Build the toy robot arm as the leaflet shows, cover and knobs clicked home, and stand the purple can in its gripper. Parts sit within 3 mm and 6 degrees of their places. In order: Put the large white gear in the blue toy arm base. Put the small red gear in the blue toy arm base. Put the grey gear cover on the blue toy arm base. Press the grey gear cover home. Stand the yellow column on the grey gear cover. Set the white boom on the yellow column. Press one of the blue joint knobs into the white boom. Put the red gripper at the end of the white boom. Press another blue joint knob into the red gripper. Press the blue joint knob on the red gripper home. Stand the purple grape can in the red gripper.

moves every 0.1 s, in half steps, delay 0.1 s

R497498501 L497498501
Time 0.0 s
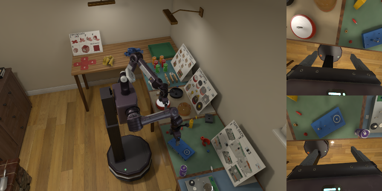C544 R554834472500600500525500403110e482753450 L539836561500600500525500403110e481740614

R497494501 L497496501
R497486501e504488501 L497488501e503490497
R497476503e504476500 L497476501e503478497
R497466503e504466500 L497466501e503466497
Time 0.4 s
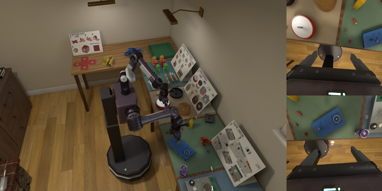C544 R554831472500600500525500403110e482751450 L539833561500600500525500403110e481737613

R497458501e504460500 L497458503e503462499
R497448501e503456503 L497450503e499458497
R497446501e502456505 L497448501e499458497
R497454501e503458503 L497454501e501460498
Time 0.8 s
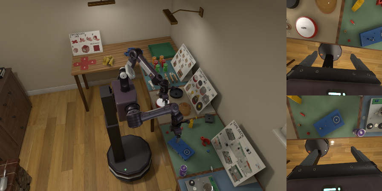C544 R554819472500600500525500403110e481741451 L539821561500600500525500403110e480728614

R497460501e504460501 L497458501e503462497
R497462501e504460500 L497462501e503462497
R497460501e504460500 L497462501e503462497
R497458503e504460501 L497460503e503462497
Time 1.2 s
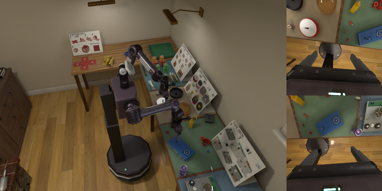C544 R554811472500600500525500403110e481733451 L539812561500600500525500403110e480719614

R497458503e504460500 L497460503e503462499
R497458503e504460500 L497458501e503462497
R497460501e504462500 L497460501e503462497
R497460501e504460500 L497460501e503462497
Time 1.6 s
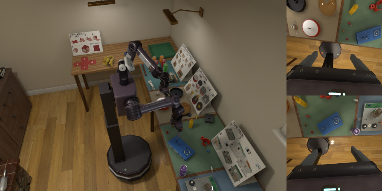C544 R554802472500600500525500403110e481724451 L539804561500600500525500403110e480710614

R497460501e504460500 L497462501e503462497
R497458501e504460501 L497458501e503462497
R495460502e504460501 L497460503e503462499
R495460502e504460501 L497460503e503462499
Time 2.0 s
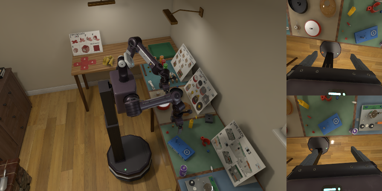C544 R554794472500600500525500403110e481715451 L539796561500600500525500403110e480701614

R497458501e504460500 L495460502e503462497
R497460501e504460500 L496460500e503462497
R497466501e505462498 L497466501e506462496
R497474501e508468497 L497476501e510468496
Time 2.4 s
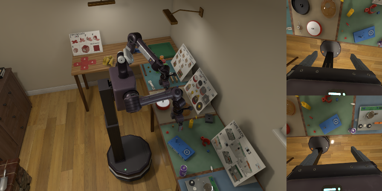C544 R554786472500600500525500403110e481706451 L539788561500600500525500403110e481692614

R497486503e508482497 L497486501e508482497
hold
hold
L497498503
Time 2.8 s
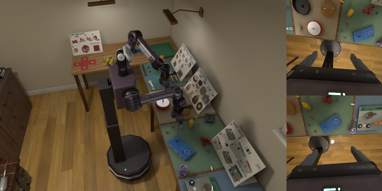C544 R554785472500600500525500403110e482704450 L539786561500600500525500403110e481690613

hold
hold
B502501500
B509505499
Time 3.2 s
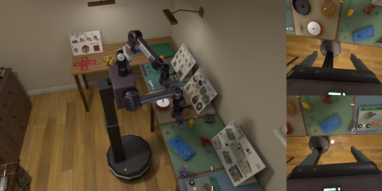C544 R554784472500600500525500403110e482704450 L539786561500600500525500403110e481690614

B518511497
B527517496
B535522495
B541526495
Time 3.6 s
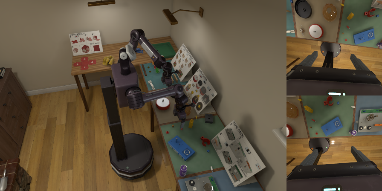C544 R564784482500600500524500403110e490704459 L550786571500600500524500403110e491690623

B545529494
B548530493
B548529493
B546528493
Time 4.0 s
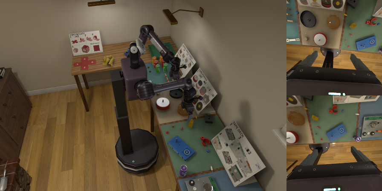C544 R580784498500600500522500402110e505704476 L568786587500600500522500402110e510690639

B543527494
B538524495
B531519496
B523514497
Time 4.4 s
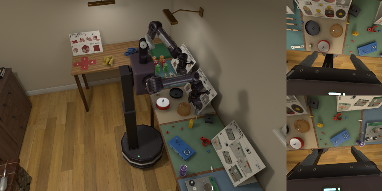C544 R592784510500600500520500402110e517704489 L582786599500600500520500402110e525690653

B514509498
hold
hold
hold
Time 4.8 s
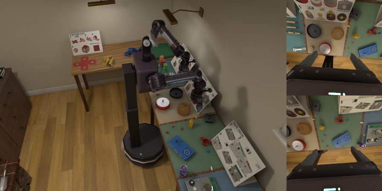C544 R593784511500600500520500402110e519704492 L583786600500600500520500402110e528690656

hold
hold
hold
hold
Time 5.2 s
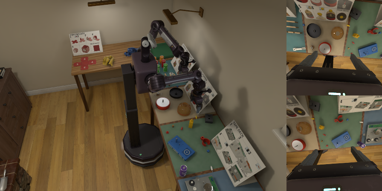C544 R594784511500600500520500402110e520704492 L584786600500600500520500402110e528690656

hold
hold
L495502507500496500500
L497506514500490500460
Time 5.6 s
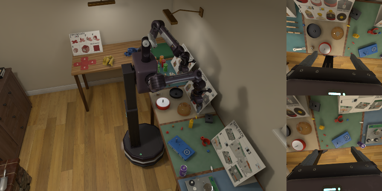C544 R593784511500600500520500402110e520704492 L583786600500600500521500402110e528690656

L499512525500480500460
L499516536500472500460
R499498504 L496518542500466500500
L495520545500464500460
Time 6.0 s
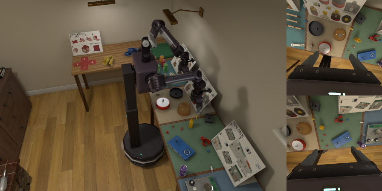C544 R594784511500600500520500402110e520704492 L583791608500600500543500410080e530691661

L495520545500462500460e519516540
L496520543500462500473e522520543
L496522543500464500500e516516536
L497522546501464498500
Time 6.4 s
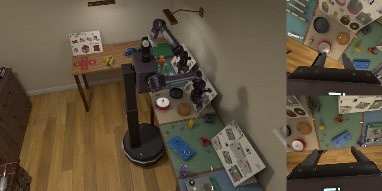C544 R594784511500600500520500402110e520704492 L583796618500600500567500426046e533694670

L495520545501462498500
L496520543500462500500
L496520543500462500500
L498520544500464500500
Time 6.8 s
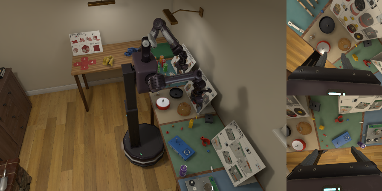C544 R594784511500600500520500402110e520704492 L583800627500600500586500449046e533697678

L496522543500464500500e512526539
L495522545500462500500e515530543
L495522545500462500500e508524535
L497520546502464501500
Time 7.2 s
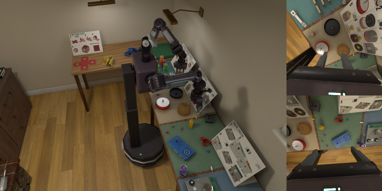C544 R594784511500600500520500402110e520704492 L583805636500600500596500472046e535702687

L496520543500464500500e503522531
L496520543501462498500e506534543
L496522543501462498500e505534541
L498522544500462500500e502536539
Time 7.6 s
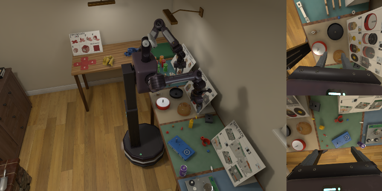C544 R594784511500600500520500402110e520704492 L583810645500600500600500500046e535708696

L498520544500464500500e502540539
L496520543500464500500e501544541
L496522543500462500500e499542540
L495522545500462500500e494534532
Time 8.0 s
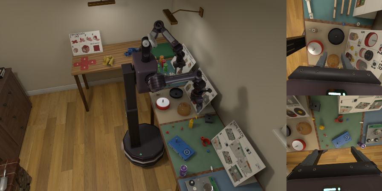C544 R594784511500600500520500402110e520704492 L582815655500600500596500529046e534717705

L496520543502464501500
L496520543502464501500
L498522544501462498500
L498522544501462498500
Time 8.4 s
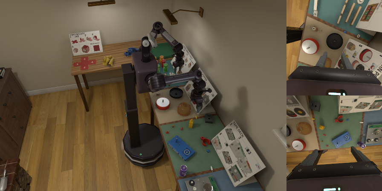C544 R594784511500600500520500402110e520704492 L582820664500600500583500555046e531722711

L496522543500464500500
L496520543500464500500
L498520544500462500500e486532525
L496522543500462500500e486538525
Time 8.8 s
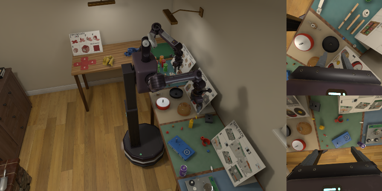C544 R594784511500600500520500402110e520704492 L582824674500600500564500577046e527728717

L496522543500464500500
L498520544501464498500
L498520544503462499500
L496520542502462501500
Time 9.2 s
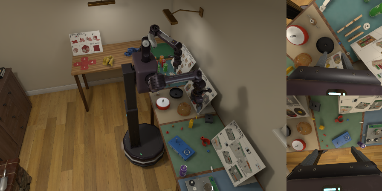C544 R594784511500600500520500402110e520704492 L582829684500600500540500592046e523734721

L496522542500464500500
L498522544500462500500
L496520543500462500500
L496520542501464498500
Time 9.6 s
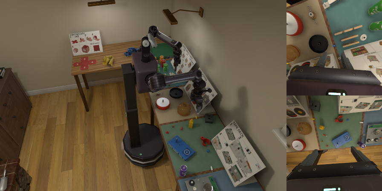C544 R594784511500600500520500402110e520704492 L582834693499600500512500599046e520738724

L496522542501464498500e487526512
L496522543500462500500e490524509
L498520544500462500500e493518506
L498520542500464500500
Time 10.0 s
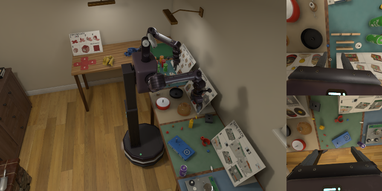C544 R593784511500600500520500402110e520704492 L581839703500600500483500599046e516743726

L496520542500464500500
L496522542502462501500
L498520542503462499500e493526506
L496520542501464498500e491522505
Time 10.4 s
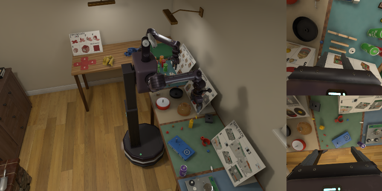C544 R594784511500600500520500402110e520704492 L581845714500600500452500588046e514747727

L496520543500464500500e499514502
L498520542500462500500
L499522540500462500500
L496522542500464500500
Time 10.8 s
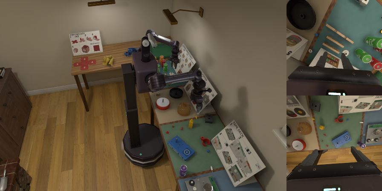C544 R593784511500600500520500402110e520704492 L581849722500600499432500573046e514750728

L496520542503464499500
L497520540503462499500e502518501
L497522540500462500500
L497524540500464500500
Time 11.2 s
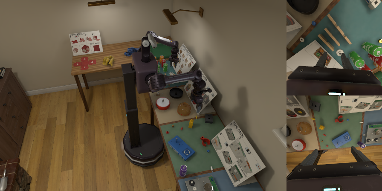C544 R593784511500600500520500402110e520705493 L581855731500600500414500550046e514754728

L497524540500464500500
L498526538500462500500
L499528536501462498500
L497530535501464498500
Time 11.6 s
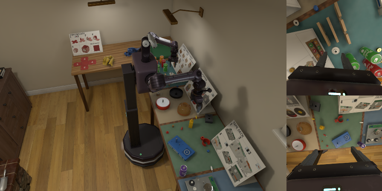C544 R594784511500600500520500402110e520705493 L581861740500600499403500524046e516757727

L495530535502464501500
L498532532502462501500
L499536525500462500500
L497540523501464498500
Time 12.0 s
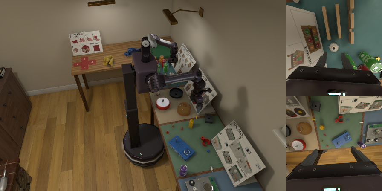C544 R593784511500600500520500402110e520705493 L580869747499600500400499495046e520761726

L497540514501466498500
L498536506500470500500
L497528501500480500500
L498520499500490500500
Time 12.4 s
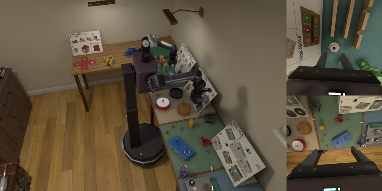C544 R593784511500600500520500402110e520705493 L580877750500600499404500473046e523766725

L498510499
hold
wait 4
L497496497
hold
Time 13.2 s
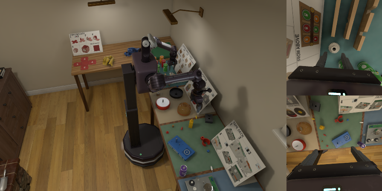C544 R593784511500600500520500402110e520705493 L580879750500600499404499472046e523767724

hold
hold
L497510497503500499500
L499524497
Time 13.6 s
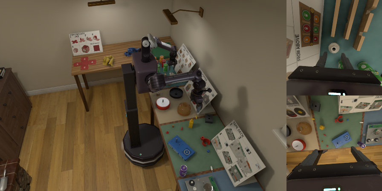C544 R593784511500600500520500402110e520705493 L580880749500600500404500472046e523767725

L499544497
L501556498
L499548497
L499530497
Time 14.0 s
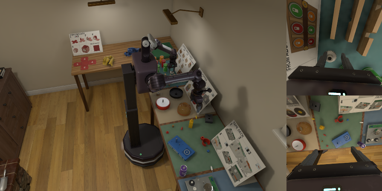C544 R594784511500600500520500402110e520705493 L581890749500600500404500472046e528774721

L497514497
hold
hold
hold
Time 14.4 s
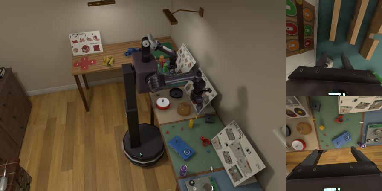C544 R593784511500600500520500402110e520705493 L580892749500600500404500472046e528775721

L500486500
L500472500e497480503
L497452501e490466509
L497440501
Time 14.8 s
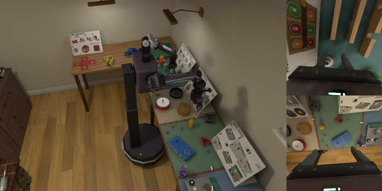C544 R594784511500600500520500402110e520704492 L581886749500600500404500472046e526771723

L498448499
L499464497
L499482497
hold
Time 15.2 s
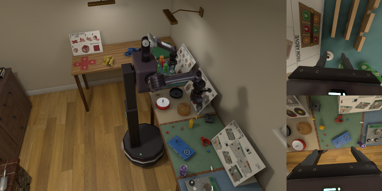C544 R593784511500600500520500402110e520704492 L581878749500600501404500472046e523766724

hold
L498498499
L498496499
L498488499500496500500
L498478499500490500500
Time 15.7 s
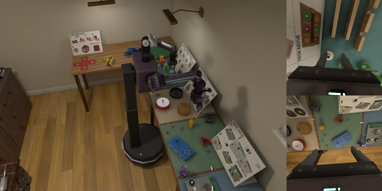C544 R593784511500600500520500402110e520704492 L581878749500600500404500471046e523766725

L498460499501482498500
L498442499500474500500
L498430499500468500500
L498422499500466500500
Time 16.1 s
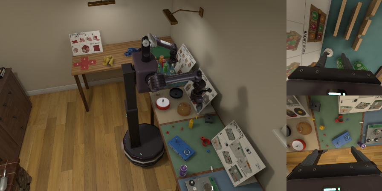C544 R593784511500600500520500402110e520704492 L581868749500600501410500457046e518762727

L499420502500464500500
L500422504500464500500
L502422507500466500500
L503424510499466502500
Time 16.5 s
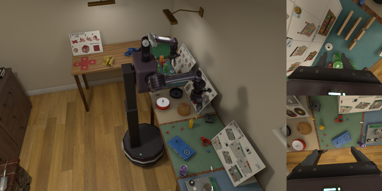C544 R593784511500600500520500402110e520704492 L581851750501600501425501434046e514757728

L504436517497468501500e512474496
L506456524500472500500e517474494
L506490528500474500500e527488491
L504526527500474500500e534508490
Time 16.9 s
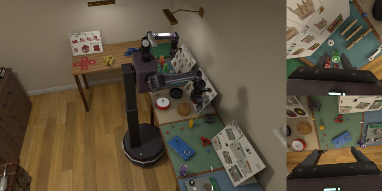C544 R593784511500600500520500402110e520704492 L583840756501600500445500417046e517753727

L504554523500472500500
L503570514500468500500
L501576509502464501500
L500574504500464500500
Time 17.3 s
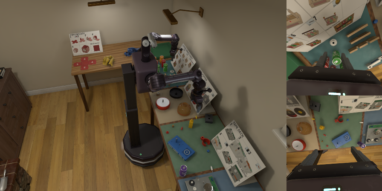C544 R594784511500600500520500402110e520704492 L584852760500600500463500407046e523759725

L497574501501466498500
L498574499501466498500
L498568499500468500500
L498560499500472500500
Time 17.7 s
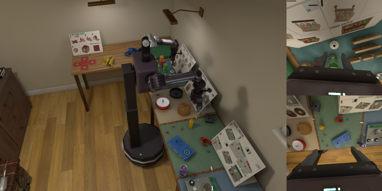C544 R593784511500600500520500402110e520704492 L584871760500600500492500400046e529769722

L496544499503482499500
L499526497503492499500
L498510499
hold
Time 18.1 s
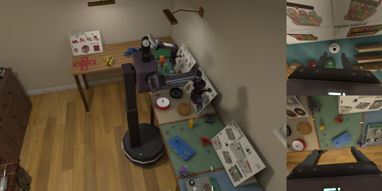C544 R594784511500600500520500402110e520704492 L584878761500600501501501400046e531774720

L497496497500500500500
L497496497
L498500499
L498510499
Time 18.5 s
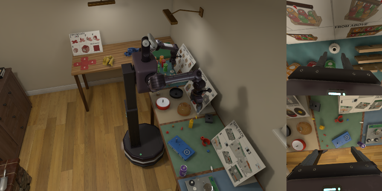C544 R593784511500600500520500402110e520704492 L584878761500600501501501400046e531774719

L497522497
L496542494498500499500
L497556497
L497550497
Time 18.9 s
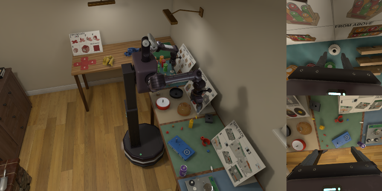C544 R593784511500600500520500402110e520704492 L584888760500600499501499400046e536781714

L499530497
L499512497
hold
hold
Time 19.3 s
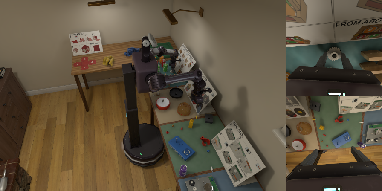C544 R594784511500600500520500402110e520704492 L584892760500600499501499400046e540787709

hold
hold
hold
L495496496
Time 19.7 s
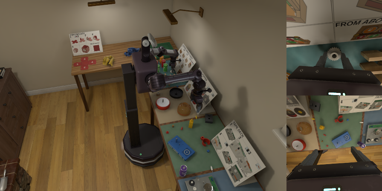C544 R594784511500600500520500402110e520704492 L584892760500600500501500400046e540787709

hold
hold
hold
hold
L497496497500500500460
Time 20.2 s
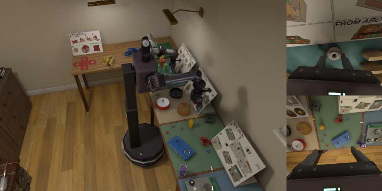C544 R593784511500600500520500402110e520704492 L584892760500600500501500400046e539786709

L497496497500500500460
L497498497500500500460
L497498497500500500461
hold
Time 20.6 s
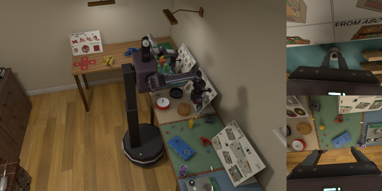C544 R594784511500600500520500402110e520704492 L584892760500600499501499400024e540787709

hold
L495496496
L494486498
L494470498
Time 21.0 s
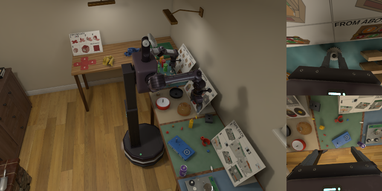C544 R594784511500600500520500402110e520704492 L584891760500600500501500400024e539785710

L496444494500506500500
L496422488500514500500
L497408475500522500500
L499408459500528500500
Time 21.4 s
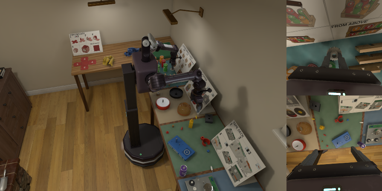C544 R593784511500600500520500402110e520704492 L584873757500600501489501401024e527772722

L505418438498532499500
L508432421497532501500
L508448410499532502500e479472509
L508460404500530500500e489478506
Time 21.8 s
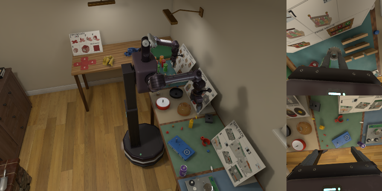C544 R593784511500600500520500402110e520704492 L585861742500600500467500405024e518763727

L508472400500530500500e499486502
L508480398499532502500
L509488396497532501500
L509492396498530499500
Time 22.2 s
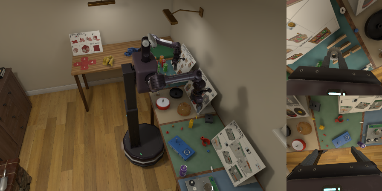C544 R593784511500600500520500402110e520704492 L588856717500600500444500417024e519761727

L509498396500530500500
L508498398500530500500
L508498398500530500500e542502482
L508498398498532499500e552498478
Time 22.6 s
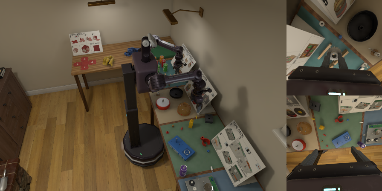C544 R594784511500600500520500402110e520704492 L590856697500600500428500431024e526762724

L509500396498532499500
L508498398500530500500
L508498398500530500500
L508500398500530500500e563496456
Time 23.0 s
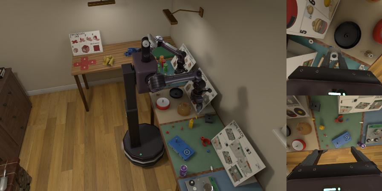C544 R594784511500600500520500402110e520705493 L592856674500600500413500450024e538763717

L508500398498530499500e568484447
L508498400498530499500e565486444
L506498408500528500500e557504443
L506496419500526500500e547508448
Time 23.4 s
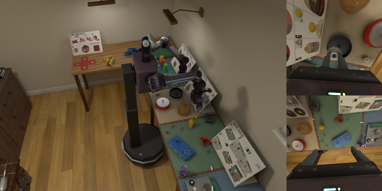C544 R594784511500600500520500402110e520704492 L594856652500600500404500471024e551761706

L503500443498518499500e533500461
L501500466498510499500e521500474
L499498487
hold
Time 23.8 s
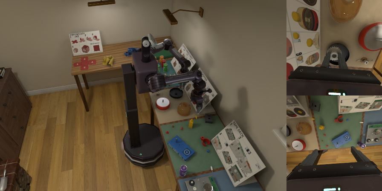C544 R594784511500600500520500402110e520704492 L595856643500600500402500480024e556761700

hold
L497498501
hold
hold
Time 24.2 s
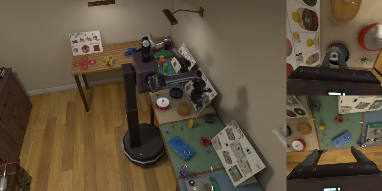C544 R594784511500600500520500402110e520704492 L595856643500600499402500480024e556761700

L499500504
hold
L498500506
hold
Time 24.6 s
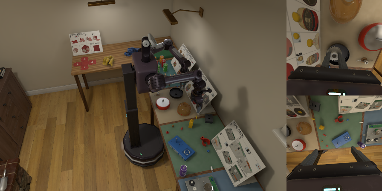C544 R594784511500600500520500402110e520704492 L595856643500600499402500480024e556761700

hold
hold
B500499498
B500498492
B499496482
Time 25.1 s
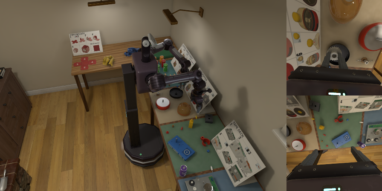C544 R593784510500600500519500402110e519704492 L596856642500600499402500481024e557761699

B498494473
L497498497 B498491464
B498489456
B497488448
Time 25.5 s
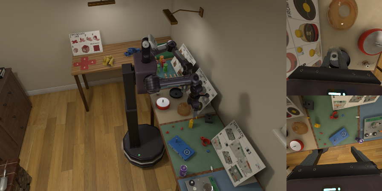C544 R583784496500600500508500400110e507704485 L600856627500600499400500491024e567761688

B496486441
B496485435
L497498501501502498500 B495483431
L497498501 B495483427
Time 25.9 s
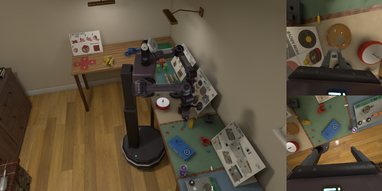C544 R561784472500600500489500401110e484704477 L603856598500600500401500512024e583761664

L497498501500500500500 B495482423
B495481420
B495481420
L497498503 B495481421
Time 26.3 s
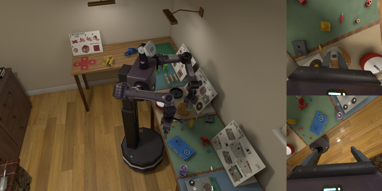C544 R523785448500600500462500407110e455704473 L598856557500600500408500538024e595761631

B495482422
B495482424
B495483428
B495484432
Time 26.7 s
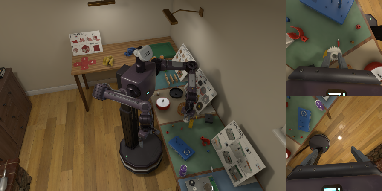C544 R487784436500600500442500419110e426704477 L585856525500600500419500558024e599761597

B496486438
B497487445
B497488452
B497490459
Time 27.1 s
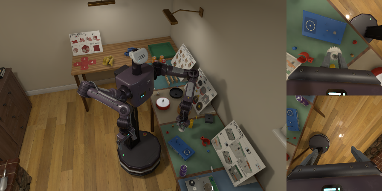C544 R463784433500600500431500428110e406704483 L573856507500600500428500570024e597761572

B498493468
B499495477
B500497486
hold
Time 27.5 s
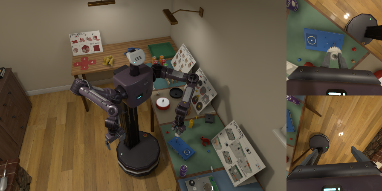C544 R450784433500600500425500434110e397704488 L566856498500600500434500575024e595761561

hold
hold
hold
hold
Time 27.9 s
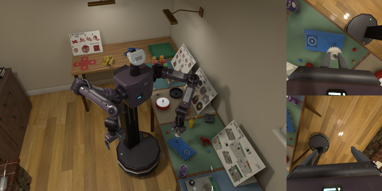C544 R451784433500600500425500434110e397704488 L566856498500600500434500575024e595761561

hold
hold
hold
L501500503
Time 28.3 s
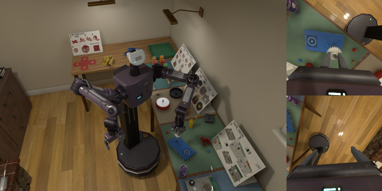C544 R450784433500600500425500434110e397704487 L566856498500600500434500575024e595761561

L499506504500502500500
L498514506500506500500
L499524504500508500500
L497532503500510500500
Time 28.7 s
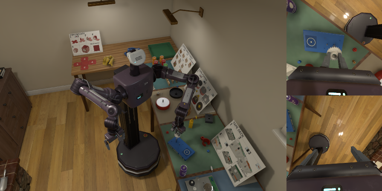C544 R450784433500600500425500434110e397704488 L566859498500600500437500577024e594763560

L499528504498508499500
L500518504
L501508503
hold
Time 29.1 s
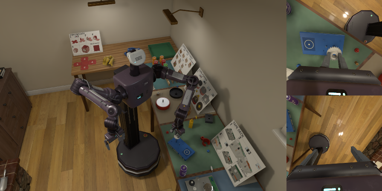C544 R450784433500600500425500434110e397704488 L565864498500600500440500580024e594765560

hold
hold
L497510501500502500500
L496520499
L498524499
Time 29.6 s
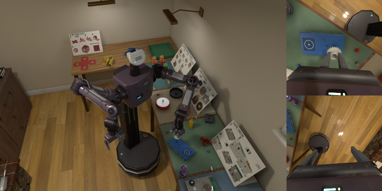C544 R450784433500600500425500434110e397704487 L565866498500600500440500580024e593766559

L499520502500500500500
L499516502
L501510503
L500506504
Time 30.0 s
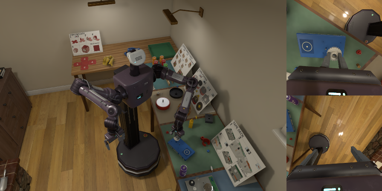C544 R450784433500600500425500434110e397704488 L565870498500600500440500580023e593768558

hold
hold
hold
L499508502
L499520502
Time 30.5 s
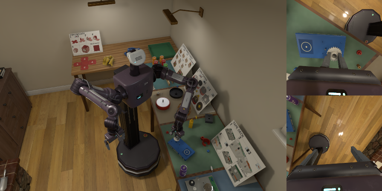C544 R450784433500600500425500434110e397704488 L565871498500600500440500580023e593769558

L499532504
L499540502
L499544502
L499540502
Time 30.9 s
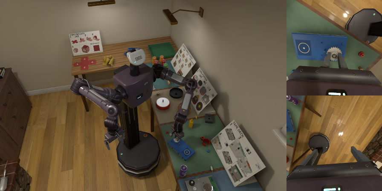C544 R450784433500600500425500434110e397704487 L565878498500600500440500580023e591773557

L499528502e492508488
L499516504e494504489
L499506502
hold
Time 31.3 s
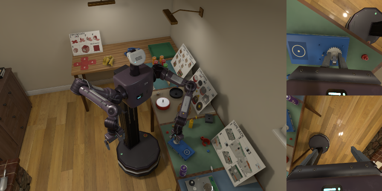C544 R450784433500600500425500434110e397704488 L565883498500600500440500580023e590775556

hold
hold
L499500502500500500515
hold
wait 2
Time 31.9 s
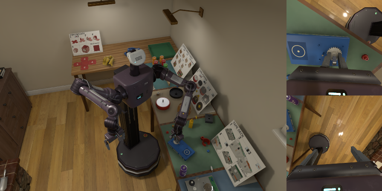C544 R450784433500600500425500434110e397704488 L565883498500600500440500580023e590775556

hold
hold
L500498504
hold
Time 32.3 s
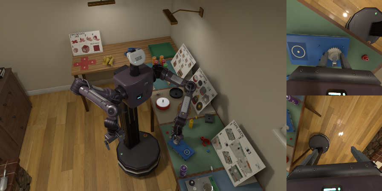C544 R450784433500600500425500434110e397704488 L565884498500600500440500580038e590775556

hold
hold
L499488502
L499472502
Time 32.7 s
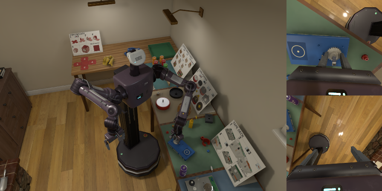C544 R450784433500600500425500434110e397704488 L565882498500600500440500580038e590774556

L501450503
L500434504500500500494
L496430509500504500500
L489438522500510500500
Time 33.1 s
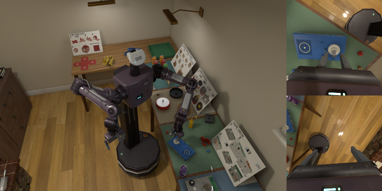C544 R450784433500600500425500434110e397704488 L565870499500600500441500581038e593768559

L477456547500516500500
L466474570500520500500e516478535
L460490583502524501500e517486539
L457504586502524501500
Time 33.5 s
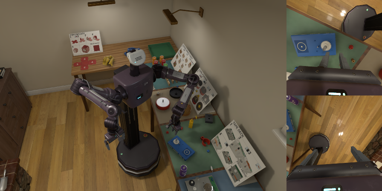C544 R450784433500600500425500434110e397704488 L557863514500600500456500590032e597763566

L457522586500524500500
L460534579500524500500
L471548557500522500500
L485556533500518500500
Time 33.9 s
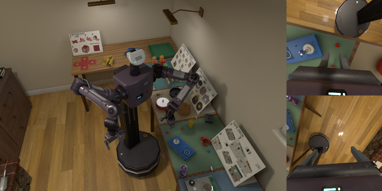C544 R450784433500600500425500434110e397704487 L550871528501600500471500596032e598768572

L493546517502512501500
L497530507
L499514502
hold
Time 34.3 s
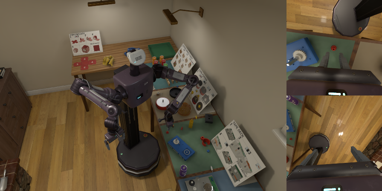C544 R451784433500600500425500434110e397704487 L549878530500600501476499597032e597772572

hold
L501512503497500501500e500500500
L502526501
L500544500
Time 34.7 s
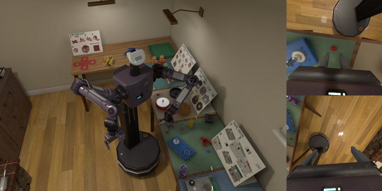C544 R450784433500600500425500434110e397704487 L549881530500600500476500597032e597773572

L500558500
L500550500
L499532502
L499514504
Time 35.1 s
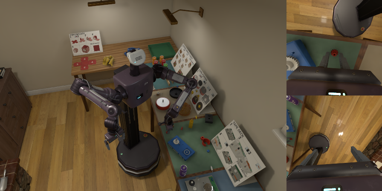C544 R450784433500600500425500434110e397704487 L549892529500600500476500597032e595779570

L501504503
hold
hold
L499498502498500499468
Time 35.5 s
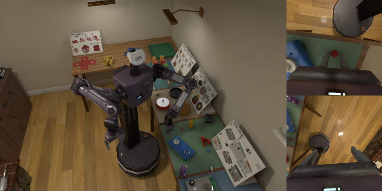C544 R450784433500600500425500434110e397704487 L549892529500600500476500597032e595780570

hold
hold
hold
hold
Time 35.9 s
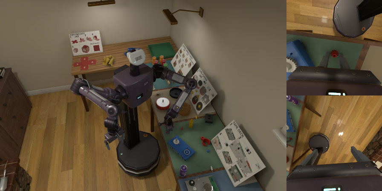C544 R450784433500600500425500434110e397704487 L549892529500600499476501597016e595779571

hold
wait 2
L501498503
L499486502
L499470502500502500500
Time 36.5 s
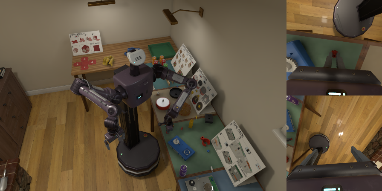C544 R450784433500600500425500434110e397704487 L549891529500600499476501597013e595779571

L501444498500508500500e512464503
L504422495500516500500e513450501
L514410482502522501500e512442498
L522410466502528501500e507440492
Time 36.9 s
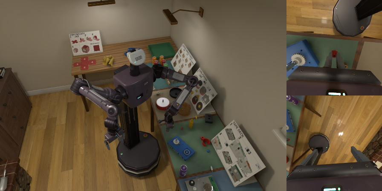C544 R450784433500600500425500434110e397704487 L550875527500600499487501599013e598769572

L534424442500530500500
L542444426500530500500
L548462416500530500500
L552478413500530500500
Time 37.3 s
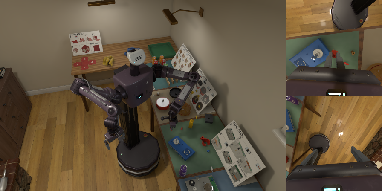C544 R450784433500600500425500434110e397704487 L559862511500600500510500600013e597760566

L553496411500530500500
L548512416498530499500e474496440
L538532436498526499500
L527548459498522499500
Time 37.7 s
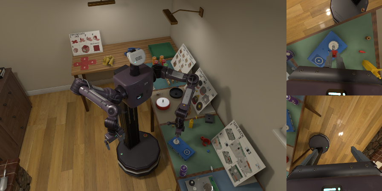C544 R450784433500600500425500434110e397704487 L569863494499600500530500596013e592759554

L513548484498514499500
L503534497498508499500
L500516504
L499504504
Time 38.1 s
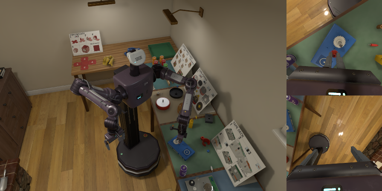C544 R450784433500600500425500434110e397704488 L571873490500600500539500592013e589764551

hold
hold
L499510504
L500524504500502500500
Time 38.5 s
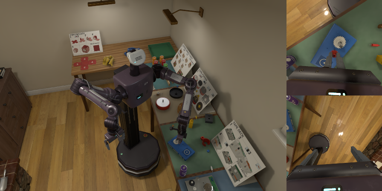C544 R450784433500600500425500434110e397704488 L571873490500600500539500592013e589764551

L500528504
L501524503
L499518504
L499510504
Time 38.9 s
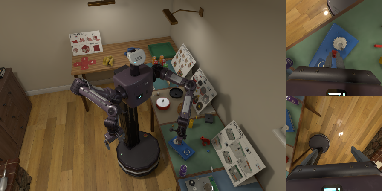C544 R450784433500600500425500434110e397704488 L571879491500600500540500592013e588768550

L499504504
hold
hold
L499508504
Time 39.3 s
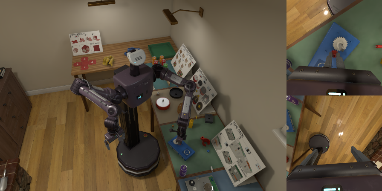C544 R450784433500600500425500434110e397704488 L571880491500600500540500592013e588768550

L499518504
L499518504
L499514504
hold
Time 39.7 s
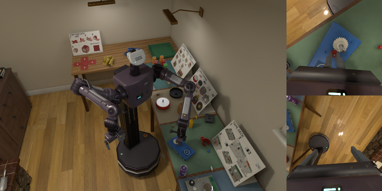C544 R450784433500600500425500434110e397704488 L571883490500600500539500592013e587770549

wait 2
L499502504500500500513
hold
L499500504
hold
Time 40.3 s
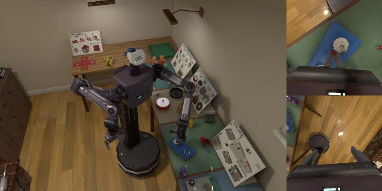C544 R450784433500600500425500434110e397704488 L571884491500600500539500592017e587770549

hold
hold
hold
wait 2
L501486503
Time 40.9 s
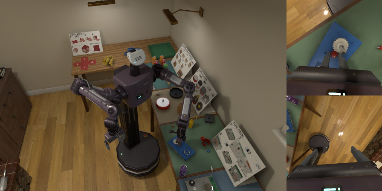C544 R450784433500600500425500434110e397704488 L571884491500600500540500592026e587770549

L503468503500502500516
L510446513501512503500
L522432526501522503500
L544434546503528503500e527444541
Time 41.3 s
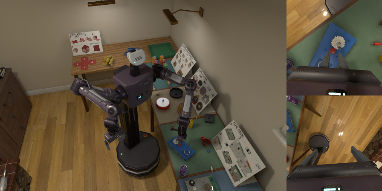C544 R450784433500600500425500434110e397704488 L575871494499600501550500587037e591763553

L561448563502530505500e532446556
L572464574502532505500
L575476577505534504500
L575486577505534504500
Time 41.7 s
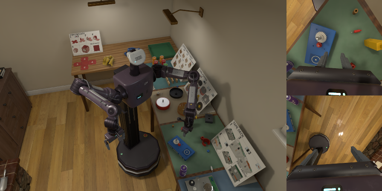C544 R451784433500600500425500434110e397704487 L589864508496600504568500574042e597753567

L575492577503532503500e515498560
L577496578503532503500e514514563
L579498579505532504500e510514556
L579498579506532502500e509508549
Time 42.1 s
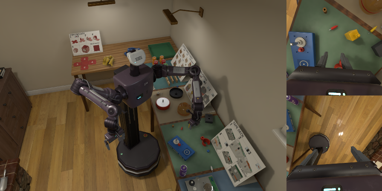C544 R450784433500600500425500434110e397705488 L608863527495600508585500552042e600754582

L579500579504534501500e503506540
L577500578504534501500e502500533
L577498578506532502500e502506529
L579496577506532500500e501510524
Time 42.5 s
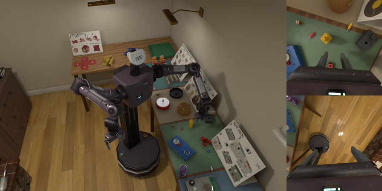C544 R451784433500600500425500434110e397704487 L626863544496599513596500529042e601755591

L579500579504534500500
L579498577504534500500e502510518
L577498578504534500500
L577502578506534500500
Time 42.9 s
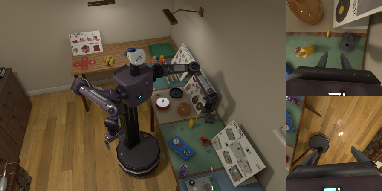C544 R451784433500600500425500434110e397704488 L643863561499599517600500504042e601757596

L574508573504532500500e501522496
L561522559504528500500e499536491
L542536545505524498500e497536486
L522538521503518497500e499528480
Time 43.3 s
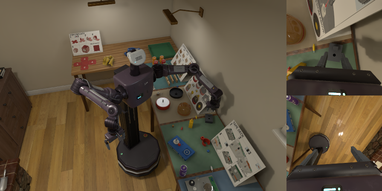C544 R451784434500600500425500434110e397704488 L655868572503598520599500485042e601763595

L506530507501508498500
L497516501
hold
hold
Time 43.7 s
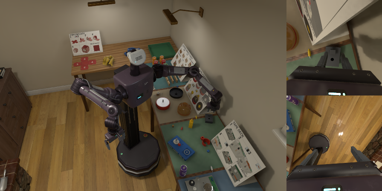C544 R451784433500600500425500434110e397704487 L656873573504598520598500481042e601765593

hold
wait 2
L496498499
hold
hold
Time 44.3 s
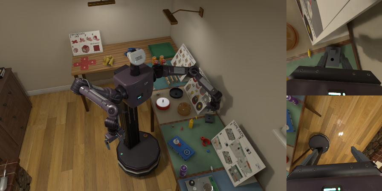C544 R451784433500600500425500434110e397704487 L656873572504598520598500482042e601765593

hold
L495510502
L494524504500502500500
L492544503
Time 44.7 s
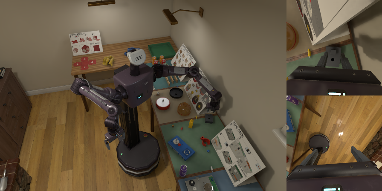C544 R451784433500600500425500434110e397704487 L656876573504598520598500481042e600766593

L493556502
L496548500
L497530501
L497512501
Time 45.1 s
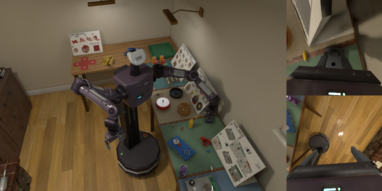C544 R451784433500600500425500434110e397704487 L655886573504598521598500481042e599773588

L496502500
hold
hold
L497498501500500500460
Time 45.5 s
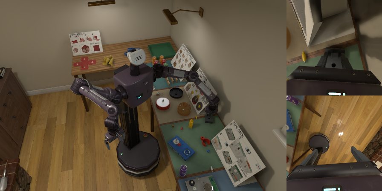C544 R451784433500600500425500434110e397704487 L655886573504598520598500481042e599773588

L497498501500500500460
L497498501500500500460
hold
L497498501500500500474
hold
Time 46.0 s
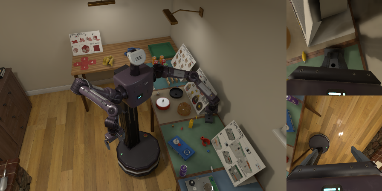C544 R451784433500600500425500434110e397704487 L655886573504598520598500481023e599773588

L497496501
L497484501
L499470502
L497460501500494500500
L496456500500484500500
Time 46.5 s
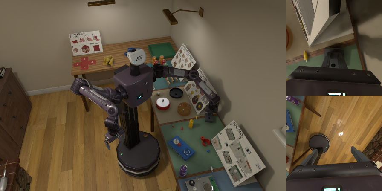C544 R451784433500600500425500434110e397704487 L655880573503598520599500484023e600770591

L494456498500474500500
L491456496500468500500
L486458492500464500500
L483458489500462500500
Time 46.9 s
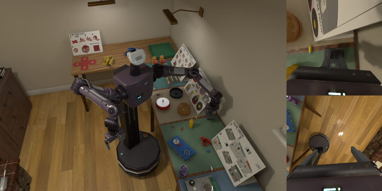C544 R451784433500600500425500434110e397704487 L653872572499598521600500506023e600766593

L480460486500462500500
L478464485500462500500
L473468481502462501500
L470470477502464501500
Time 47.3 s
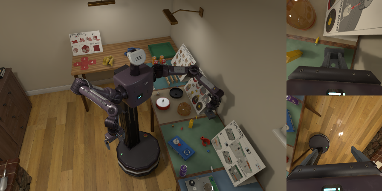C544 R451784433500600500425500434110e397704487 L649864568493598520594500535023e601763594

L469474475500464500500
L469476475500462500500e503484493
L467480474499462502500e502480490
L468480472500462500500e503484493
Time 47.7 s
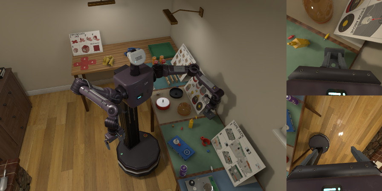C544 R451784433500600500425500434110e397704487 L643859562488598517580500560023e601760594

L466484471500462500500e501494498
L466486471500462500500e501494498
L466488471500462500500e503488497
L467488470500462500500
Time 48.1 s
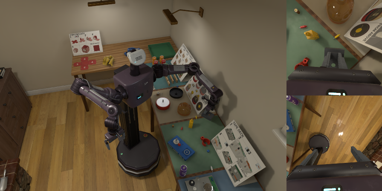C544 R451784433500600500425500434110e397704487 L635856554483598512556499583023e601757595

L466490471500464500500
L464492471500464500500e499498502
L465492469500462500500e501490498
L467492470498462499500
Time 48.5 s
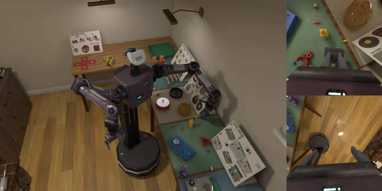C544 R451784433500600500425500434110e397704488 L628855548481598508534499594023e601756597

L467494470498462499500
L467496470499462502500
L467496470499462502500
L467498470500462500500
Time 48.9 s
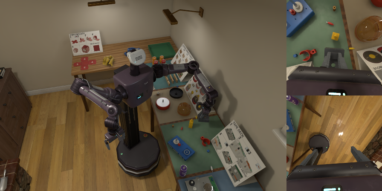C544 R451784433500600500425500434110e397704487 L621854541479598501505500600023e600757599

L467498470500462500500
L467498470500464500500
L467496470500464500500
L467496470500462500500
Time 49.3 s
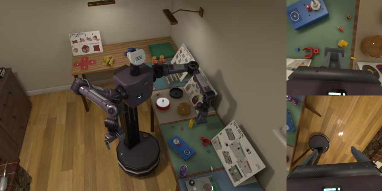C544 R451784433500600500425500434110e397704487 L614854534480598495477500597023e600759601

L467498470500462500500
L469498469500462500500
L469498470500462500500
L467498470498462499500e501500496
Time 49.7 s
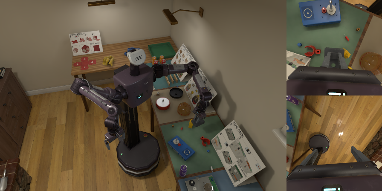C544 R451784433500600500425500434110e397704487 L607854526482598489446500584023e600761601

L469498470498462499500
L469496470500464500500
L469498470500464500500
L469498470500462500500
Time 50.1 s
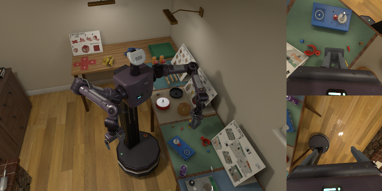C544 R451784433500600500425500434110e397704487 L600854519487598484424500566023e600762600

L469498470500462500500
L469498470500462500500
L468498472500462500500
L469498470500464500500
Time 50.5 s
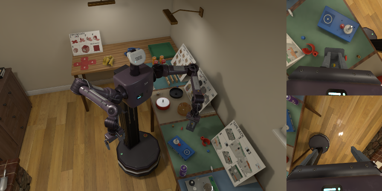C544 R451784433500600500425500434110e397704487 L593853512492598481409500541023e600764597

L471498471500464500500
L470498473500462500500
L470498473500462500500
L470498473500462500500e500504463
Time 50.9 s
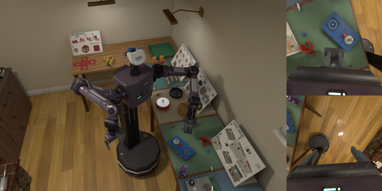C544 R451784433500600500425500434110e397704487 L587853506497598480401500517023e601766591

L469498470500462500500e499502459
L471498471500462500500
L470498473500462500500
L470498473500462500500
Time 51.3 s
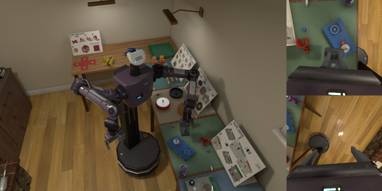C544 R450784433500600500425500434110e397704488 L581853499503598480401500487023e600767582

L470498473500462500500
L472500474500464500500
L472504474498464499500
L473510476500462500500
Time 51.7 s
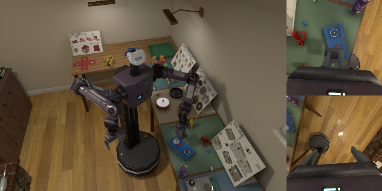C544 R450784433500600500425500434110e397704488 L574854492509598481410500456023e598770572

L479520483500464500500
L487526490500470500500
L494524498500480500500
L499518504498490499500
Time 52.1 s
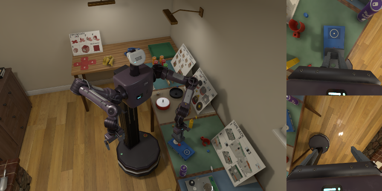C544 R450784433500600500425500434110e397704488 L571859490512598484420500440023e595774565

L500510504498496499500
hold
hold
hold
hold
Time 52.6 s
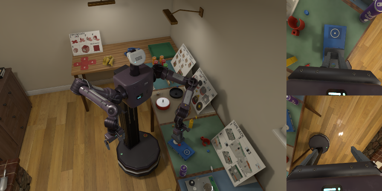C544 R450784433500600500425500434110e397704488 L571860490513598483421500439023e595775565

hold
L503498503
hold
hold
L500500504
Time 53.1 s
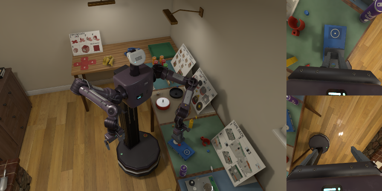C544 R450784433500600500425500434110e397704488 L572860490513598483421500439023e595775565

hold
hold
L499512502e497500492
L499526502
L501536503499500497500
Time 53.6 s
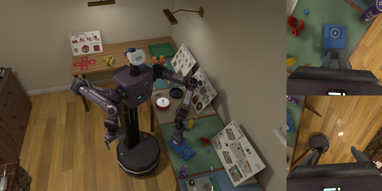C544 R450784433500600500425500434110e397704488 L571863490513598484421500439023e594775565

L501542503
L500532500
L499518502
L501510503
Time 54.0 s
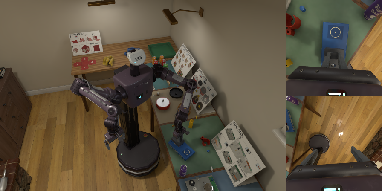C544 R450784433500600500425500434110e397704488 L572871490514598483421501439023e593779564

L500508504
hold
hold
L499500502
hold
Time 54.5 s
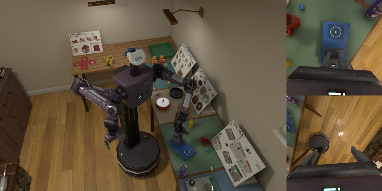C544 R450784433500600500425500434110e397704488 L572872490514598483421501439023e593779564

hold
L501506503
L501516503
L499524504
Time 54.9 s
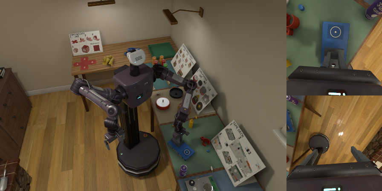C544 R450784433500600500425500434110e397704488 L572873490514598483421501439023e593780564

L499524502
L499522502
L501518503498500499500
L501518503
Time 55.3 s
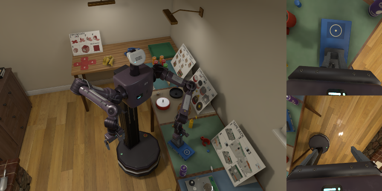C544 R450784433500600500425500434110e397704487 L572878490514598483421501439023e592782564

L501522503
L501522503
hold
hold
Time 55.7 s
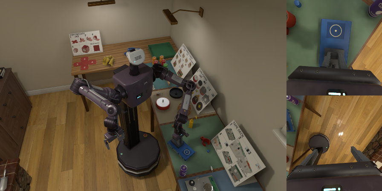C544 R450784434500600500425500434110e398704487 L572878490514597482421500439023e592782564

L501516503e498500495
L501508503
L501502503
L501496503
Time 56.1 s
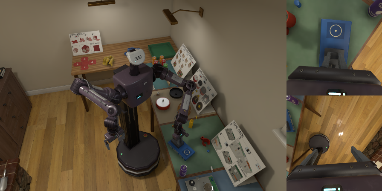C544 R450785433500600500425500434110e398704487 L572878490514598483421500439023e592782564

L501494503
hold
hold
L499500502
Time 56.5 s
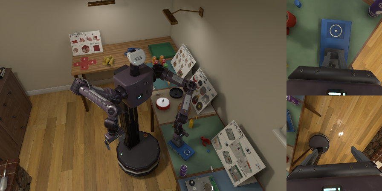C544 R450784433500600500425500434110e397704487 L572877490514598483421500439023e592781564

L499504502500500500510
hold
hold
hold
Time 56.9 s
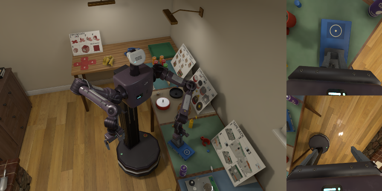C544 R450784433500600500425500434110e397704487 L572878490514598483421501439025e592782564

L500500504498500499500
L500498504
hold
hold
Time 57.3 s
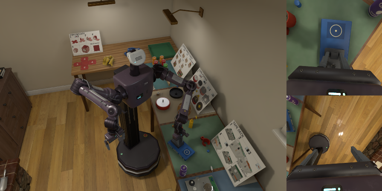C544 R450784433500600500425500434110e397704487 L572878490514598483421500439033e592782564

hold
L499498502501500503500
L499498502505500504500
L499500502507500505500
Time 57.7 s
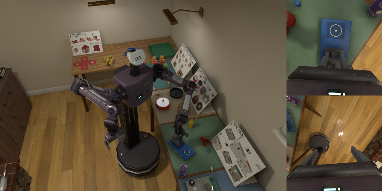C544 R450784433500600500425500434110e397704487 L572878490512598485421500439033e592782564

L499500502508498507500
L500498504508498507500
L499498504508500507500
L499498504509500506500
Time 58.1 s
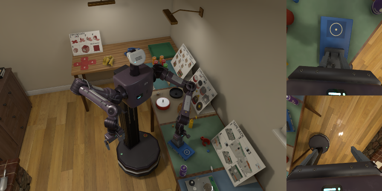C544 R450784433500600500425500434110e397704487 L571878490507599491421500438033e591782561

L499498502509500506500
L499500504508500507500
L499500504508500507500
L500500504509500506500
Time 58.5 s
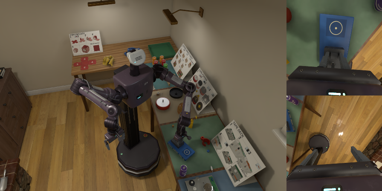C544 R450784433500600500425500434110e397704487 L571878490502600497421500438033e589782558

L499498502507500505500
hold
L501498503
hold
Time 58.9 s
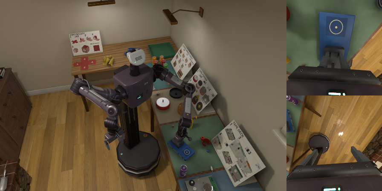C544 R450784433500600500425500434110e397704488 L571878490500600500421500438033e588782556

L501498503500500500467
hold
hold
hold
hold
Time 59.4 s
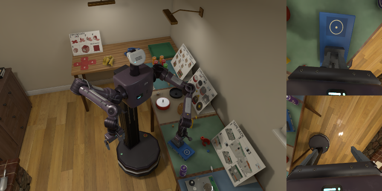C544 R450784433500600500425500434110e397704487 L571878490500600501421500438023e588782556

hold
L499496504
L499488504
L501478503
L501470503
L501474503
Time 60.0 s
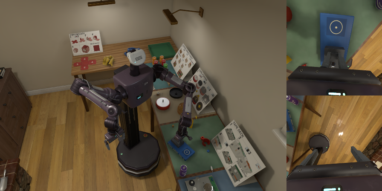C544 R450784433500600500425500434110e397704488 L571873490500600500421500438023e589780557

hold
hold
hold
hold
hold
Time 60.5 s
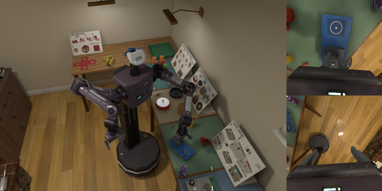C544 R450784433500600500425500434110e397704487 L571873490500600500421500438023e589779557

hold
L498500506
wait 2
L501498503
L501498503498500499500
L501502503496500499500
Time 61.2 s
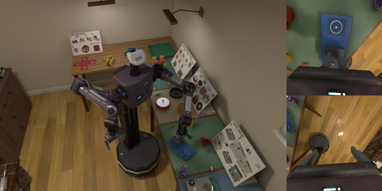C544 R450784433500600500425500434110e397704487 L571873490500600500421500438023e590779557

L499508504496500499500
L499510504494500498500
L500512504495500496500
L500516504e498504499
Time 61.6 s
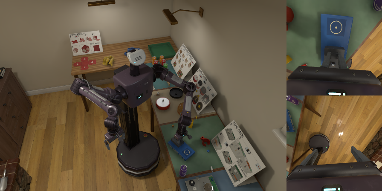C544 R450784433500600500425500434110e397704487 L571875491502600497421500438023e590781559

L499518502498500499500e496502494
L502518501
L501518503
L499518504
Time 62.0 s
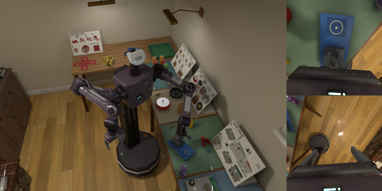C544 R450784433500600500425500434110e397704487 L571878490502600497421500438023e589781558

L499522504
L499522504
L500522504
hold
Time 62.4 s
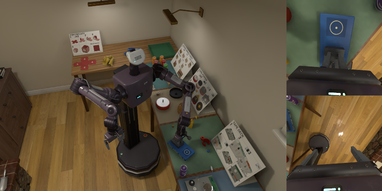C544 R450784434500600500425500434110e398704487 L571878490503600496421500438023e589781558

hold
L500516504
L500508504
L500500504
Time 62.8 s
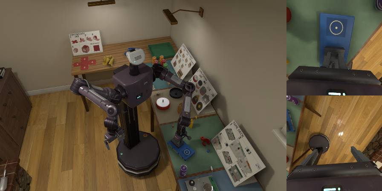C544 R450784433500600500425500434110e398704487 L571878490503600496421500438023e589782558

L499494504
hold
hold
hold
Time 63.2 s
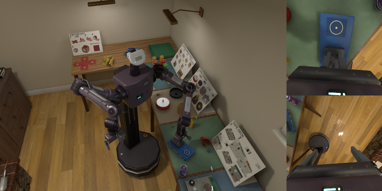C544 R451784433500600500425500434110e397704487 L571878490503600496421500438023e590782559

hold
L499496504
L499500504501500503510
hold
hold
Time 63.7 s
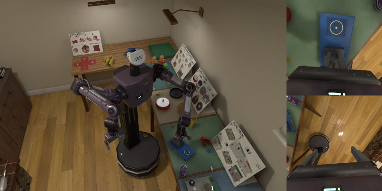C544 R450784433500600500425500434110e397704488 L571878490503600496421500438023e590782559

hold
hold
L500498504500498500500
hold
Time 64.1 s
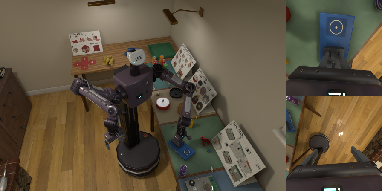C544 R450784433500600500425500434110e397704487 L571878490503600496422500438033e590782559

L501500503500500500500
hold
hold
hold
L499486504
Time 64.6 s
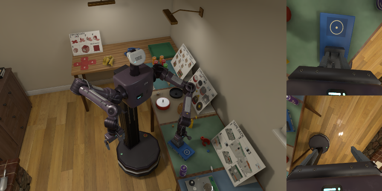C544 R450784433500600500425500434110e397704487 L571878490503600496422500438033e589782559

L500468504500502500523
L509448516500514500500
L519436533500524500500e527458530
L534440555502532501500e534440546
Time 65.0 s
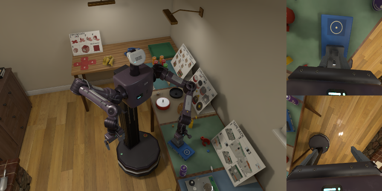C544 R450784433500600500425500434110e397704488 L572870493502600496417500444033e593776563

L546452574502536501500e532444560
L551464583501536503500
L551476587501536503500
L553482588502538501500
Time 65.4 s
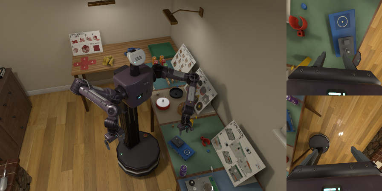C544 R450784433500600500425500434110e397704488 L583860508501600497405500468056e600766581

L554482586503538499500
L554484586503536499500
L553484588504536501500e497476578
L553486588502538501500
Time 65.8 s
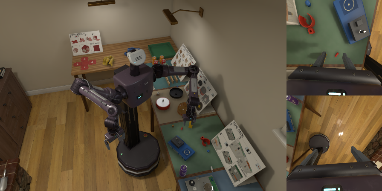C544 R451784433500600500425500434110e397704488 L596856530500600499400500499056e600762600

L551490583503536499500
L542504568503530499500
L530520549503524499500
L516528526500516500500
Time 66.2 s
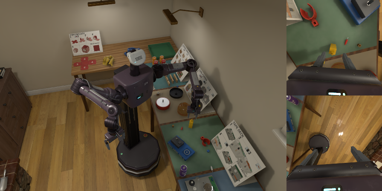C544 R451784434500600500425500434110e398704488 L606857545500600500403500523056e598761612

L503526508500508500500
L499514502501504498500
hold
L497498501500500500500
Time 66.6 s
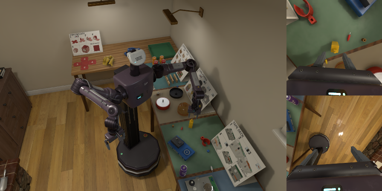C544 R451784433500600500425500434110e398704488 L607861545500600500404500527056e598762612

hold
L497500501
L497510503500502500500
L494524504500504500500
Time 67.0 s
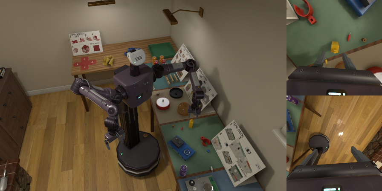C544 R451784433500600500425500434110e398704488 L606861545500600500404500527056e598762612

L495538502500504500500
L496550500
L497556501
L499554502e504512478
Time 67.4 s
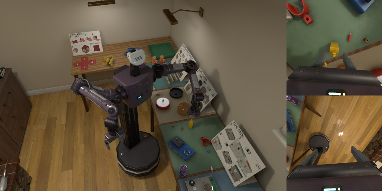C544 R451784433500600500425500434110e398704488 L605873546499600500404499529056e598766609

L499542502
L498528499
L497514501
hold
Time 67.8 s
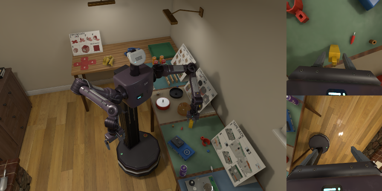C544 R451784433500600500425500434110e397704488 L605880546500600500404499529056e599768606

L499498502
hold
hold
hold
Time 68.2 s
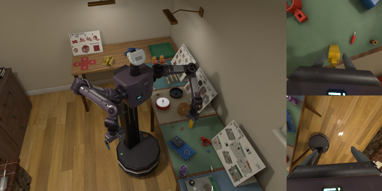C544 R451784433500600500425500434110e397704487 L605880546500600500404500529056e599768606

L498498499
hold
L498498499
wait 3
L499498502500500500460
L499498502500500500460
L499498502500500500460
hold
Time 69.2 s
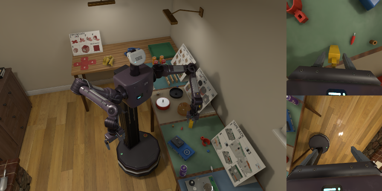C544 R451784433500600500425500434110e397704487 L605880545500600500404500529056e599768606

hold
L499500502500500500460
L497500501500500500466
hold
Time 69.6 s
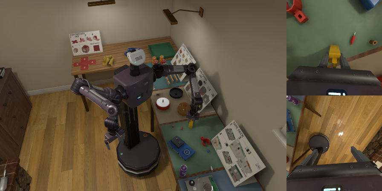C544 R451784433500600500425500434110e397704487 L605880545500600500404499529033e599768606

L497494501
L499482502
L500462500498502499500
L496438499498508499500
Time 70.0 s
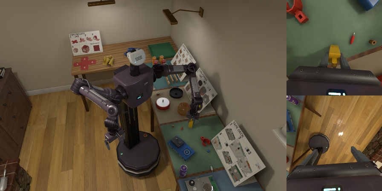C544 R451784433500600500425500434110e397704487 L605876545500600500405500530033e599766608

L488422491501512498500
L477416476502518501500
L464420460502522501500
L454432447500522500500
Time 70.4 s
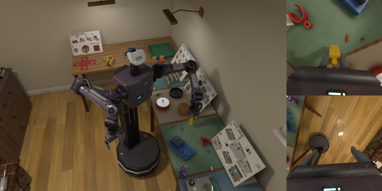C544 R451784434500600500425500434110e398704487 L601858540500600500409500542033e599761608

L447446438500522500500e512480442
Re501498496 L440456433500522500500e511472425
L437466430500522500500e507468417
L436474429500522500500e500460408
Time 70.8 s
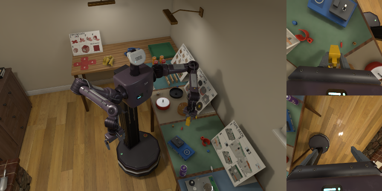C544 R451784433500600500425500434110e397704487 L590849527500600500416500555033e601756594

L436480429500522500500e492454400
L436484427500522500500e487468402
L436490427499522502500e481486406
L436494427499520502500e478496414
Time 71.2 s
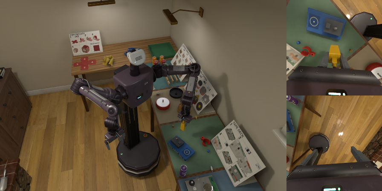C544 R450784433500600500425500434110e397704487 L574845509500600500428500570033e598749572

L447504438498518499500e476504424
L459518456498516499500e480510442
L477526478498512499500
L491528494500506500500
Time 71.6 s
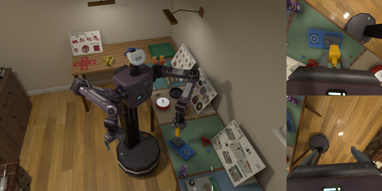C544 R450785433500600500425500434110e397704488 L565848498500600500437500578033e594750559

L499520502499502502500
hold
L501500503498500499500
hold
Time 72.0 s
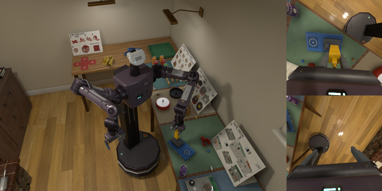C544 R451784433500600500425500434110e397704488 L565851498500600500438500579033e594752559

hold
L501510503502498501500
L502522501
L502526501
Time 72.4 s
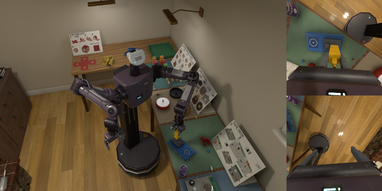C544 R450784433500600500425500434110e397704488 L565853497500600501438500578033e593753558

L501522503
L499516502
L499510502
L500510500
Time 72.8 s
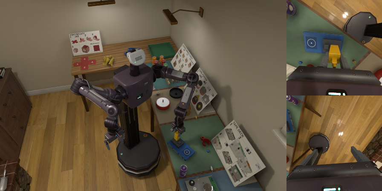C544 R450784434500600500425500434110e397704488 L565857498500600501437499578033e593755557

L500506500
hold
hold
L500504500
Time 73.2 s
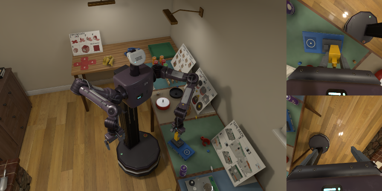C544 R451784433500600500425500434110e397704487 L565858498500600501438499578033e593756557

L500512500
L500520500
L500522500
L500518500
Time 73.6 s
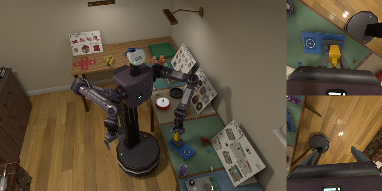C544 R450784433500600500425500434110e397704487 L565862498500600501438499578033e592758556

L500508500
L500502500
hold
hold
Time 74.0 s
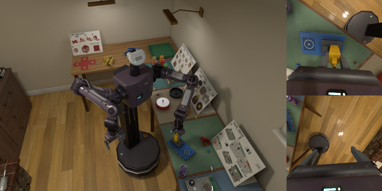C544 R450784433500600500425500434110e397704487 L565864498500600501438499578033e592759556

hold
L500500500500498500517
hold
hold
L500500500497500501500
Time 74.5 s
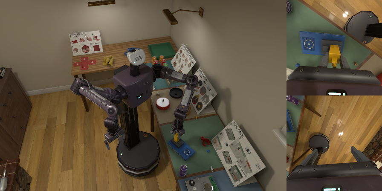C544 R450784433500600500425500434110e397704487 L565864498500600502437499578033e592759556

hold
hold
hold
hold
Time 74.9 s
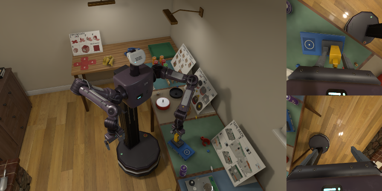C544 R450784433500600500425500434110e397704488 L565864497500600501437499578050e593759556

hold
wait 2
L500500504
hold
L500498504
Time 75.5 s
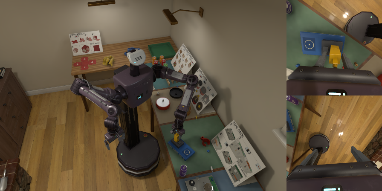C544 R450784433500600500425500434110e397704488 L565864497500600501437499578050e593759556

hold
L501496503
L501488503
L499472502
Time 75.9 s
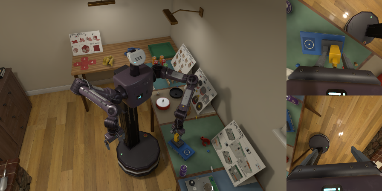C544 R450784433500600500425500434110e397704488 L565863498500600501437499578050e593759557

L499448502e499468502
L500430504
L503428508500498500500
L512438518500496500492
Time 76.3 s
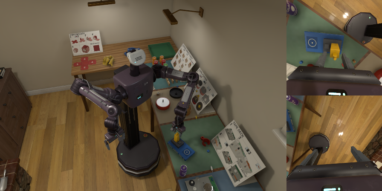C544 R450784433500600500425500434110e397704488 L565849498500600500437500577050e594751560

L532458539500492500500
L549476560500490500500
L560490576500488500500e522492580
L565496580500488500500e518496585
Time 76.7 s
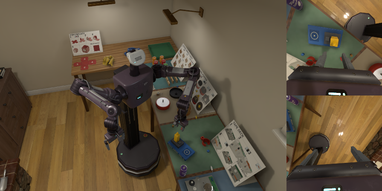C544 R450784433500600500425500434110e397704487 L575843509500600500431500573042e598748574

L565498580500488500500e512500584
L566500582502488501500e507502587
L567498580500486500500
L565500580501486498500
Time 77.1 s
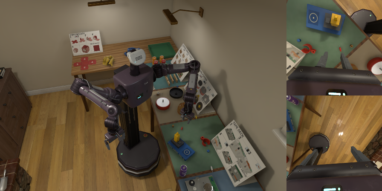C544 R451784433500600500425500434110e397704487 L588843525499600500425499567042e600748595

L564500582501488498500
L563500579500488500500
L561498574500488500500
L554498564501490498500
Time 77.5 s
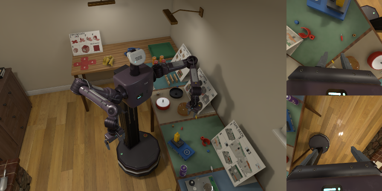C544 R451784433500600500425500434110e397704487 L604843544500600500419500558042e597751613

L537500547501492498500
L520500530
L508498512500498500500
L501498503
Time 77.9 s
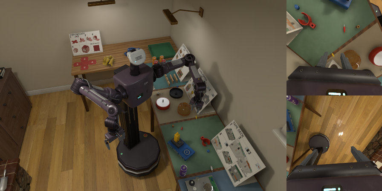C544 R451784433500600500425500434110e397704487 L610843551500600500416500555042e595753619

hold
hold
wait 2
L497498501
L496498499
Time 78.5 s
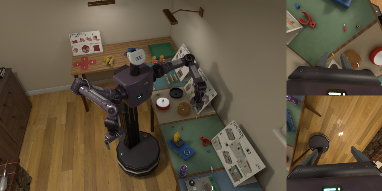C544 R451784433500600500425500434110e397704487 L610843551500600500416500555042e595753619

hold
hold
hold
B498500503
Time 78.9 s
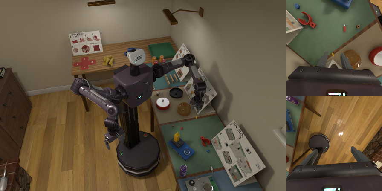C544 R451784433500600500425500434110e397704487 L610843550500600500416500555042e595753619

B492502510
B484503521
B476504533
B468505544
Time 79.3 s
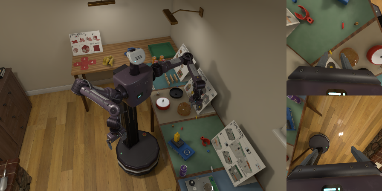C544 R456785437500600501429500429110e398704489 L608843564500600501413500550042e588753632

B460507553
B454507560
B450507567
B447507572
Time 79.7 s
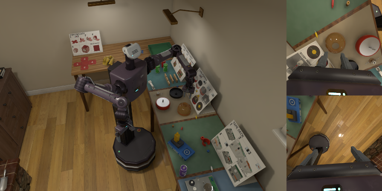C544 R468784454500600500443500418110e402704493 L594843605500600500406500533042e563753669

B445508575
B444508576
B443508576
B444507575
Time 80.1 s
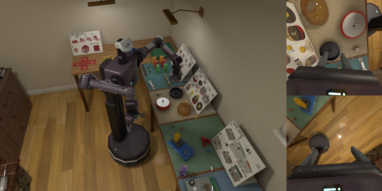C544 R480784479500600500467500406110e407704499 L563843659500600500400500507042e522753707

B447507571
B452507565
B457506558
B463505551
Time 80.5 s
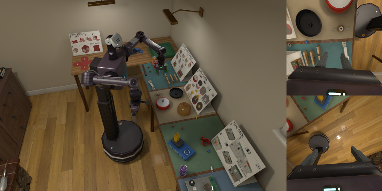C544 R484784497500600500484500401110e410704505 L534843688500600500401500490042e480753732

B470505541
B478504530
B486503519
B494502509
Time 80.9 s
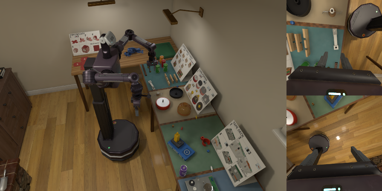C544 R485784508500600500494500400110e411704508 L515843703500600500402500479042e458753740

hold
hold
hold
hold
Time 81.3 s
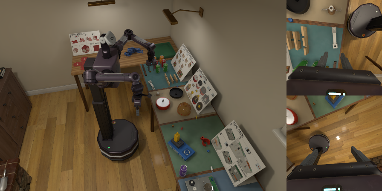C544 R487785507500600500494500400110e410704508 L516843703500600500402500479042e457753741

hold
hold
hold
hold
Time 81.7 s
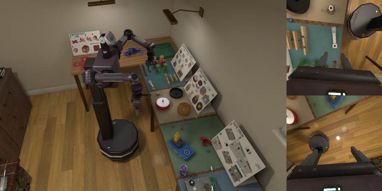C544 R486784508500600500494500400110e410704508 L516843703500600500402500479042e456753741

L500512500500498500500
L498528499500496500500
L496552499500494500500
L498574499500490500500
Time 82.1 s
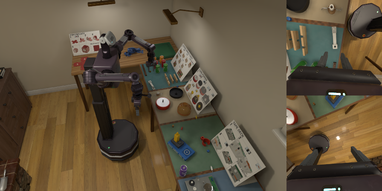C544 R486784507500600500494500400110e410704508 L516850703500600500403500477042e458754740

L499592502500488500500
L500598500501488498500
L500594500501488498500e539524479
L498584499498490499500
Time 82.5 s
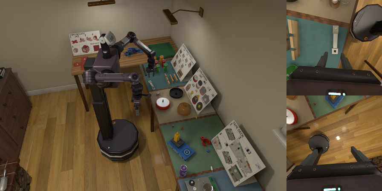C544 R486784508500600500494500400110e410704508 L516873703499600500406499467042e465760737

L498558499499494497500
L498534499501496498500e507526494
L498514499
L497504501
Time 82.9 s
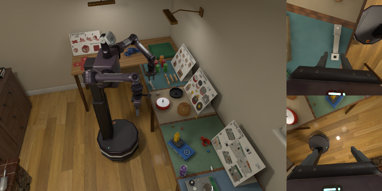C544 R486784507500600500494500400110e410704508 L516880703500600500406500465042e468764735

hold
hold
L495510496
L492524493
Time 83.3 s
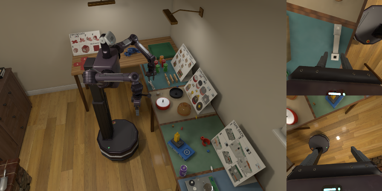C544 R486784507500600500494500400110e410704508 L516881703500600500406500465042e468765735

L492542493
L495552496
L496548499
L498532499
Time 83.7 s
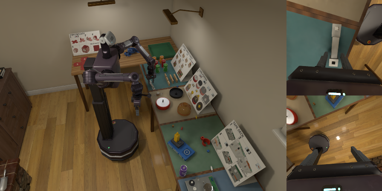C544 R486784507500600500494500400110e410704508 L515891702500600500406500465042e471770732

L498516499
hold
hold
hold
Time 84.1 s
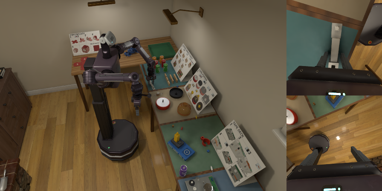C544 R486784507500600500494500400110e410704508 L515894701500600500406500465042e472771731

L499498502500500500460
L499498502500500500460
L498498499500500500460
hold
L498498499500500500468
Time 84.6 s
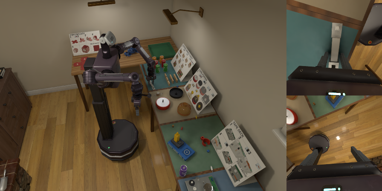C544 R486784507500600500494500400110e410704508 L515894702500600500406500465022e472771731

hold
hold
L497488501
L497474501500498500500
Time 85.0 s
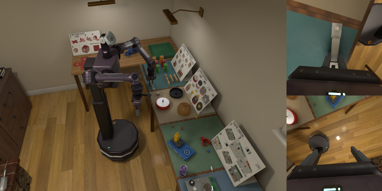C544 R486784507500600500494500400110e410704508 L515893702500600500406500465021e472770731

L498454499500492500500
L500436500500486500500
L500428500500476500500e483470515
L501426498500468500500
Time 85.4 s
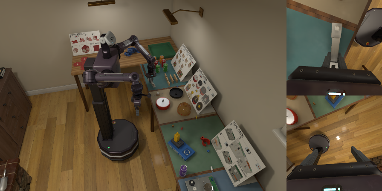C544 R486784507500600500494500400110e410704508 L515880702500600500411500454021e467765735

L503424497500466500500
L505422498500466500500
L508424497499466502500
L510424496499466502500
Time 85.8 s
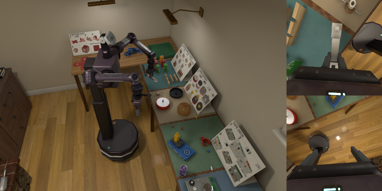C544 R486784507500600500494500400110e410704508 L517863701500600500426500432021e462760738

L516426493500466500500
L521426491500466500500
Re503500499 L525428486500466500500e520478488
L532432485502466501500e531470482
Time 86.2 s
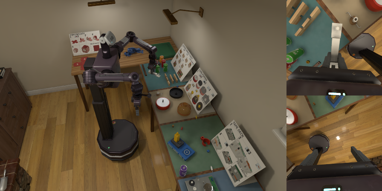C544 R486784508500600500494500400110e410704508 L522847699501600500447500416021e463756738

L542442482502466501500e540464475
L547450478500466500500e545460468
L550464477500470500500e547460463
L549476479500474500500e546462460
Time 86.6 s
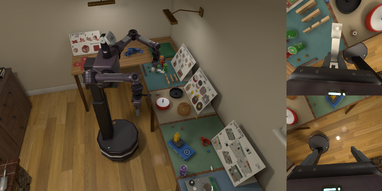C544 R486784507500600500494500400110e410704508 L532836694500600500469500405021e472748732

L536488484500482500500e534476468
L521494491499490497500e521486478
L508498497501494498500
hold
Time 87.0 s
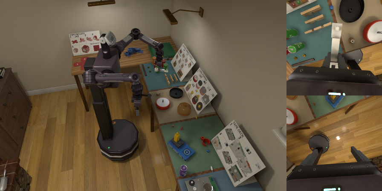C544 R486784507500600500494500400110e410704508 L538835692500600500479500402021e477744727

hold
hold
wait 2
B501498497
B505494490
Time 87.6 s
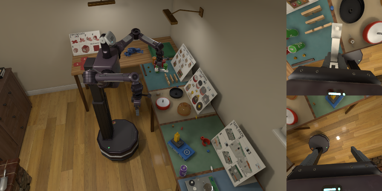C544 R486784507500600500494500400110e410704507 L538835691500600500479500402021e477744727

B510487479
B515479467
B520472457
B524466448
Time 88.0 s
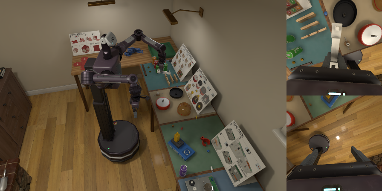C544 R481784496500600500486500401110e406704499 L548835675500600500472500404021e493744710

B527461440
L494496500500500500500 B529456434
B531453429
B532451425
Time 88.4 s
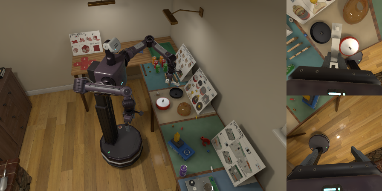C544 R465784459500600500465500406110e392704481 L569835620500600500452500413021e520744672

L496498499 B532450423
B532450423
B532451425
B531454429
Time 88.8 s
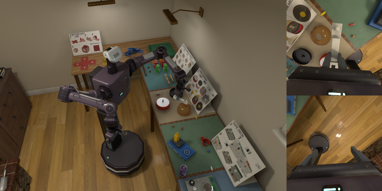C544 R442784430500600500446500416110e373704465 L577835566500600500434500425021e542744620

B529457434
B526461440
B523467448
B519473458
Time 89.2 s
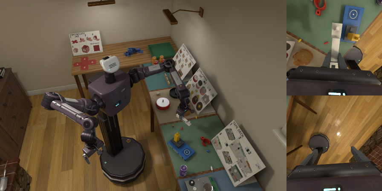C544 R415785406500600501431500428110e355704456 L574835513500600501421500439021e551744577

B515479468
B510487479
B504494489
hold
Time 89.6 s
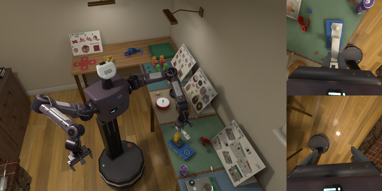C544 R401785398500600501425501434110e348704454 L569835490500600501416501446021e552744560

hold
hold
hold
hold
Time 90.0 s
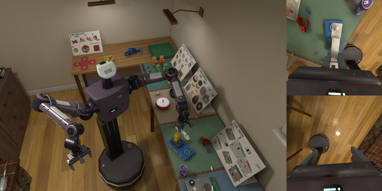C544 R401784400500600500425500434110e348704453 L570835492500600500416500446021e552744560

hold
hold
hold
hold
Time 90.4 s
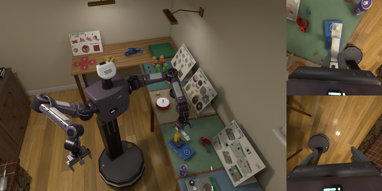C544 R401784399500600500425500434110e348704453 L569835491500600500416500446021e552744560

L501504503500498500500
L501514503500494500500
L501524503500488500500
L503530503500486500500
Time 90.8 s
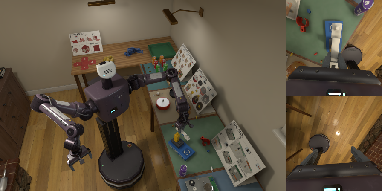C544 R401784399500600500425500434110e348704453 L570837491500600500418500443021e552745559

L501526503500490500500
L499518504
L499510504
hold
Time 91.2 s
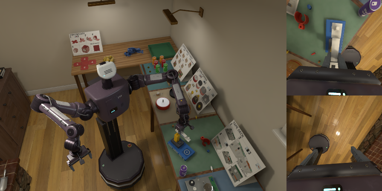C544 R401784399500600500425500434110e348704453 L570843491500600501421500439021e552747558

hold
hold
L497512501498498499500
L497526501
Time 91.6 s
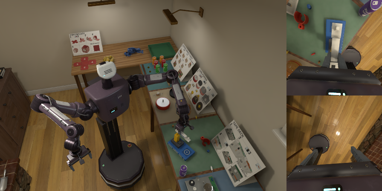C544 R401784399500600500425500434110e348704453 L570844491500600500421500438021e552748558

L499532504
L499528502
L499522502
L499512502
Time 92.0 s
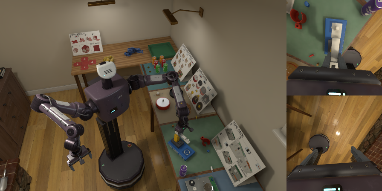C544 R401784399500600500425500434110e348704453 L570850491500600500422500438021e553751557

hold
hold
hold
L499512502
L499524502
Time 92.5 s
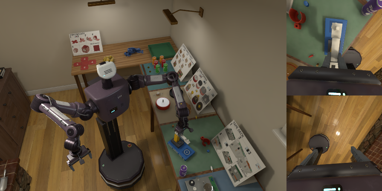C544 R401784399500600500425500434110e348704453 L570852492500600500422500438021e553752557

L499524502
L497516501
L497506501
hold
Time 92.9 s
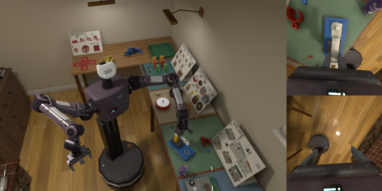C544 R401784399500600500425500434110e348704453 L570856492500600500422500438021e553753556

hold
L499500502500498500517
Le500494494
L499498502500500500500
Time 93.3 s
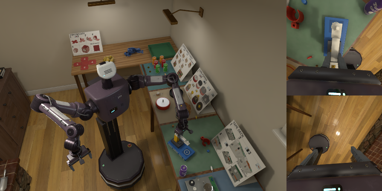C544 R401784399500600500425500434110e348704453 L570856492500600500422500437021e553753556

hold
hold
hold
hold
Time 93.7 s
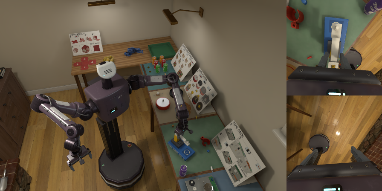C544 R401784399500600500425500434110e348704453 L570856492500600500422500437038e553752555

hold
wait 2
L497488501
L499472504500502500503
L503452508500508500500
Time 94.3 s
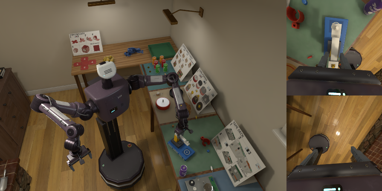C544 R401784399500600500425500434110e348704453 L570852492500600500421500439038e553751556

L506438517500518500500
L519440540500526500500
L531452562500532500500
L539468576500534500500e490486552
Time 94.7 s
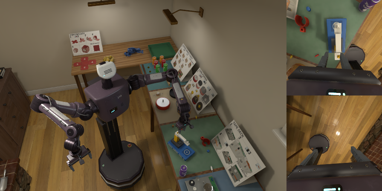C544 R401784399500600500425500434110e348704453 L575841499500600500412500453038e552747566

L544480580500534500500
L543488582500536500500
L543494582502536501500
L545498582502536501500
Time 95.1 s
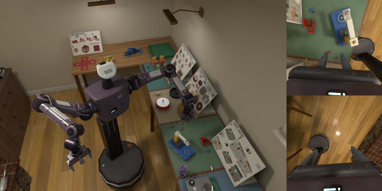C544 R401784399500600500425500434110e349704453 L585838517500600500402500479041e549747578

L543498582500534500500
L539498576500532500500
L532498566501528498500
L523498546501520498500
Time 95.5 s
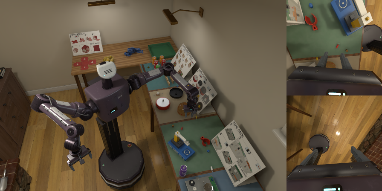C544 R402784399500600500425500434110e349704453 L594838535500600499400500505041e546750586

L514498529500512500500
L506498513500506500500
Le502494494
hold
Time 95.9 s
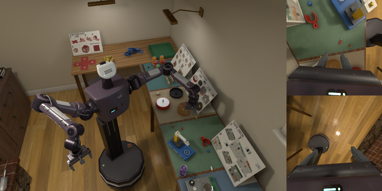C544 R402784399500600500425500434110e349704453 L596838537499600500400499509041e545750588

hold
hold
hold
B499502502
B498509510
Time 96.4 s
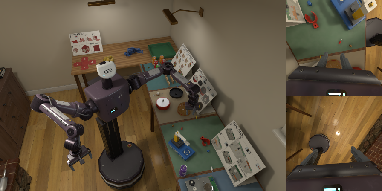C544 R402784399500600500425500434110e349704453 L596838537500600500400500509041e545750588

B495519520
B492528531
B489537540
B486544548
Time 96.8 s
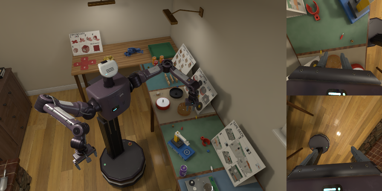C544 R416785405500600501430501429110e362704457 L600838557500600500400500502041e546750609

B484549553
B483553558
B483555561
B482555561
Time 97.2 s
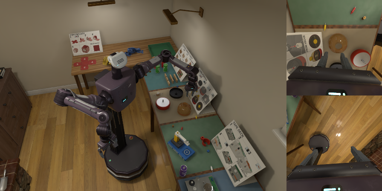C544 R454784430500600500445500417110e388704469 L605838615500600499402500482041e543750650

B482554559
B484552556
B486547552
B487540545
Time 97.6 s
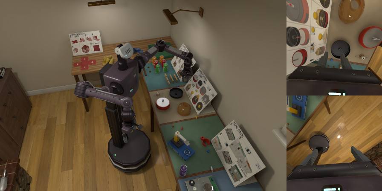C544 R483784459500600500460500408110e411704484 L599839667500600499406499465041e532750690

B490532536
B493524526
B496515516
hold
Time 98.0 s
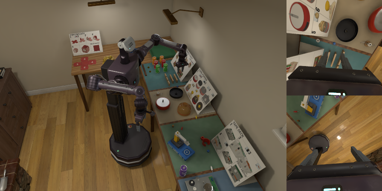C544 R494784474500600500468500405110e422704493 L593838691500600499409499458041e524750709

hold
hold
hold
hold
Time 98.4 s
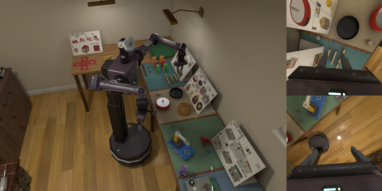C544 R495785472500600501468500405110e422704493 L593838690500600500409500458041e524750708

hold
hold
hold
hold
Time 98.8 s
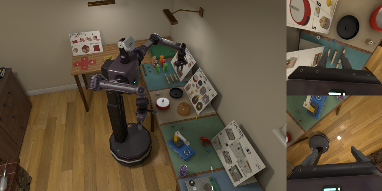C544 R495784474500600500468500405110e422704493 L593838691500600499410499457041e524750709

hold
L496508499500504500500
L496522500500508500500
L497544501500516500500
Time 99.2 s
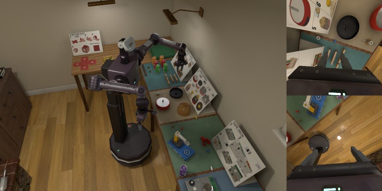C544 R495784473500600500468500405110e422704493 L593840690500600499409499459041e525750708

L498564499500522500500e516522491
L498578499501528498500e516532491
L497588501501532498500e520532487
L500592500501534498500
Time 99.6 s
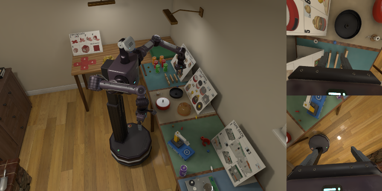C544 R495784473500600500468500405110e422704493 L593855690499600500403499477041e528756706

L498590499501534498500
L498580499499530497500e523534479
L498568499499524497500
L496550500500516500500
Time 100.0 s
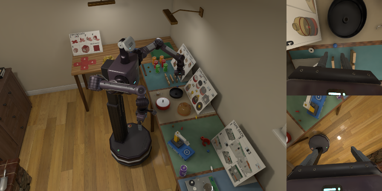C544 R495784473500600500468500405110e422704493 L593875690500600500400500501041e533763701

L498528499500508500500
L498510499
hold
hold
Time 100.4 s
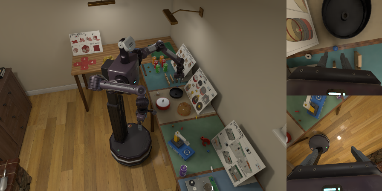C544 R495784473500600500468500405110e422704493 L593881690500600500400500506041e535764700

hold
L496510499
L495524496
L493544495501500498500
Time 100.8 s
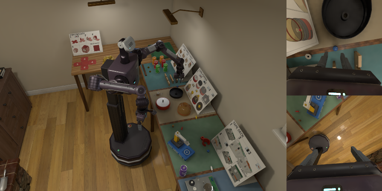C544 R495784473500600500468500405110e422704493 L593883690500600500400500506041e535766699

L493556495
L495548496
L497530497
L498512499
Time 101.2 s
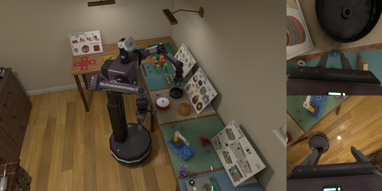C544 R495784473500600500468500405110e422704493 L592894689500600500400500506041e538771695

L497502501
hold
hold
L498498499500500500460
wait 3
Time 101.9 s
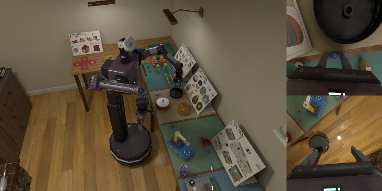C544 R495784473500600500468500405110e422704493 L592894689500600500400500506041e538772695

hold
hold
hold
hold
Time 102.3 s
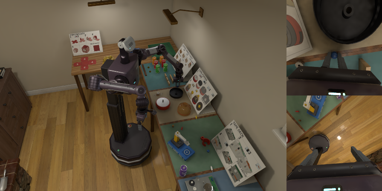C544 R495784473500600500468500405110e422704493 L592894689500600500400500506021e538772695

L498496499
L498486499
L498470499
L498446499500504500500
L496424499500506500500
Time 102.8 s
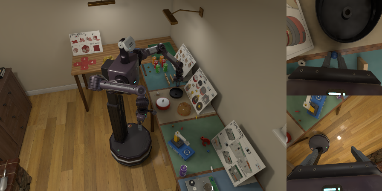C544 R495784473500600500468500405110e422704493 L592888689501600500400501507021e536768698

L493408495500508500500e477454530
L493400491501512503500
L490398483501514503500
L485400477499514502500
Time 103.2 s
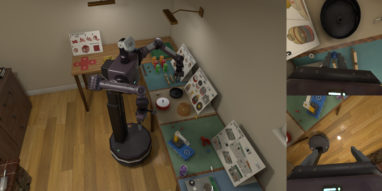C544 R495784473500600500468500405110e422704493 L591867687500600500401500516021e529759705

L482404469499512502500
L477408461499512502500
L471414450502512501500
L465424441501512503500
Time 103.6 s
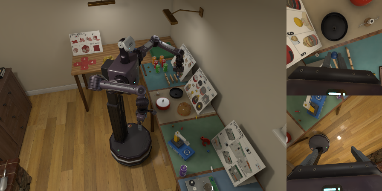C544 R495784473500600500468500405110e422704493 L585844677500600500404500526020e523755710

L459436430499514502500
L456448422499514502500
L453460417501512503500e519482486
L451472412499512502500e525476480
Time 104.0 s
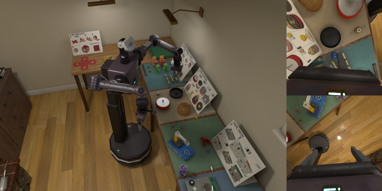C544 R495784473500600500468500405110e422704493 L576834660500600501407499536020e524753709

L450482409499514502500e532474474
L447492410499514502500e536472469
L447496410499512502500e541474462
L449498411500512500500e544470455
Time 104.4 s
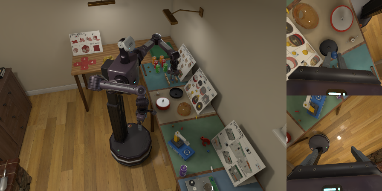C544 R495784473500600500468500405110e422704493 L566832642499600501410499544020e531747703

L453500419499512502500e543468451
L460498428497510501500e537476455
L469498449497508501500e527486464
L480500470
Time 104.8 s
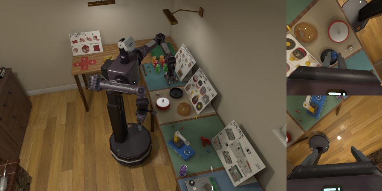C544 R495784473500600500468500405110e422704493 L557832626498600501414498551020e539742693

L490500487500502500500
hold
L499498502
hold
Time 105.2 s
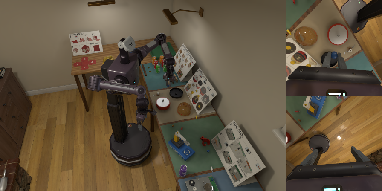C544 R495784473500600500468500405110e422704493 L557832625498600501414498552020e540741692

hold
hold
L499498502
L501498503
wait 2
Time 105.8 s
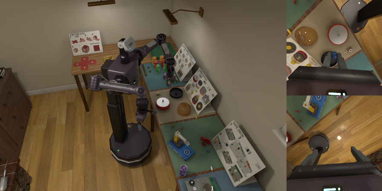C544 R495784473500600500468500405110e422704493 L557832625498600501414498552020e540741692

hold
B502499498
B507495491
B515490482
B524484472
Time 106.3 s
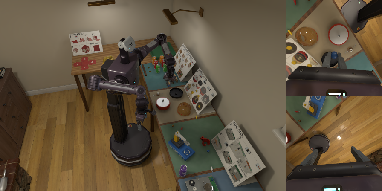C544 R493784471500600500466500406110e421704491 L559832622499600500415499553020e545741686

B531479464
L501500492 B537475457
B541471451
B544469446
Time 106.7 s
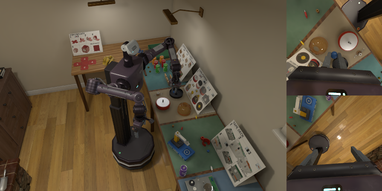C544 R488784448500600500454500411110e419704479 L573833588498600501423498564020e566741657

B547467443
B548466442
B547466442
B546467444
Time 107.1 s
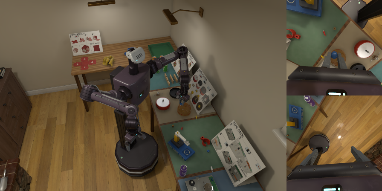C544 R476784426500600500440500420110e412704466 L583832551499600501434498575020e589741614

B543470448
B539473454
B533477460
B527481467
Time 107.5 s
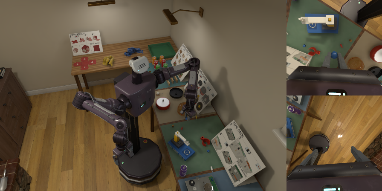C544 R462785404500600501429500430110e405704455 L586832511499600502447498585020e602741576

B520486476
B512492486
hold
hold
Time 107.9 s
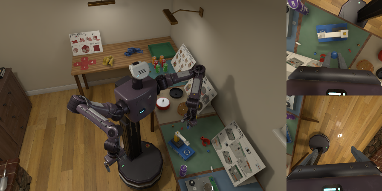C544 R455785396500600501424501434110e402704452 L585832495499600502452498588020e605741563

hold
hold
hold
hold
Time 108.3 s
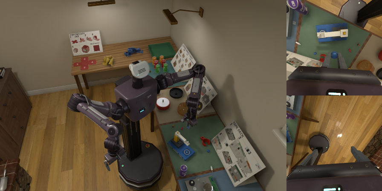C544 R455784398500600500425500434110e402704451 L586832497499600501452499588020e605741563

hold
hold
hold
hold
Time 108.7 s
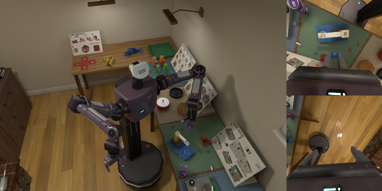C544 R455784397500600500425500434110e402704451 L586832496499600502452498588020e605741563

L486500503500502500500
L469500503500504500500
L442502505500506500500
L421504509500508500500
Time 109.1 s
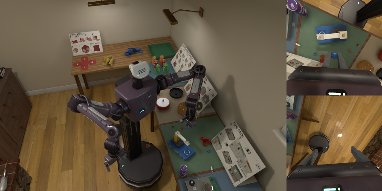C544 R455784397500600500425500434110e402704451 L581832497499600502454498589020e605741561

L421516509499510502500
L437528507499510502500
L465534506
L488530502499502502500
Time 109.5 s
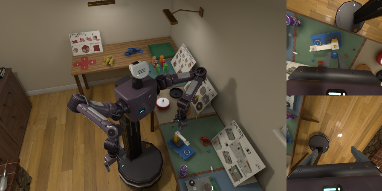C544 R455784397500600500425500434110e402704451 L566837498499600502460498592020e606743553

L499516502
hold
hold
hold
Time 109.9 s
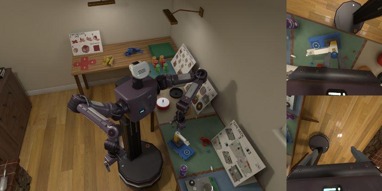C544 R455784397500600500425500434110e402704451 L565840498498600501461498592020e606744553

L499506502
L501514503499500497500e498500488
L501526503
L499532502
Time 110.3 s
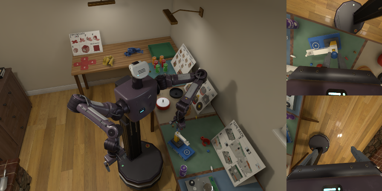C544 R455784397500600500425500434110e402704451 L565844498499600501461499592020e606745551

L499528502498500499500
L501518503
L499508504
hold
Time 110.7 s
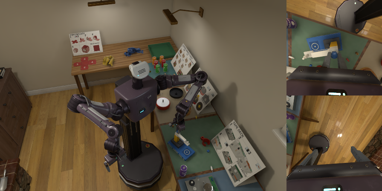C544 R455784397500600500425500434110e402704451 L565848498500600500461499592020e606747550

L499500502
L499502502
L497504501
hold
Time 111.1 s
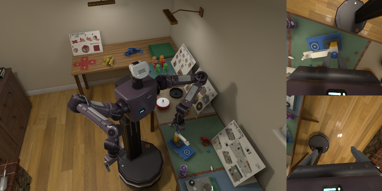C544 R455784397500600500425500434110e402704451 L565849498500600500461500592020e606747550

L499502502
L499504502
hold
hold
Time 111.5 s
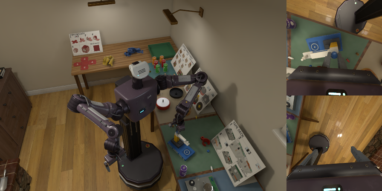C544 R455784397500600500425500434110e402704451 L565849498500600500461500592020e606748549

hold
L499504504
L500508504
L500512504
L499514502
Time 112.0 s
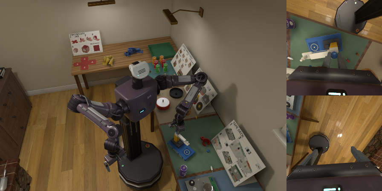C544 R455784397500600500425500434110e402704451 L565850498500600500461500592020e606748549

L499518502
L499522502
hold
hold
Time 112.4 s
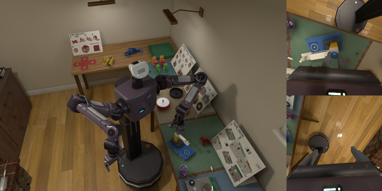C544 R455784397500600500425500434110e403704451 L565851498500600500461500592021e606749549

hold
L499516504
L499514504
L499508504
L499500504500500500517
hold
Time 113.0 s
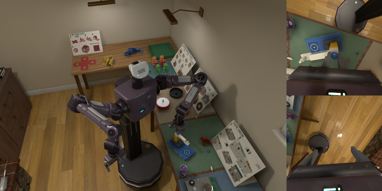C544 R455784397500600500425500434110e403704451 L565851498500600500461500592020e606749549

L499498502
hold
hold
hold
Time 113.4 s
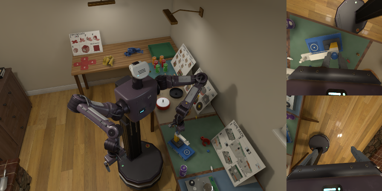C544 R455784397500600500425500434110e402704451 L565851498500600500461500592037e606749549

hold
hold
L501490503
L500476504500502500463
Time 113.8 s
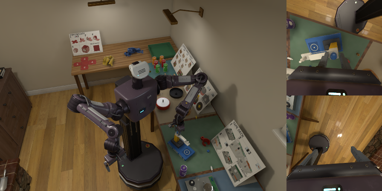C544 R455784397500600500425500434110e402704451 L565850498500600500461500592037e606749549

L499458502500508500500e497474507
L500448500500514500500e497468512
L503456499500518500500e496476509
L502472501500516500500e499488508
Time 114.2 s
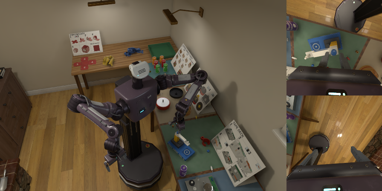C544 R455784397500600500425500434110e402704451 L565841498500600500470500595013e606743552

L502494501500510500500e501496503
L502512501500506500500e500502494
L499512502
hold
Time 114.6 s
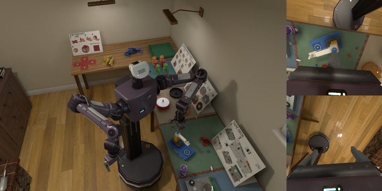C544 R455784397500600500425500434110e402704451 L566841497500600500475500597000e606743551

hold
hold
hold
L501510503
L499520502
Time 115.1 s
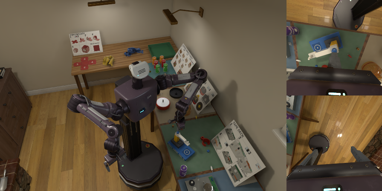C544 R455784397500600500425500434110e402704451 L566842497500600500475500597000e606743551

L499526502
L499526502497500501500
L499524504
L499518504
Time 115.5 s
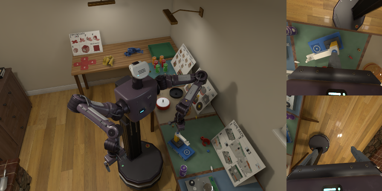C544 R455784397500600500425500434110e402704451 L566847497500600500475500597000e606746550

L500520504
L501524503
L501526503
hold
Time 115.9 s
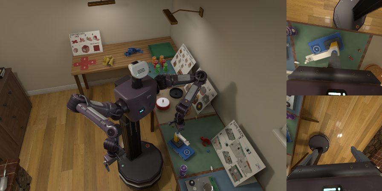C544 R454784397500600500425500434110e403704451 L565847497500600499475501597000e606747550

hold
hold
L500518504
L500508504
L500492504
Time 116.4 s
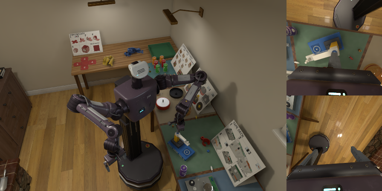C544 R455785397500600500425500434110e403704451 L565847497500600500475500597000e606747550

L500474504500500500500
L499468504
L499474504
hold
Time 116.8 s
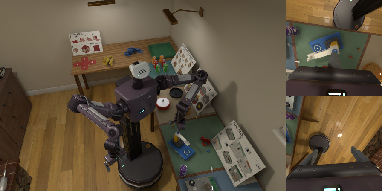C544 R455784397500600500425500434110e402704451 L566843497500600500475500597000e606745552

L499496502
hold
hold
L502492501500496500500
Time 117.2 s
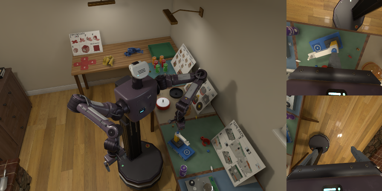C544 R455784397500600500425500434110e402704451 L566842497500600500475500597000e606744552

L507486503500490500540e499488508
L522488509500480500540
L539496511500472500540
L551508512500466500540
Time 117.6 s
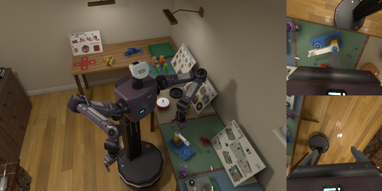C544 R455784397500600500425500434110e402704451 L569840498500600500464500593000e606744557

L555516513500464500540
L555522513500464500500
L553522513500462500500
L551522512501462498500
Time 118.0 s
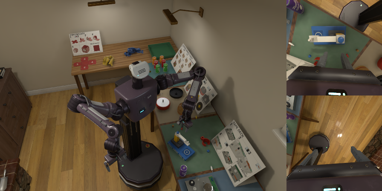C544 R455784397500600500425500434110e402704451 L583844501499600500437500578048e605747565

L551522512499464497500
L553522513498464499500e497508518
L553522513500462500500
L554522511500462500500
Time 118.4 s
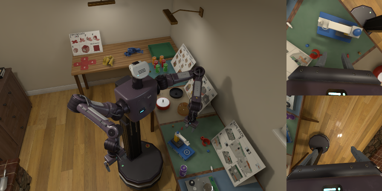C544 R455784397500600500425500434110e402704451 L593849503500600500420500560048e605750569

L553524513500464500500
L551524512501464498500
L549524511501464498500e501518503
L550524509498462499500e500522506
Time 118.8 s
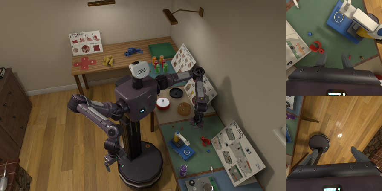C544 R455784397500600500425500434110e402704451 L605854505500600500406500535048e605753571

L551528512498462499500e501516498
L549530511500464500500
L548532510500464500500
L544534509501464498500
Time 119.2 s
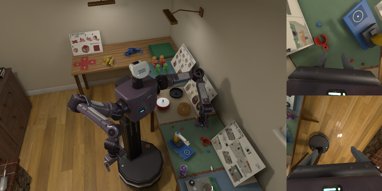C544 R455784397500600500425500434110e402704451 L617861507499600500400500506048e605756571

L541538510501464498500
L536542508498462499500
L531546508498462499500
L521546506500466500500
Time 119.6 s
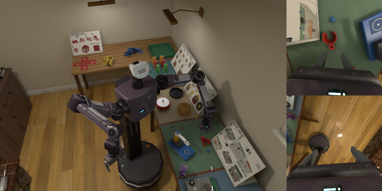C544 R455784397500600500425500434110e402704451 L626870509500600500403500477048e606760567

L509544504501470498500
L504536501501480498500
L500524500500490500500
L497510501
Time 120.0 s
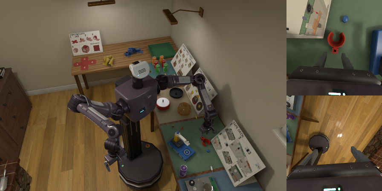C544 R455784397500600500425500434110e402704451 L628880509500600500409500459048e606765563

L497502503
hold
hold
hold
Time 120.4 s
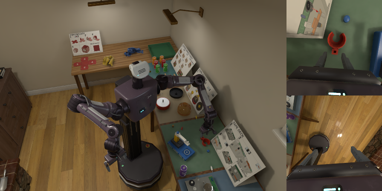C544 R455784397500600500425500434110e402704451 L628880509500600500409500459048e606765564

hold
L498498499
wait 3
L494510504498502499500
L491526507498504499500
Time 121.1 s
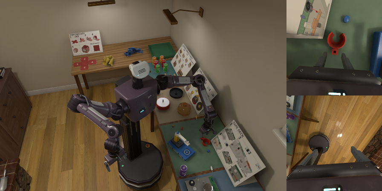C544 R455784397500600500425500434110e402704451 L628881509500600500409500459048e606765564

L493544508500504500500e501514477
L494554504
L497546501
L499532502
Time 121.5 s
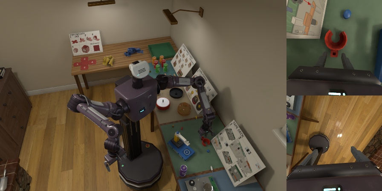C544 R455784397500600500425500434110e402704451 L626891510500600500408500461048e606769559

L499514502
hold
hold
hold
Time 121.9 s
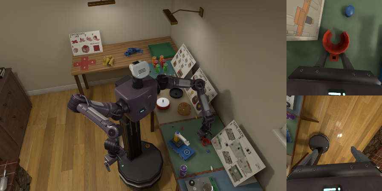C544 R455784397500600500425500434110e402704451 L627894510500600500408500461048e606771558

L499500502500502500460
L499500502500502500460
L497500501500500500460
L497498501
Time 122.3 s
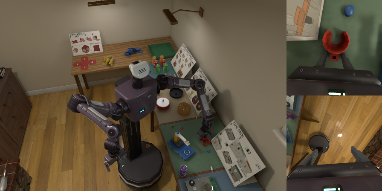C544 R455784397500600500425500434110e402704451 L627894510500600500408500461039e606771558

L497498501500500500461
L499498502
L499496502
L499486502
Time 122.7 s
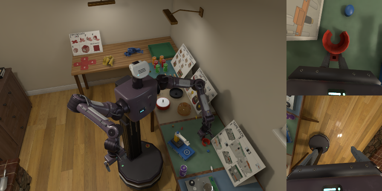C544 R455784397500600500425500434110e402704451 L627894510500600500408500461025e606771558

L500470500
L496446499501498498500
L491422496501496498500
L483410489500492500500
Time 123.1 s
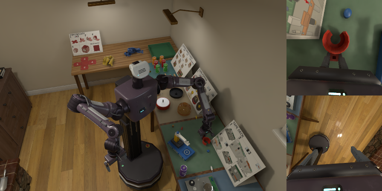C544 R455784397500600500425500434110e402704451 L626885510501600500408501460025e606765564

L472406478501490503500e501462513
L459410469501490503500
L451416461502490501500
L442426456502490501500
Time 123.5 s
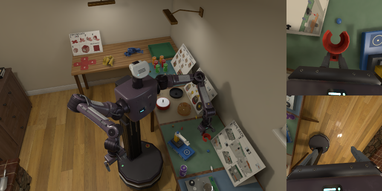C544 R455784397500600500425500434110e402704451 L619865504500600500411500454025e606758567

L437430451502492501500
L434436450502492501500
L431440447502490501500e505476450
L429446446501490503500e502460436
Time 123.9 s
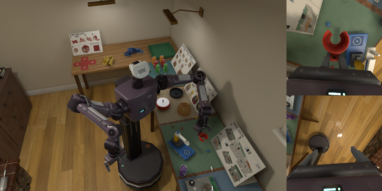C544 R455784397500600500425500434110e402704451 L606850493500600501415501448025e607754559

L430448444501490503500e498452430
L430452444502490501500e494454429
L432462449502492501500e489460431
L445482459500494500500e488472439
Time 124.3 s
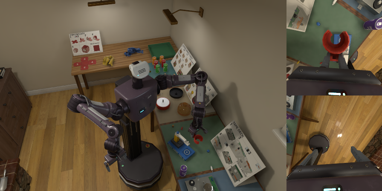C544 R455784397500600500425500434110e402704451 L588839479499600503419501441025e605744544

L462504472499494502500e491490453
L481518488499496502500
L496524499
L501516503
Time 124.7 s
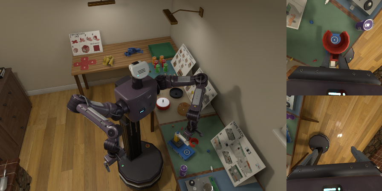C544 R455784397500600500425500434110e402704451 L583841475499600503421501439025e604744538

hold
hold
hold
L499512504500498500500
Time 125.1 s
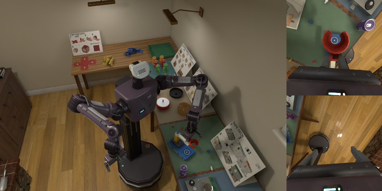C544 R455784397500600500425500434110e402704451 L583842475499600502421500439025e604744538

L500528506
L500534506
L500530504
L501518503498498499500
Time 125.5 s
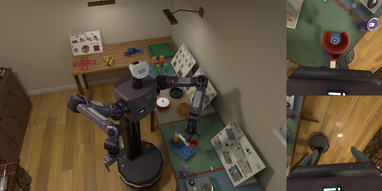C544 R455784397500600500425500434110e402704451 L583848475499600503422501438025e605747537

hold
L499500504
L499500502
L500502500
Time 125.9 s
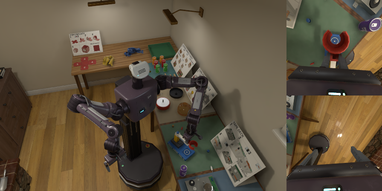C544 R455784397500600500425500434110e402704451 L583850475499600502422500437025e605748537

L502504501
L501504503
L499504504
L499504504
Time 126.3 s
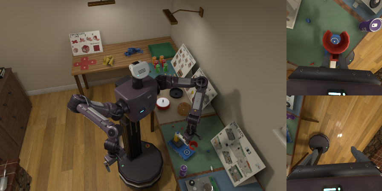C544 R455784397500600500425500434110e402704451 L583851475499600502422500437025e605749537

hold
hold
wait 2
L500498504
hold
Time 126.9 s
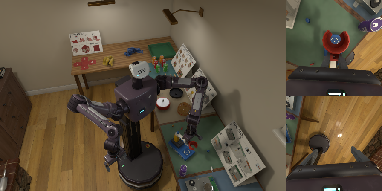C544 R455784397500600500425500434110e402704451 L583851475499600502422500437025e605749537

hold
L501500503
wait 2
L499504504
L499510504
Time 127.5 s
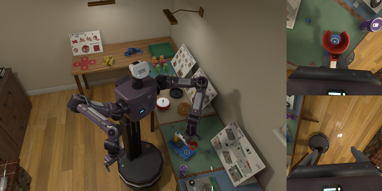C544 R455784397500600500425500434110e402704451 L583852475499600502422500437025e605749537

L499512504
L499514502
L499512502
L499508502
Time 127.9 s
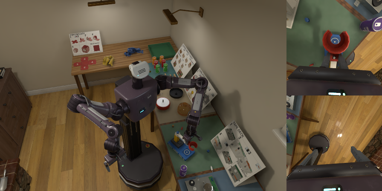C544 R455784397500600500425500434110e402704451 L583855475499600502422500437025e605751536

hold
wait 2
L500498504500500500517
hold
hold
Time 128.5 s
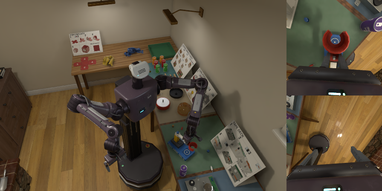C544 R455784397500600500425500434110e402704451 L583855475499600502422500437025e605751536

hold
hold
hold
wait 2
L499486502e500488500
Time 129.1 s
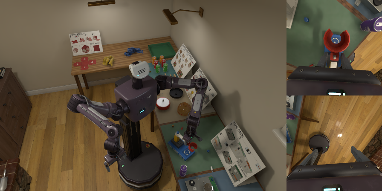C544 R455784397500600500425500434110e402704451 L583855475499600502422500437042e605751536

L501470503500502500500e497478501
L504456506500504500500
L510452513500506500500
L531470530500514500500
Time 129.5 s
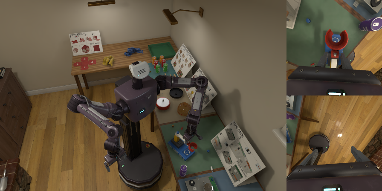C544 R455784397500600500425500434110e402704451 L584848476499600502421500439042e605746539

L554498547500522500500
L573518555498528499500
L584532553498530499500e505506552
L591538536498532499500e503516529
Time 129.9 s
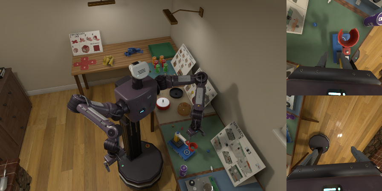C544 R455784397500600500425500434110e402704451 L600850487500600502410500456042e606747551

L595542516498532499500e503526508
L592548496500532500500e503526477
L589550477498532499500e499528448
L579554463498532499500e499540437
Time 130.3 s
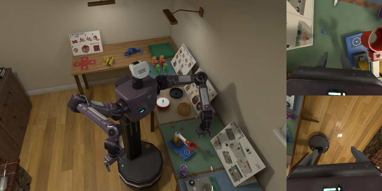C544 R455784397500600500425500434110e402704451 L618859487499600501403499477042e607752548

L570562459498532499500e493552426
L555570466499530497500e488560428
L536570475499526497500e482560441
L515556489498518499500
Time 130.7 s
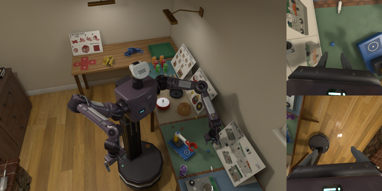C544 R455784397500600500425500434110e402704451 L633875479500600501400500502042e604764534

L501536496498510499500
L496516500
L497504501
hold
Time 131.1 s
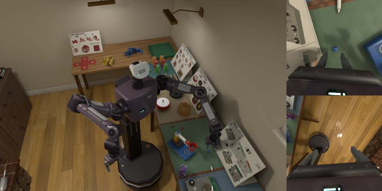C544 R455784397500600500425500434110e402704451 L634881478500600500400500506042e603768532

hold
hold
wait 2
L497498503
hold
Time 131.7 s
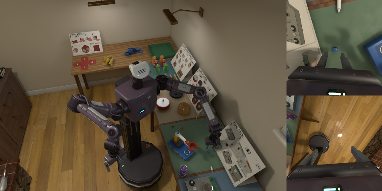C544 R455784397500600500425500434110e402704451 L634881478500600500400500506042e603768532

hold
L499498502
hold
L497504501
L497516503
L497534503498500499500
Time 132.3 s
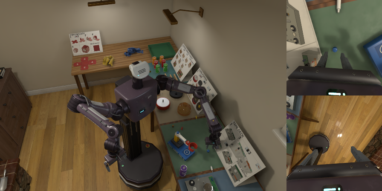C544 R455784397500600500425500434110e402704451 L633882478500600500400500506042e603769531

L495552502
L496554505
L497540503
L497520501
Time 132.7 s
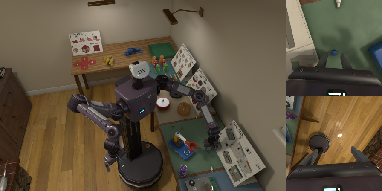C544 R455784397500600500425500434110e402704451 L633893478500600500400500506042e600776528

hold
L499500502
hold
hold
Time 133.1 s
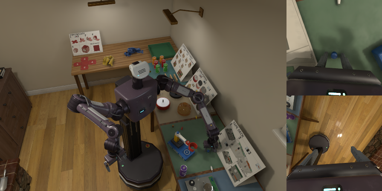C544 R455784397500600500425500434110e402704451 L633894478500600500400500506042e600777528

L499498502500500500460
L499498504500500500460
L499498504500500500460
hold
hold
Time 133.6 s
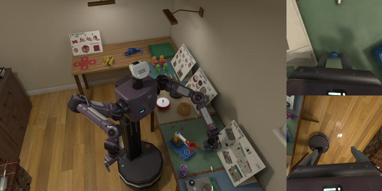C544 R455784397500600500425500434110e402704451 L633894479500600500400500506023e600777528

L499498502500500500469
hold
hold
L497492503
L497480503
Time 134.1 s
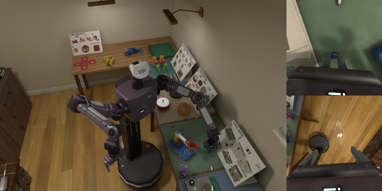C544 R455784397500600500425500434110e402704451 L633894478500600500400500506020e600777528

L499458502500496500500
L497434503500490500500
L492416503500484500500e519444523
L484404502502478501500e516444526
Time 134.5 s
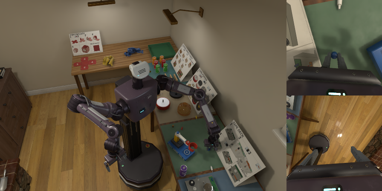C544 R455784397500600500425500434110e402704451 L632883478501600500400501501020e604767534

L472402500502476501500e513450527
L460404499502474501500
L449410497504474501500
L439416497503474503500
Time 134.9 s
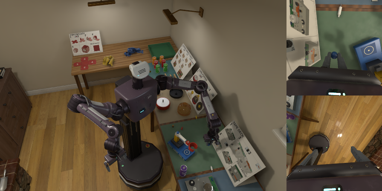C544 R455784397500600500425500434110e402704451 L624860478501600501402501480020e606757542

L429424495501472503500
L422430495502472501500e499466504
L416438495502474501500e495450491
L410446494504474501500e492450482
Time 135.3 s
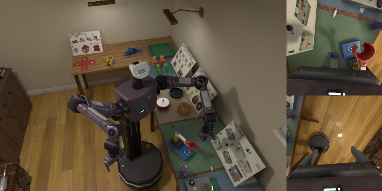C544 R455784397500600500425500434110e402704451 L607844476500600501408500460020e606749545

L407454495503474503500e489454478
L409460496501476503500e490464481
L422476497501478503500
L441498496502482501500
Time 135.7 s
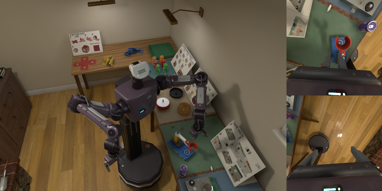C544 R455784397500600500425500434110e402704451 L590836475499600502416500445020e604741541

L464518499502488501500
L485526500499492502500
L497522503
hold
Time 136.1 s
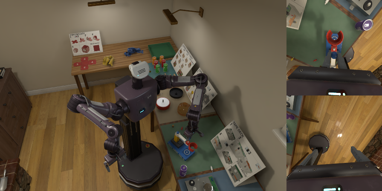C544 R455784397500600500425500434110e402704451 L583840474497600503421500438020e604744538

hold
hold
hold
L499514502499500497500
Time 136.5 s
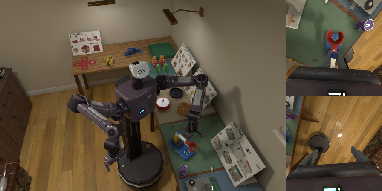C544 R455784397500600500425500434110e402704451 L583840475497600503421500438020e604744539

L499528504
L499532504498498499500
L500528504
L500518504498500499500
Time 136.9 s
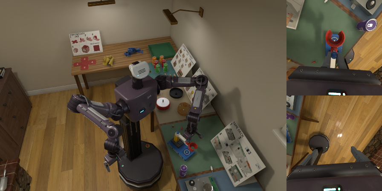C544 R455784397500600500425500434110e402704451 L583846475499600502422500438020e605747538

hold
L499502504
L499502502
L500502500
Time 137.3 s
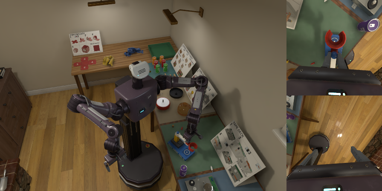C544 R455784397500600500425500434110e402704451 L583848475499600502422500438020e605748538

L500502500
L501504503
L500504504
hold
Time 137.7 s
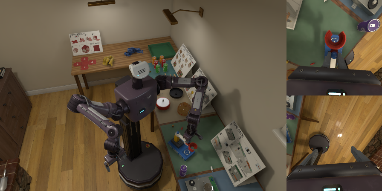C544 R455784397500600500425500434110e402704451 L583849475499600502422500438020e605749537

hold
L499500502
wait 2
L499502502
L499504504
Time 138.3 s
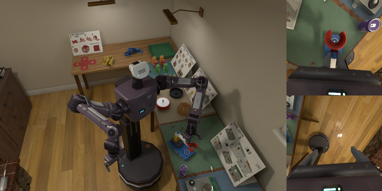C544 R455784397500600500425500434110e402704451 L583849475499600502422500438020e605749537

hold
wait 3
L499500502500500500540
L501498503500500500540
L501498503500500500540
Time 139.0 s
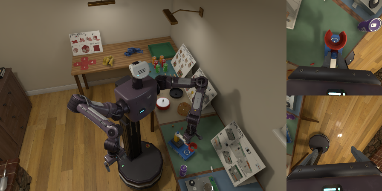C544 R455784397500600500425500434110e402704451 L583850475499600502422500438020e605749537

L499498502500500500540
L499500502500500500540
L499500502500500500528
hold
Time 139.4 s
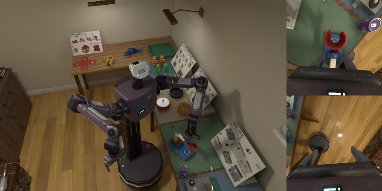C544 R455784397500600500425500434110e402704451 L583850475499600502422500438060e605749537

hold
L500498504
hold
hold
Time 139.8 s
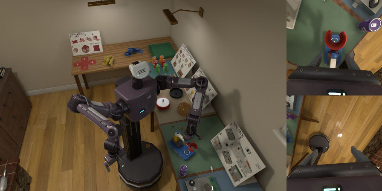C544 R455784397500600500425500434110e402704451 L583850475499600502422500438072e605749537

hold
hold
hold
L501500503
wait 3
L499500502497500503500
L501500503493500508500
L500500504488500515500e507504537
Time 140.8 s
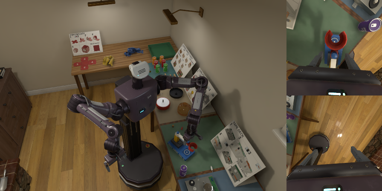C544 R455784397500600500425500434110e402704451 L584850475497600500422498438072e605750539

L500502504483498521500
L500504504479498526500
L500504504478498528500
L501504503478498528500
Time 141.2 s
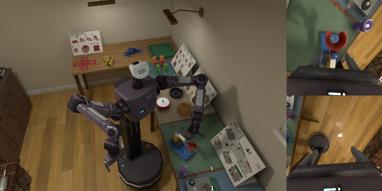C544 R455784397500600500425500434110e402704451 L584851475478596485425474439072e607753553

L499504502477500530500
L497504501476500529500
L497504501476498527500
L497504501478498528500
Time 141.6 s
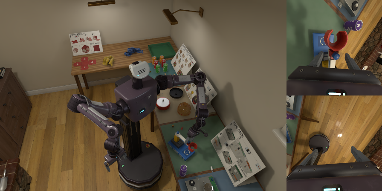C544 R455784397500600500425500434110e402704451 L584852475460587471433451444072e606759564

L497504501477498530500e493516523
L496502499477498530500
L496502499478498528500
L494500498476498527500
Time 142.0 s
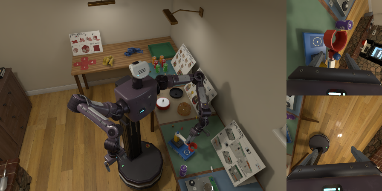C544 R455784397500600500425500434110e402704451 L583853474443570457447429454072e605763569

L494500500476498529500
L496500500477498530500
L494500498478498528500
L494500498478500528500
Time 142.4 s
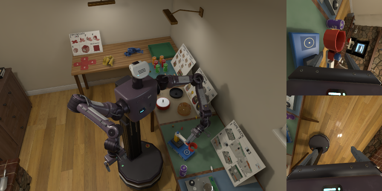C544 R455784397500600500425500434110e402704451 L582853474429545445467411469072e604770570

L494498498476500529500
L494496498476498529500
L494496498478498528500
L496496499479498526500
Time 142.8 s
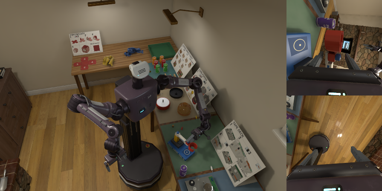C544 R455784397500600500425500434110e402704451 L581853473423518439488402486072e602780568

L497496501482498523500
L497498503487498516500
L499498502492498510500
L499498502496500505500
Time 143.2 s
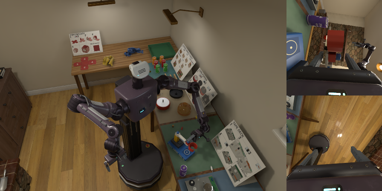C544 R455784397500600500425500434110e402704451 L581853473422502438501400495072e599788567

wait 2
L497498501500500500460
L497498501500500500460
L499498502500500500460
hold
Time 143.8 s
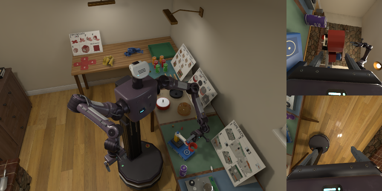C544 R455784397500600500425500434110e402704451 L581852473422501438502400496072e599789567

hold
hold
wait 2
L497500501500500500460
L497500501500500500460
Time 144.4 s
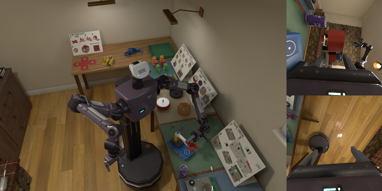C544 R455784397500600500425500434110e402704451 L581853473422501438502400496045e599789567

L499498502500500500460
L499498502500500500460
L499498502500500500460
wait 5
L497498501
hold
hold
hold
hold
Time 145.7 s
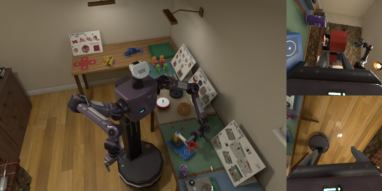C544 R455784397500600500425500434110e402704451 L581853473422501438502400496044e599789567

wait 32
L497496501
hold
hold
hold
L499498502500500500526
hold
hold
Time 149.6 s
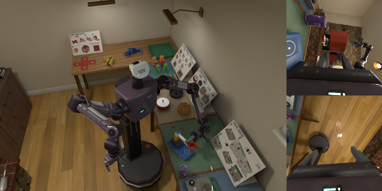C544 R455784397500600500425500434110e402704451 L581852473422501438502400496045e599789567

L497500501
L497500501
hold
L504498506
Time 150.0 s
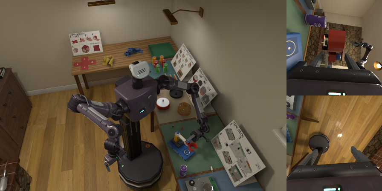C544 R455784397500600500425500434110e402704451 L581852473422501438502400496070e599789567

L513498511
L524498520
L537500532
L538500534
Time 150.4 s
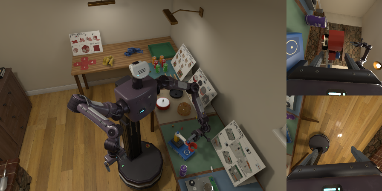C544 R455784397500600500425500434110e402704451 L586852477422501438502400496070e599788568

L530498527
L516498515
L504498506
hold
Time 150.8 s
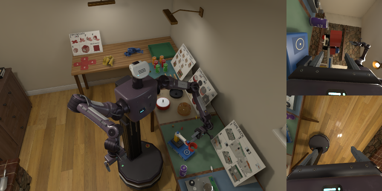C544 R455784397500600500425500434110e402704451 L591852481422501438502400496070e599787569

hold
L497488501501500496500
L497474501506502491510
L496452499510504485500
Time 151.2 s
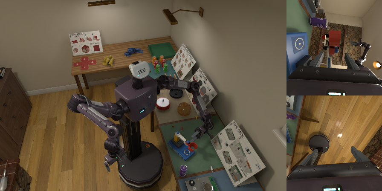C544 R455784397500600500425500434110e402704451 L591850481421504438499400494070e600784570

L491434496515504478500
L481424494519504473500
L470420490522506472500
L457424483520508471500
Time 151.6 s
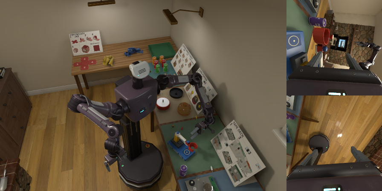C544 R455784397500600500425500434110e402704451 L586832478423530444477405479080e603765577

L447434477521508469500
L439446469521508469500
L436458460521508469500e511464468
L435472448521508469500
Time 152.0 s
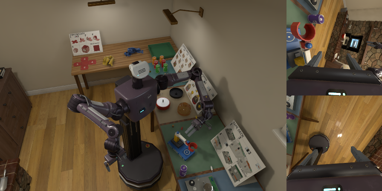C544 R455784397500600500425500434110e402704451 L574822472429553453457415468080e603757576

L439482437519506469500
L452496427519506469500
L467506420519506469500
L482516415517506468500e496464363
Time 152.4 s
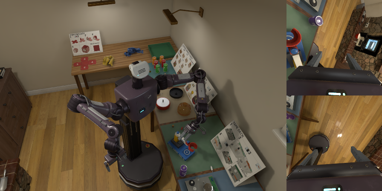C544 R455784397500600500425500434110e402704451 L563822453445577468435436459080e607750554

L496528417517506468500e482464362
L507542423517506468500e467474362
L515554431517504468500e457486371
L519568441515504467500e445498377
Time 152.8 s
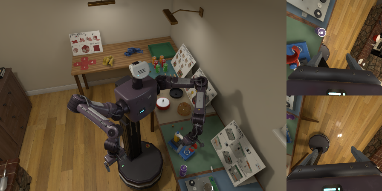C544 R455784397500600500425500434110e402704451 L565832436465592481420460454080e600744525

L519580452515506467500
L517588468515506467500
L514592480515504467500
L514588493514504469500
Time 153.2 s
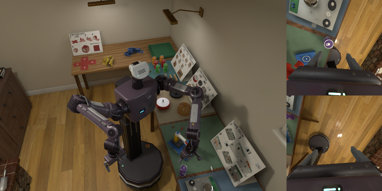C544 R455784397500600500425500434110e402704451 L569849429485599493413483454080e587749503

L511578500511504472500
L507560505507502481500
L502538505504502491500
L502516505
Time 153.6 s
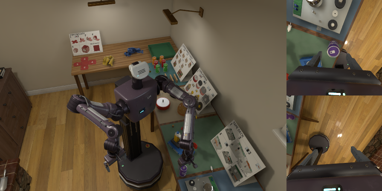C544 R455784397500600500425500434110e402704451 L570863428500600500410500456080e578756494

hold
hold
hold
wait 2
L500500504
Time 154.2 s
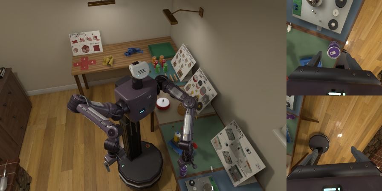C544 R455784397500600500425500434110e402704451 L570863428500600500410500456080e578756494

L502500505
hold
L500498504
hold
hold
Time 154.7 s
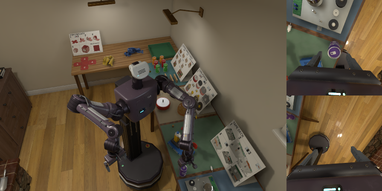C544 R455784397500600500425500434110e402704451 L570863429500600500410499456080e578756494

L499510504e498520495
L496522505501500498500e494536493
L498538506e490546494
L499550504e483544489
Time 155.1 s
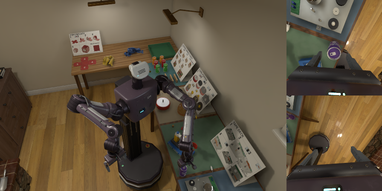C544 R455784397500600500425500434110e402704451 L570868429500600500410500456080e578762494

L500558504e478542489
L501554503
L499540502
L500528504
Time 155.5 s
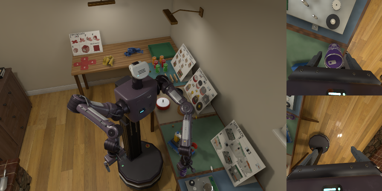C544 R455784397500600500425500434110e402704451 L570881429500600500410501456080e574770492

L499514504
hold
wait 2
L501498503500500500464
hold
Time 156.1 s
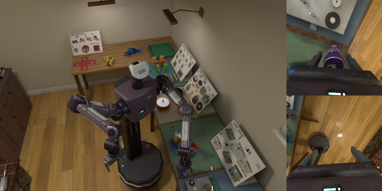C544 R455784397500600500425500434110e402704451 L570882429500600500410500456080e573772492

hold
hold
hold
hold
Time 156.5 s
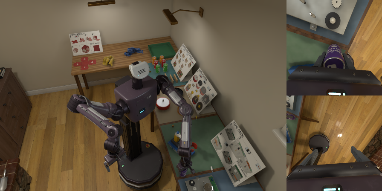C544 R455784397500600500425500434110e402704451 L570882429500600500410501456051e573772492

L500490504
L500478504
L500454504500504500492
L500428504499514502500
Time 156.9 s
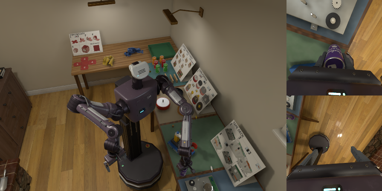C544 R455784397500600500425500434110e402704451 L570877429501600500410501457050e575768493

L504408510499522502500
L508398518501530503500
L515396527501534503500
L521400539501534503504
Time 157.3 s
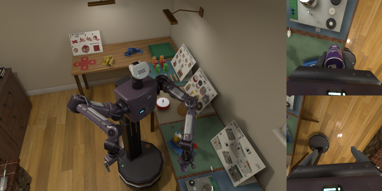C544 R455784397500600500425500434110e402704451 L571858431499600500403499474048e583753499

L526406549501534503500e532428545
L533414558501534503500e528428550
L540422568503536503500e530442559
L544430573503536503500e529448568
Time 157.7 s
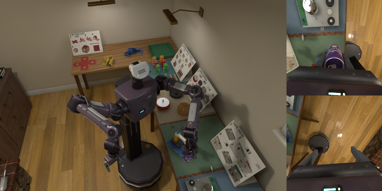C544 R455784397500600500425500434110e402704451 L578838442498600500400498501048e591738512

L548442579502534501500
L549452582502532501500
L542470573503528503500
L534496556502524501500
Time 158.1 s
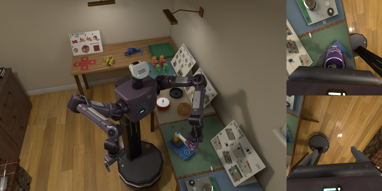C544 R455784397500600500425500434110e402704451 L588826458497600502404497526048e597730528

L520516536502518501500
L509524516502510501500
L502522505
L499510502
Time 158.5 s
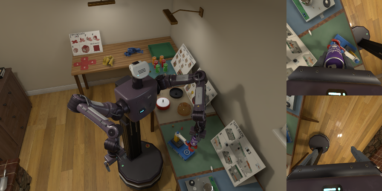C544 R455784397500600500425500434110e402704451 L592830465496600504407495537048e599731531

hold
L499498504
hold
L501492503
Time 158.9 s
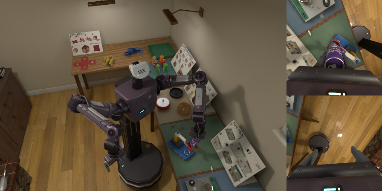C544 R455784397500600500425500434110e402704451 L592830465497600504407495537048e599731531

L499482502
L499470502e493482502
L499460502
hold
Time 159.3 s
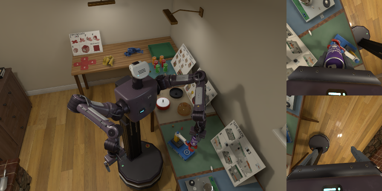C544 R455784397500600500425500434110e402704451 L592825464497600504407495537048e598728532

L499512504
L500534504
L501534503
L501522503
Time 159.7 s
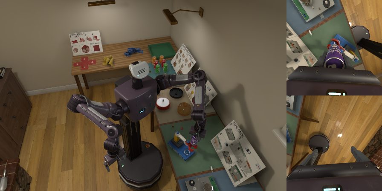C544 R455784397500600500425500434110e402704451 L592828464497600504407495537048e598731531

L501508503
L499500504
hold
hold
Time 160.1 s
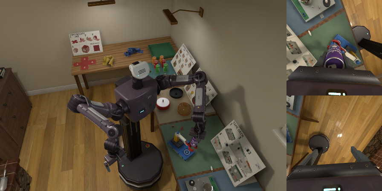C544 R455784397500600500425500434110e402704451 L592830464497600504407496537048e599731531

L500510500498502499500
L501522498
L500528500
L501528503
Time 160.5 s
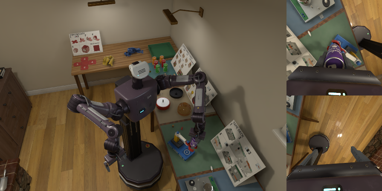C544 R455784397500600500425500434110e402704451 L592834464497600503407496538048e599733529

L499528504
L499526504e507528494
L499526504
L500524504
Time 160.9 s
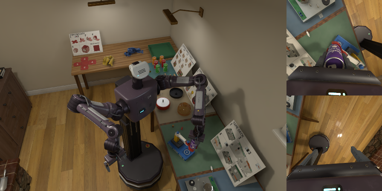C544 R455784397500600500425500434110e402704451 L592841464497600503407496538048e600738529

L499516504
L499508504
hold
hold
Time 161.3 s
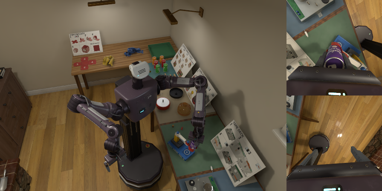C544 R455784397500600500425500434110e402704451 L592844464497600503407496538048e600740528

hold
L499500502500500500530
hold
hold
L501498503
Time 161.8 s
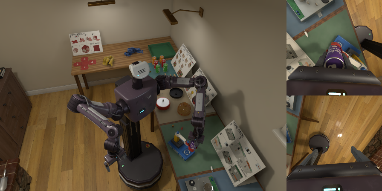C544 R455784397500600500425500434110e402704451 L591844464497600504407496538048e600740528

hold
hold
hold
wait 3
L499484504
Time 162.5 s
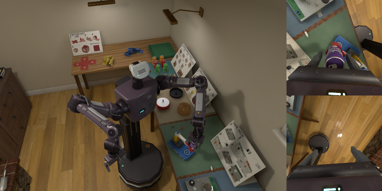C544 R455784397500600500425500434110e402704451 L592844464497600503407496538078e600740528

L499468504
L499442502
L500420506
L494410515
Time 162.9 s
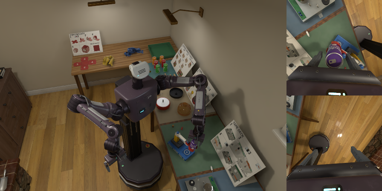C544 R455784397500600500425500434110e402704451 L592832464497600503407496538078e600734531

L484414528e494458532
L470432553e498464549
L459452576e496462563
L453474585e498474566
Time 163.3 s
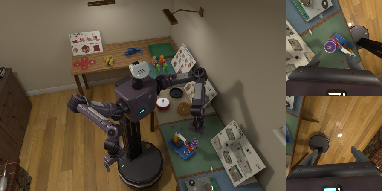C544 R455784397500600500425500434110e402704451 L586816475497600503407496538078e599726543

L455488581e502492561
L467496560
L482498536
L491500516
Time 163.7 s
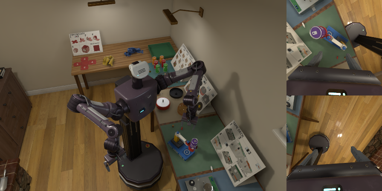C544 R455784397500600500425500434110e402704451 L579815487497600503407497538078e600725554

hold
L499500504
hold
hold
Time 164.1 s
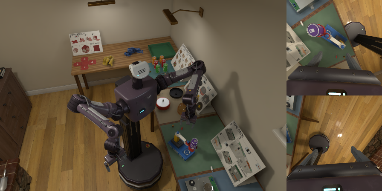C544 R455784397500600500425500434110e402704451 L578815488497600503407496538078e600725555

hold
hold
hold
hold
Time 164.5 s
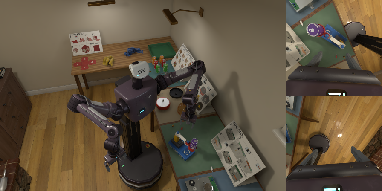C544 R455784397500600500425500434110e402704451 L578815488497600503407496538078e600725554

hold
hold
hold
hold
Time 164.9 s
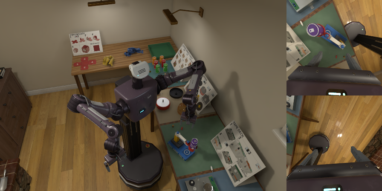C544 R455784397500600500425500434110e402704451 L578815488497600503407496538078e600725554

hold
hold
hold
hold
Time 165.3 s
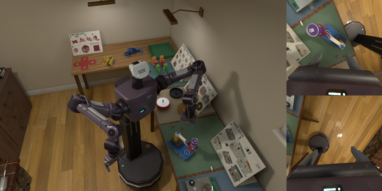C544 R455784397500600500425500434110e402704451 L578815488497600503407496538078e600725554

done
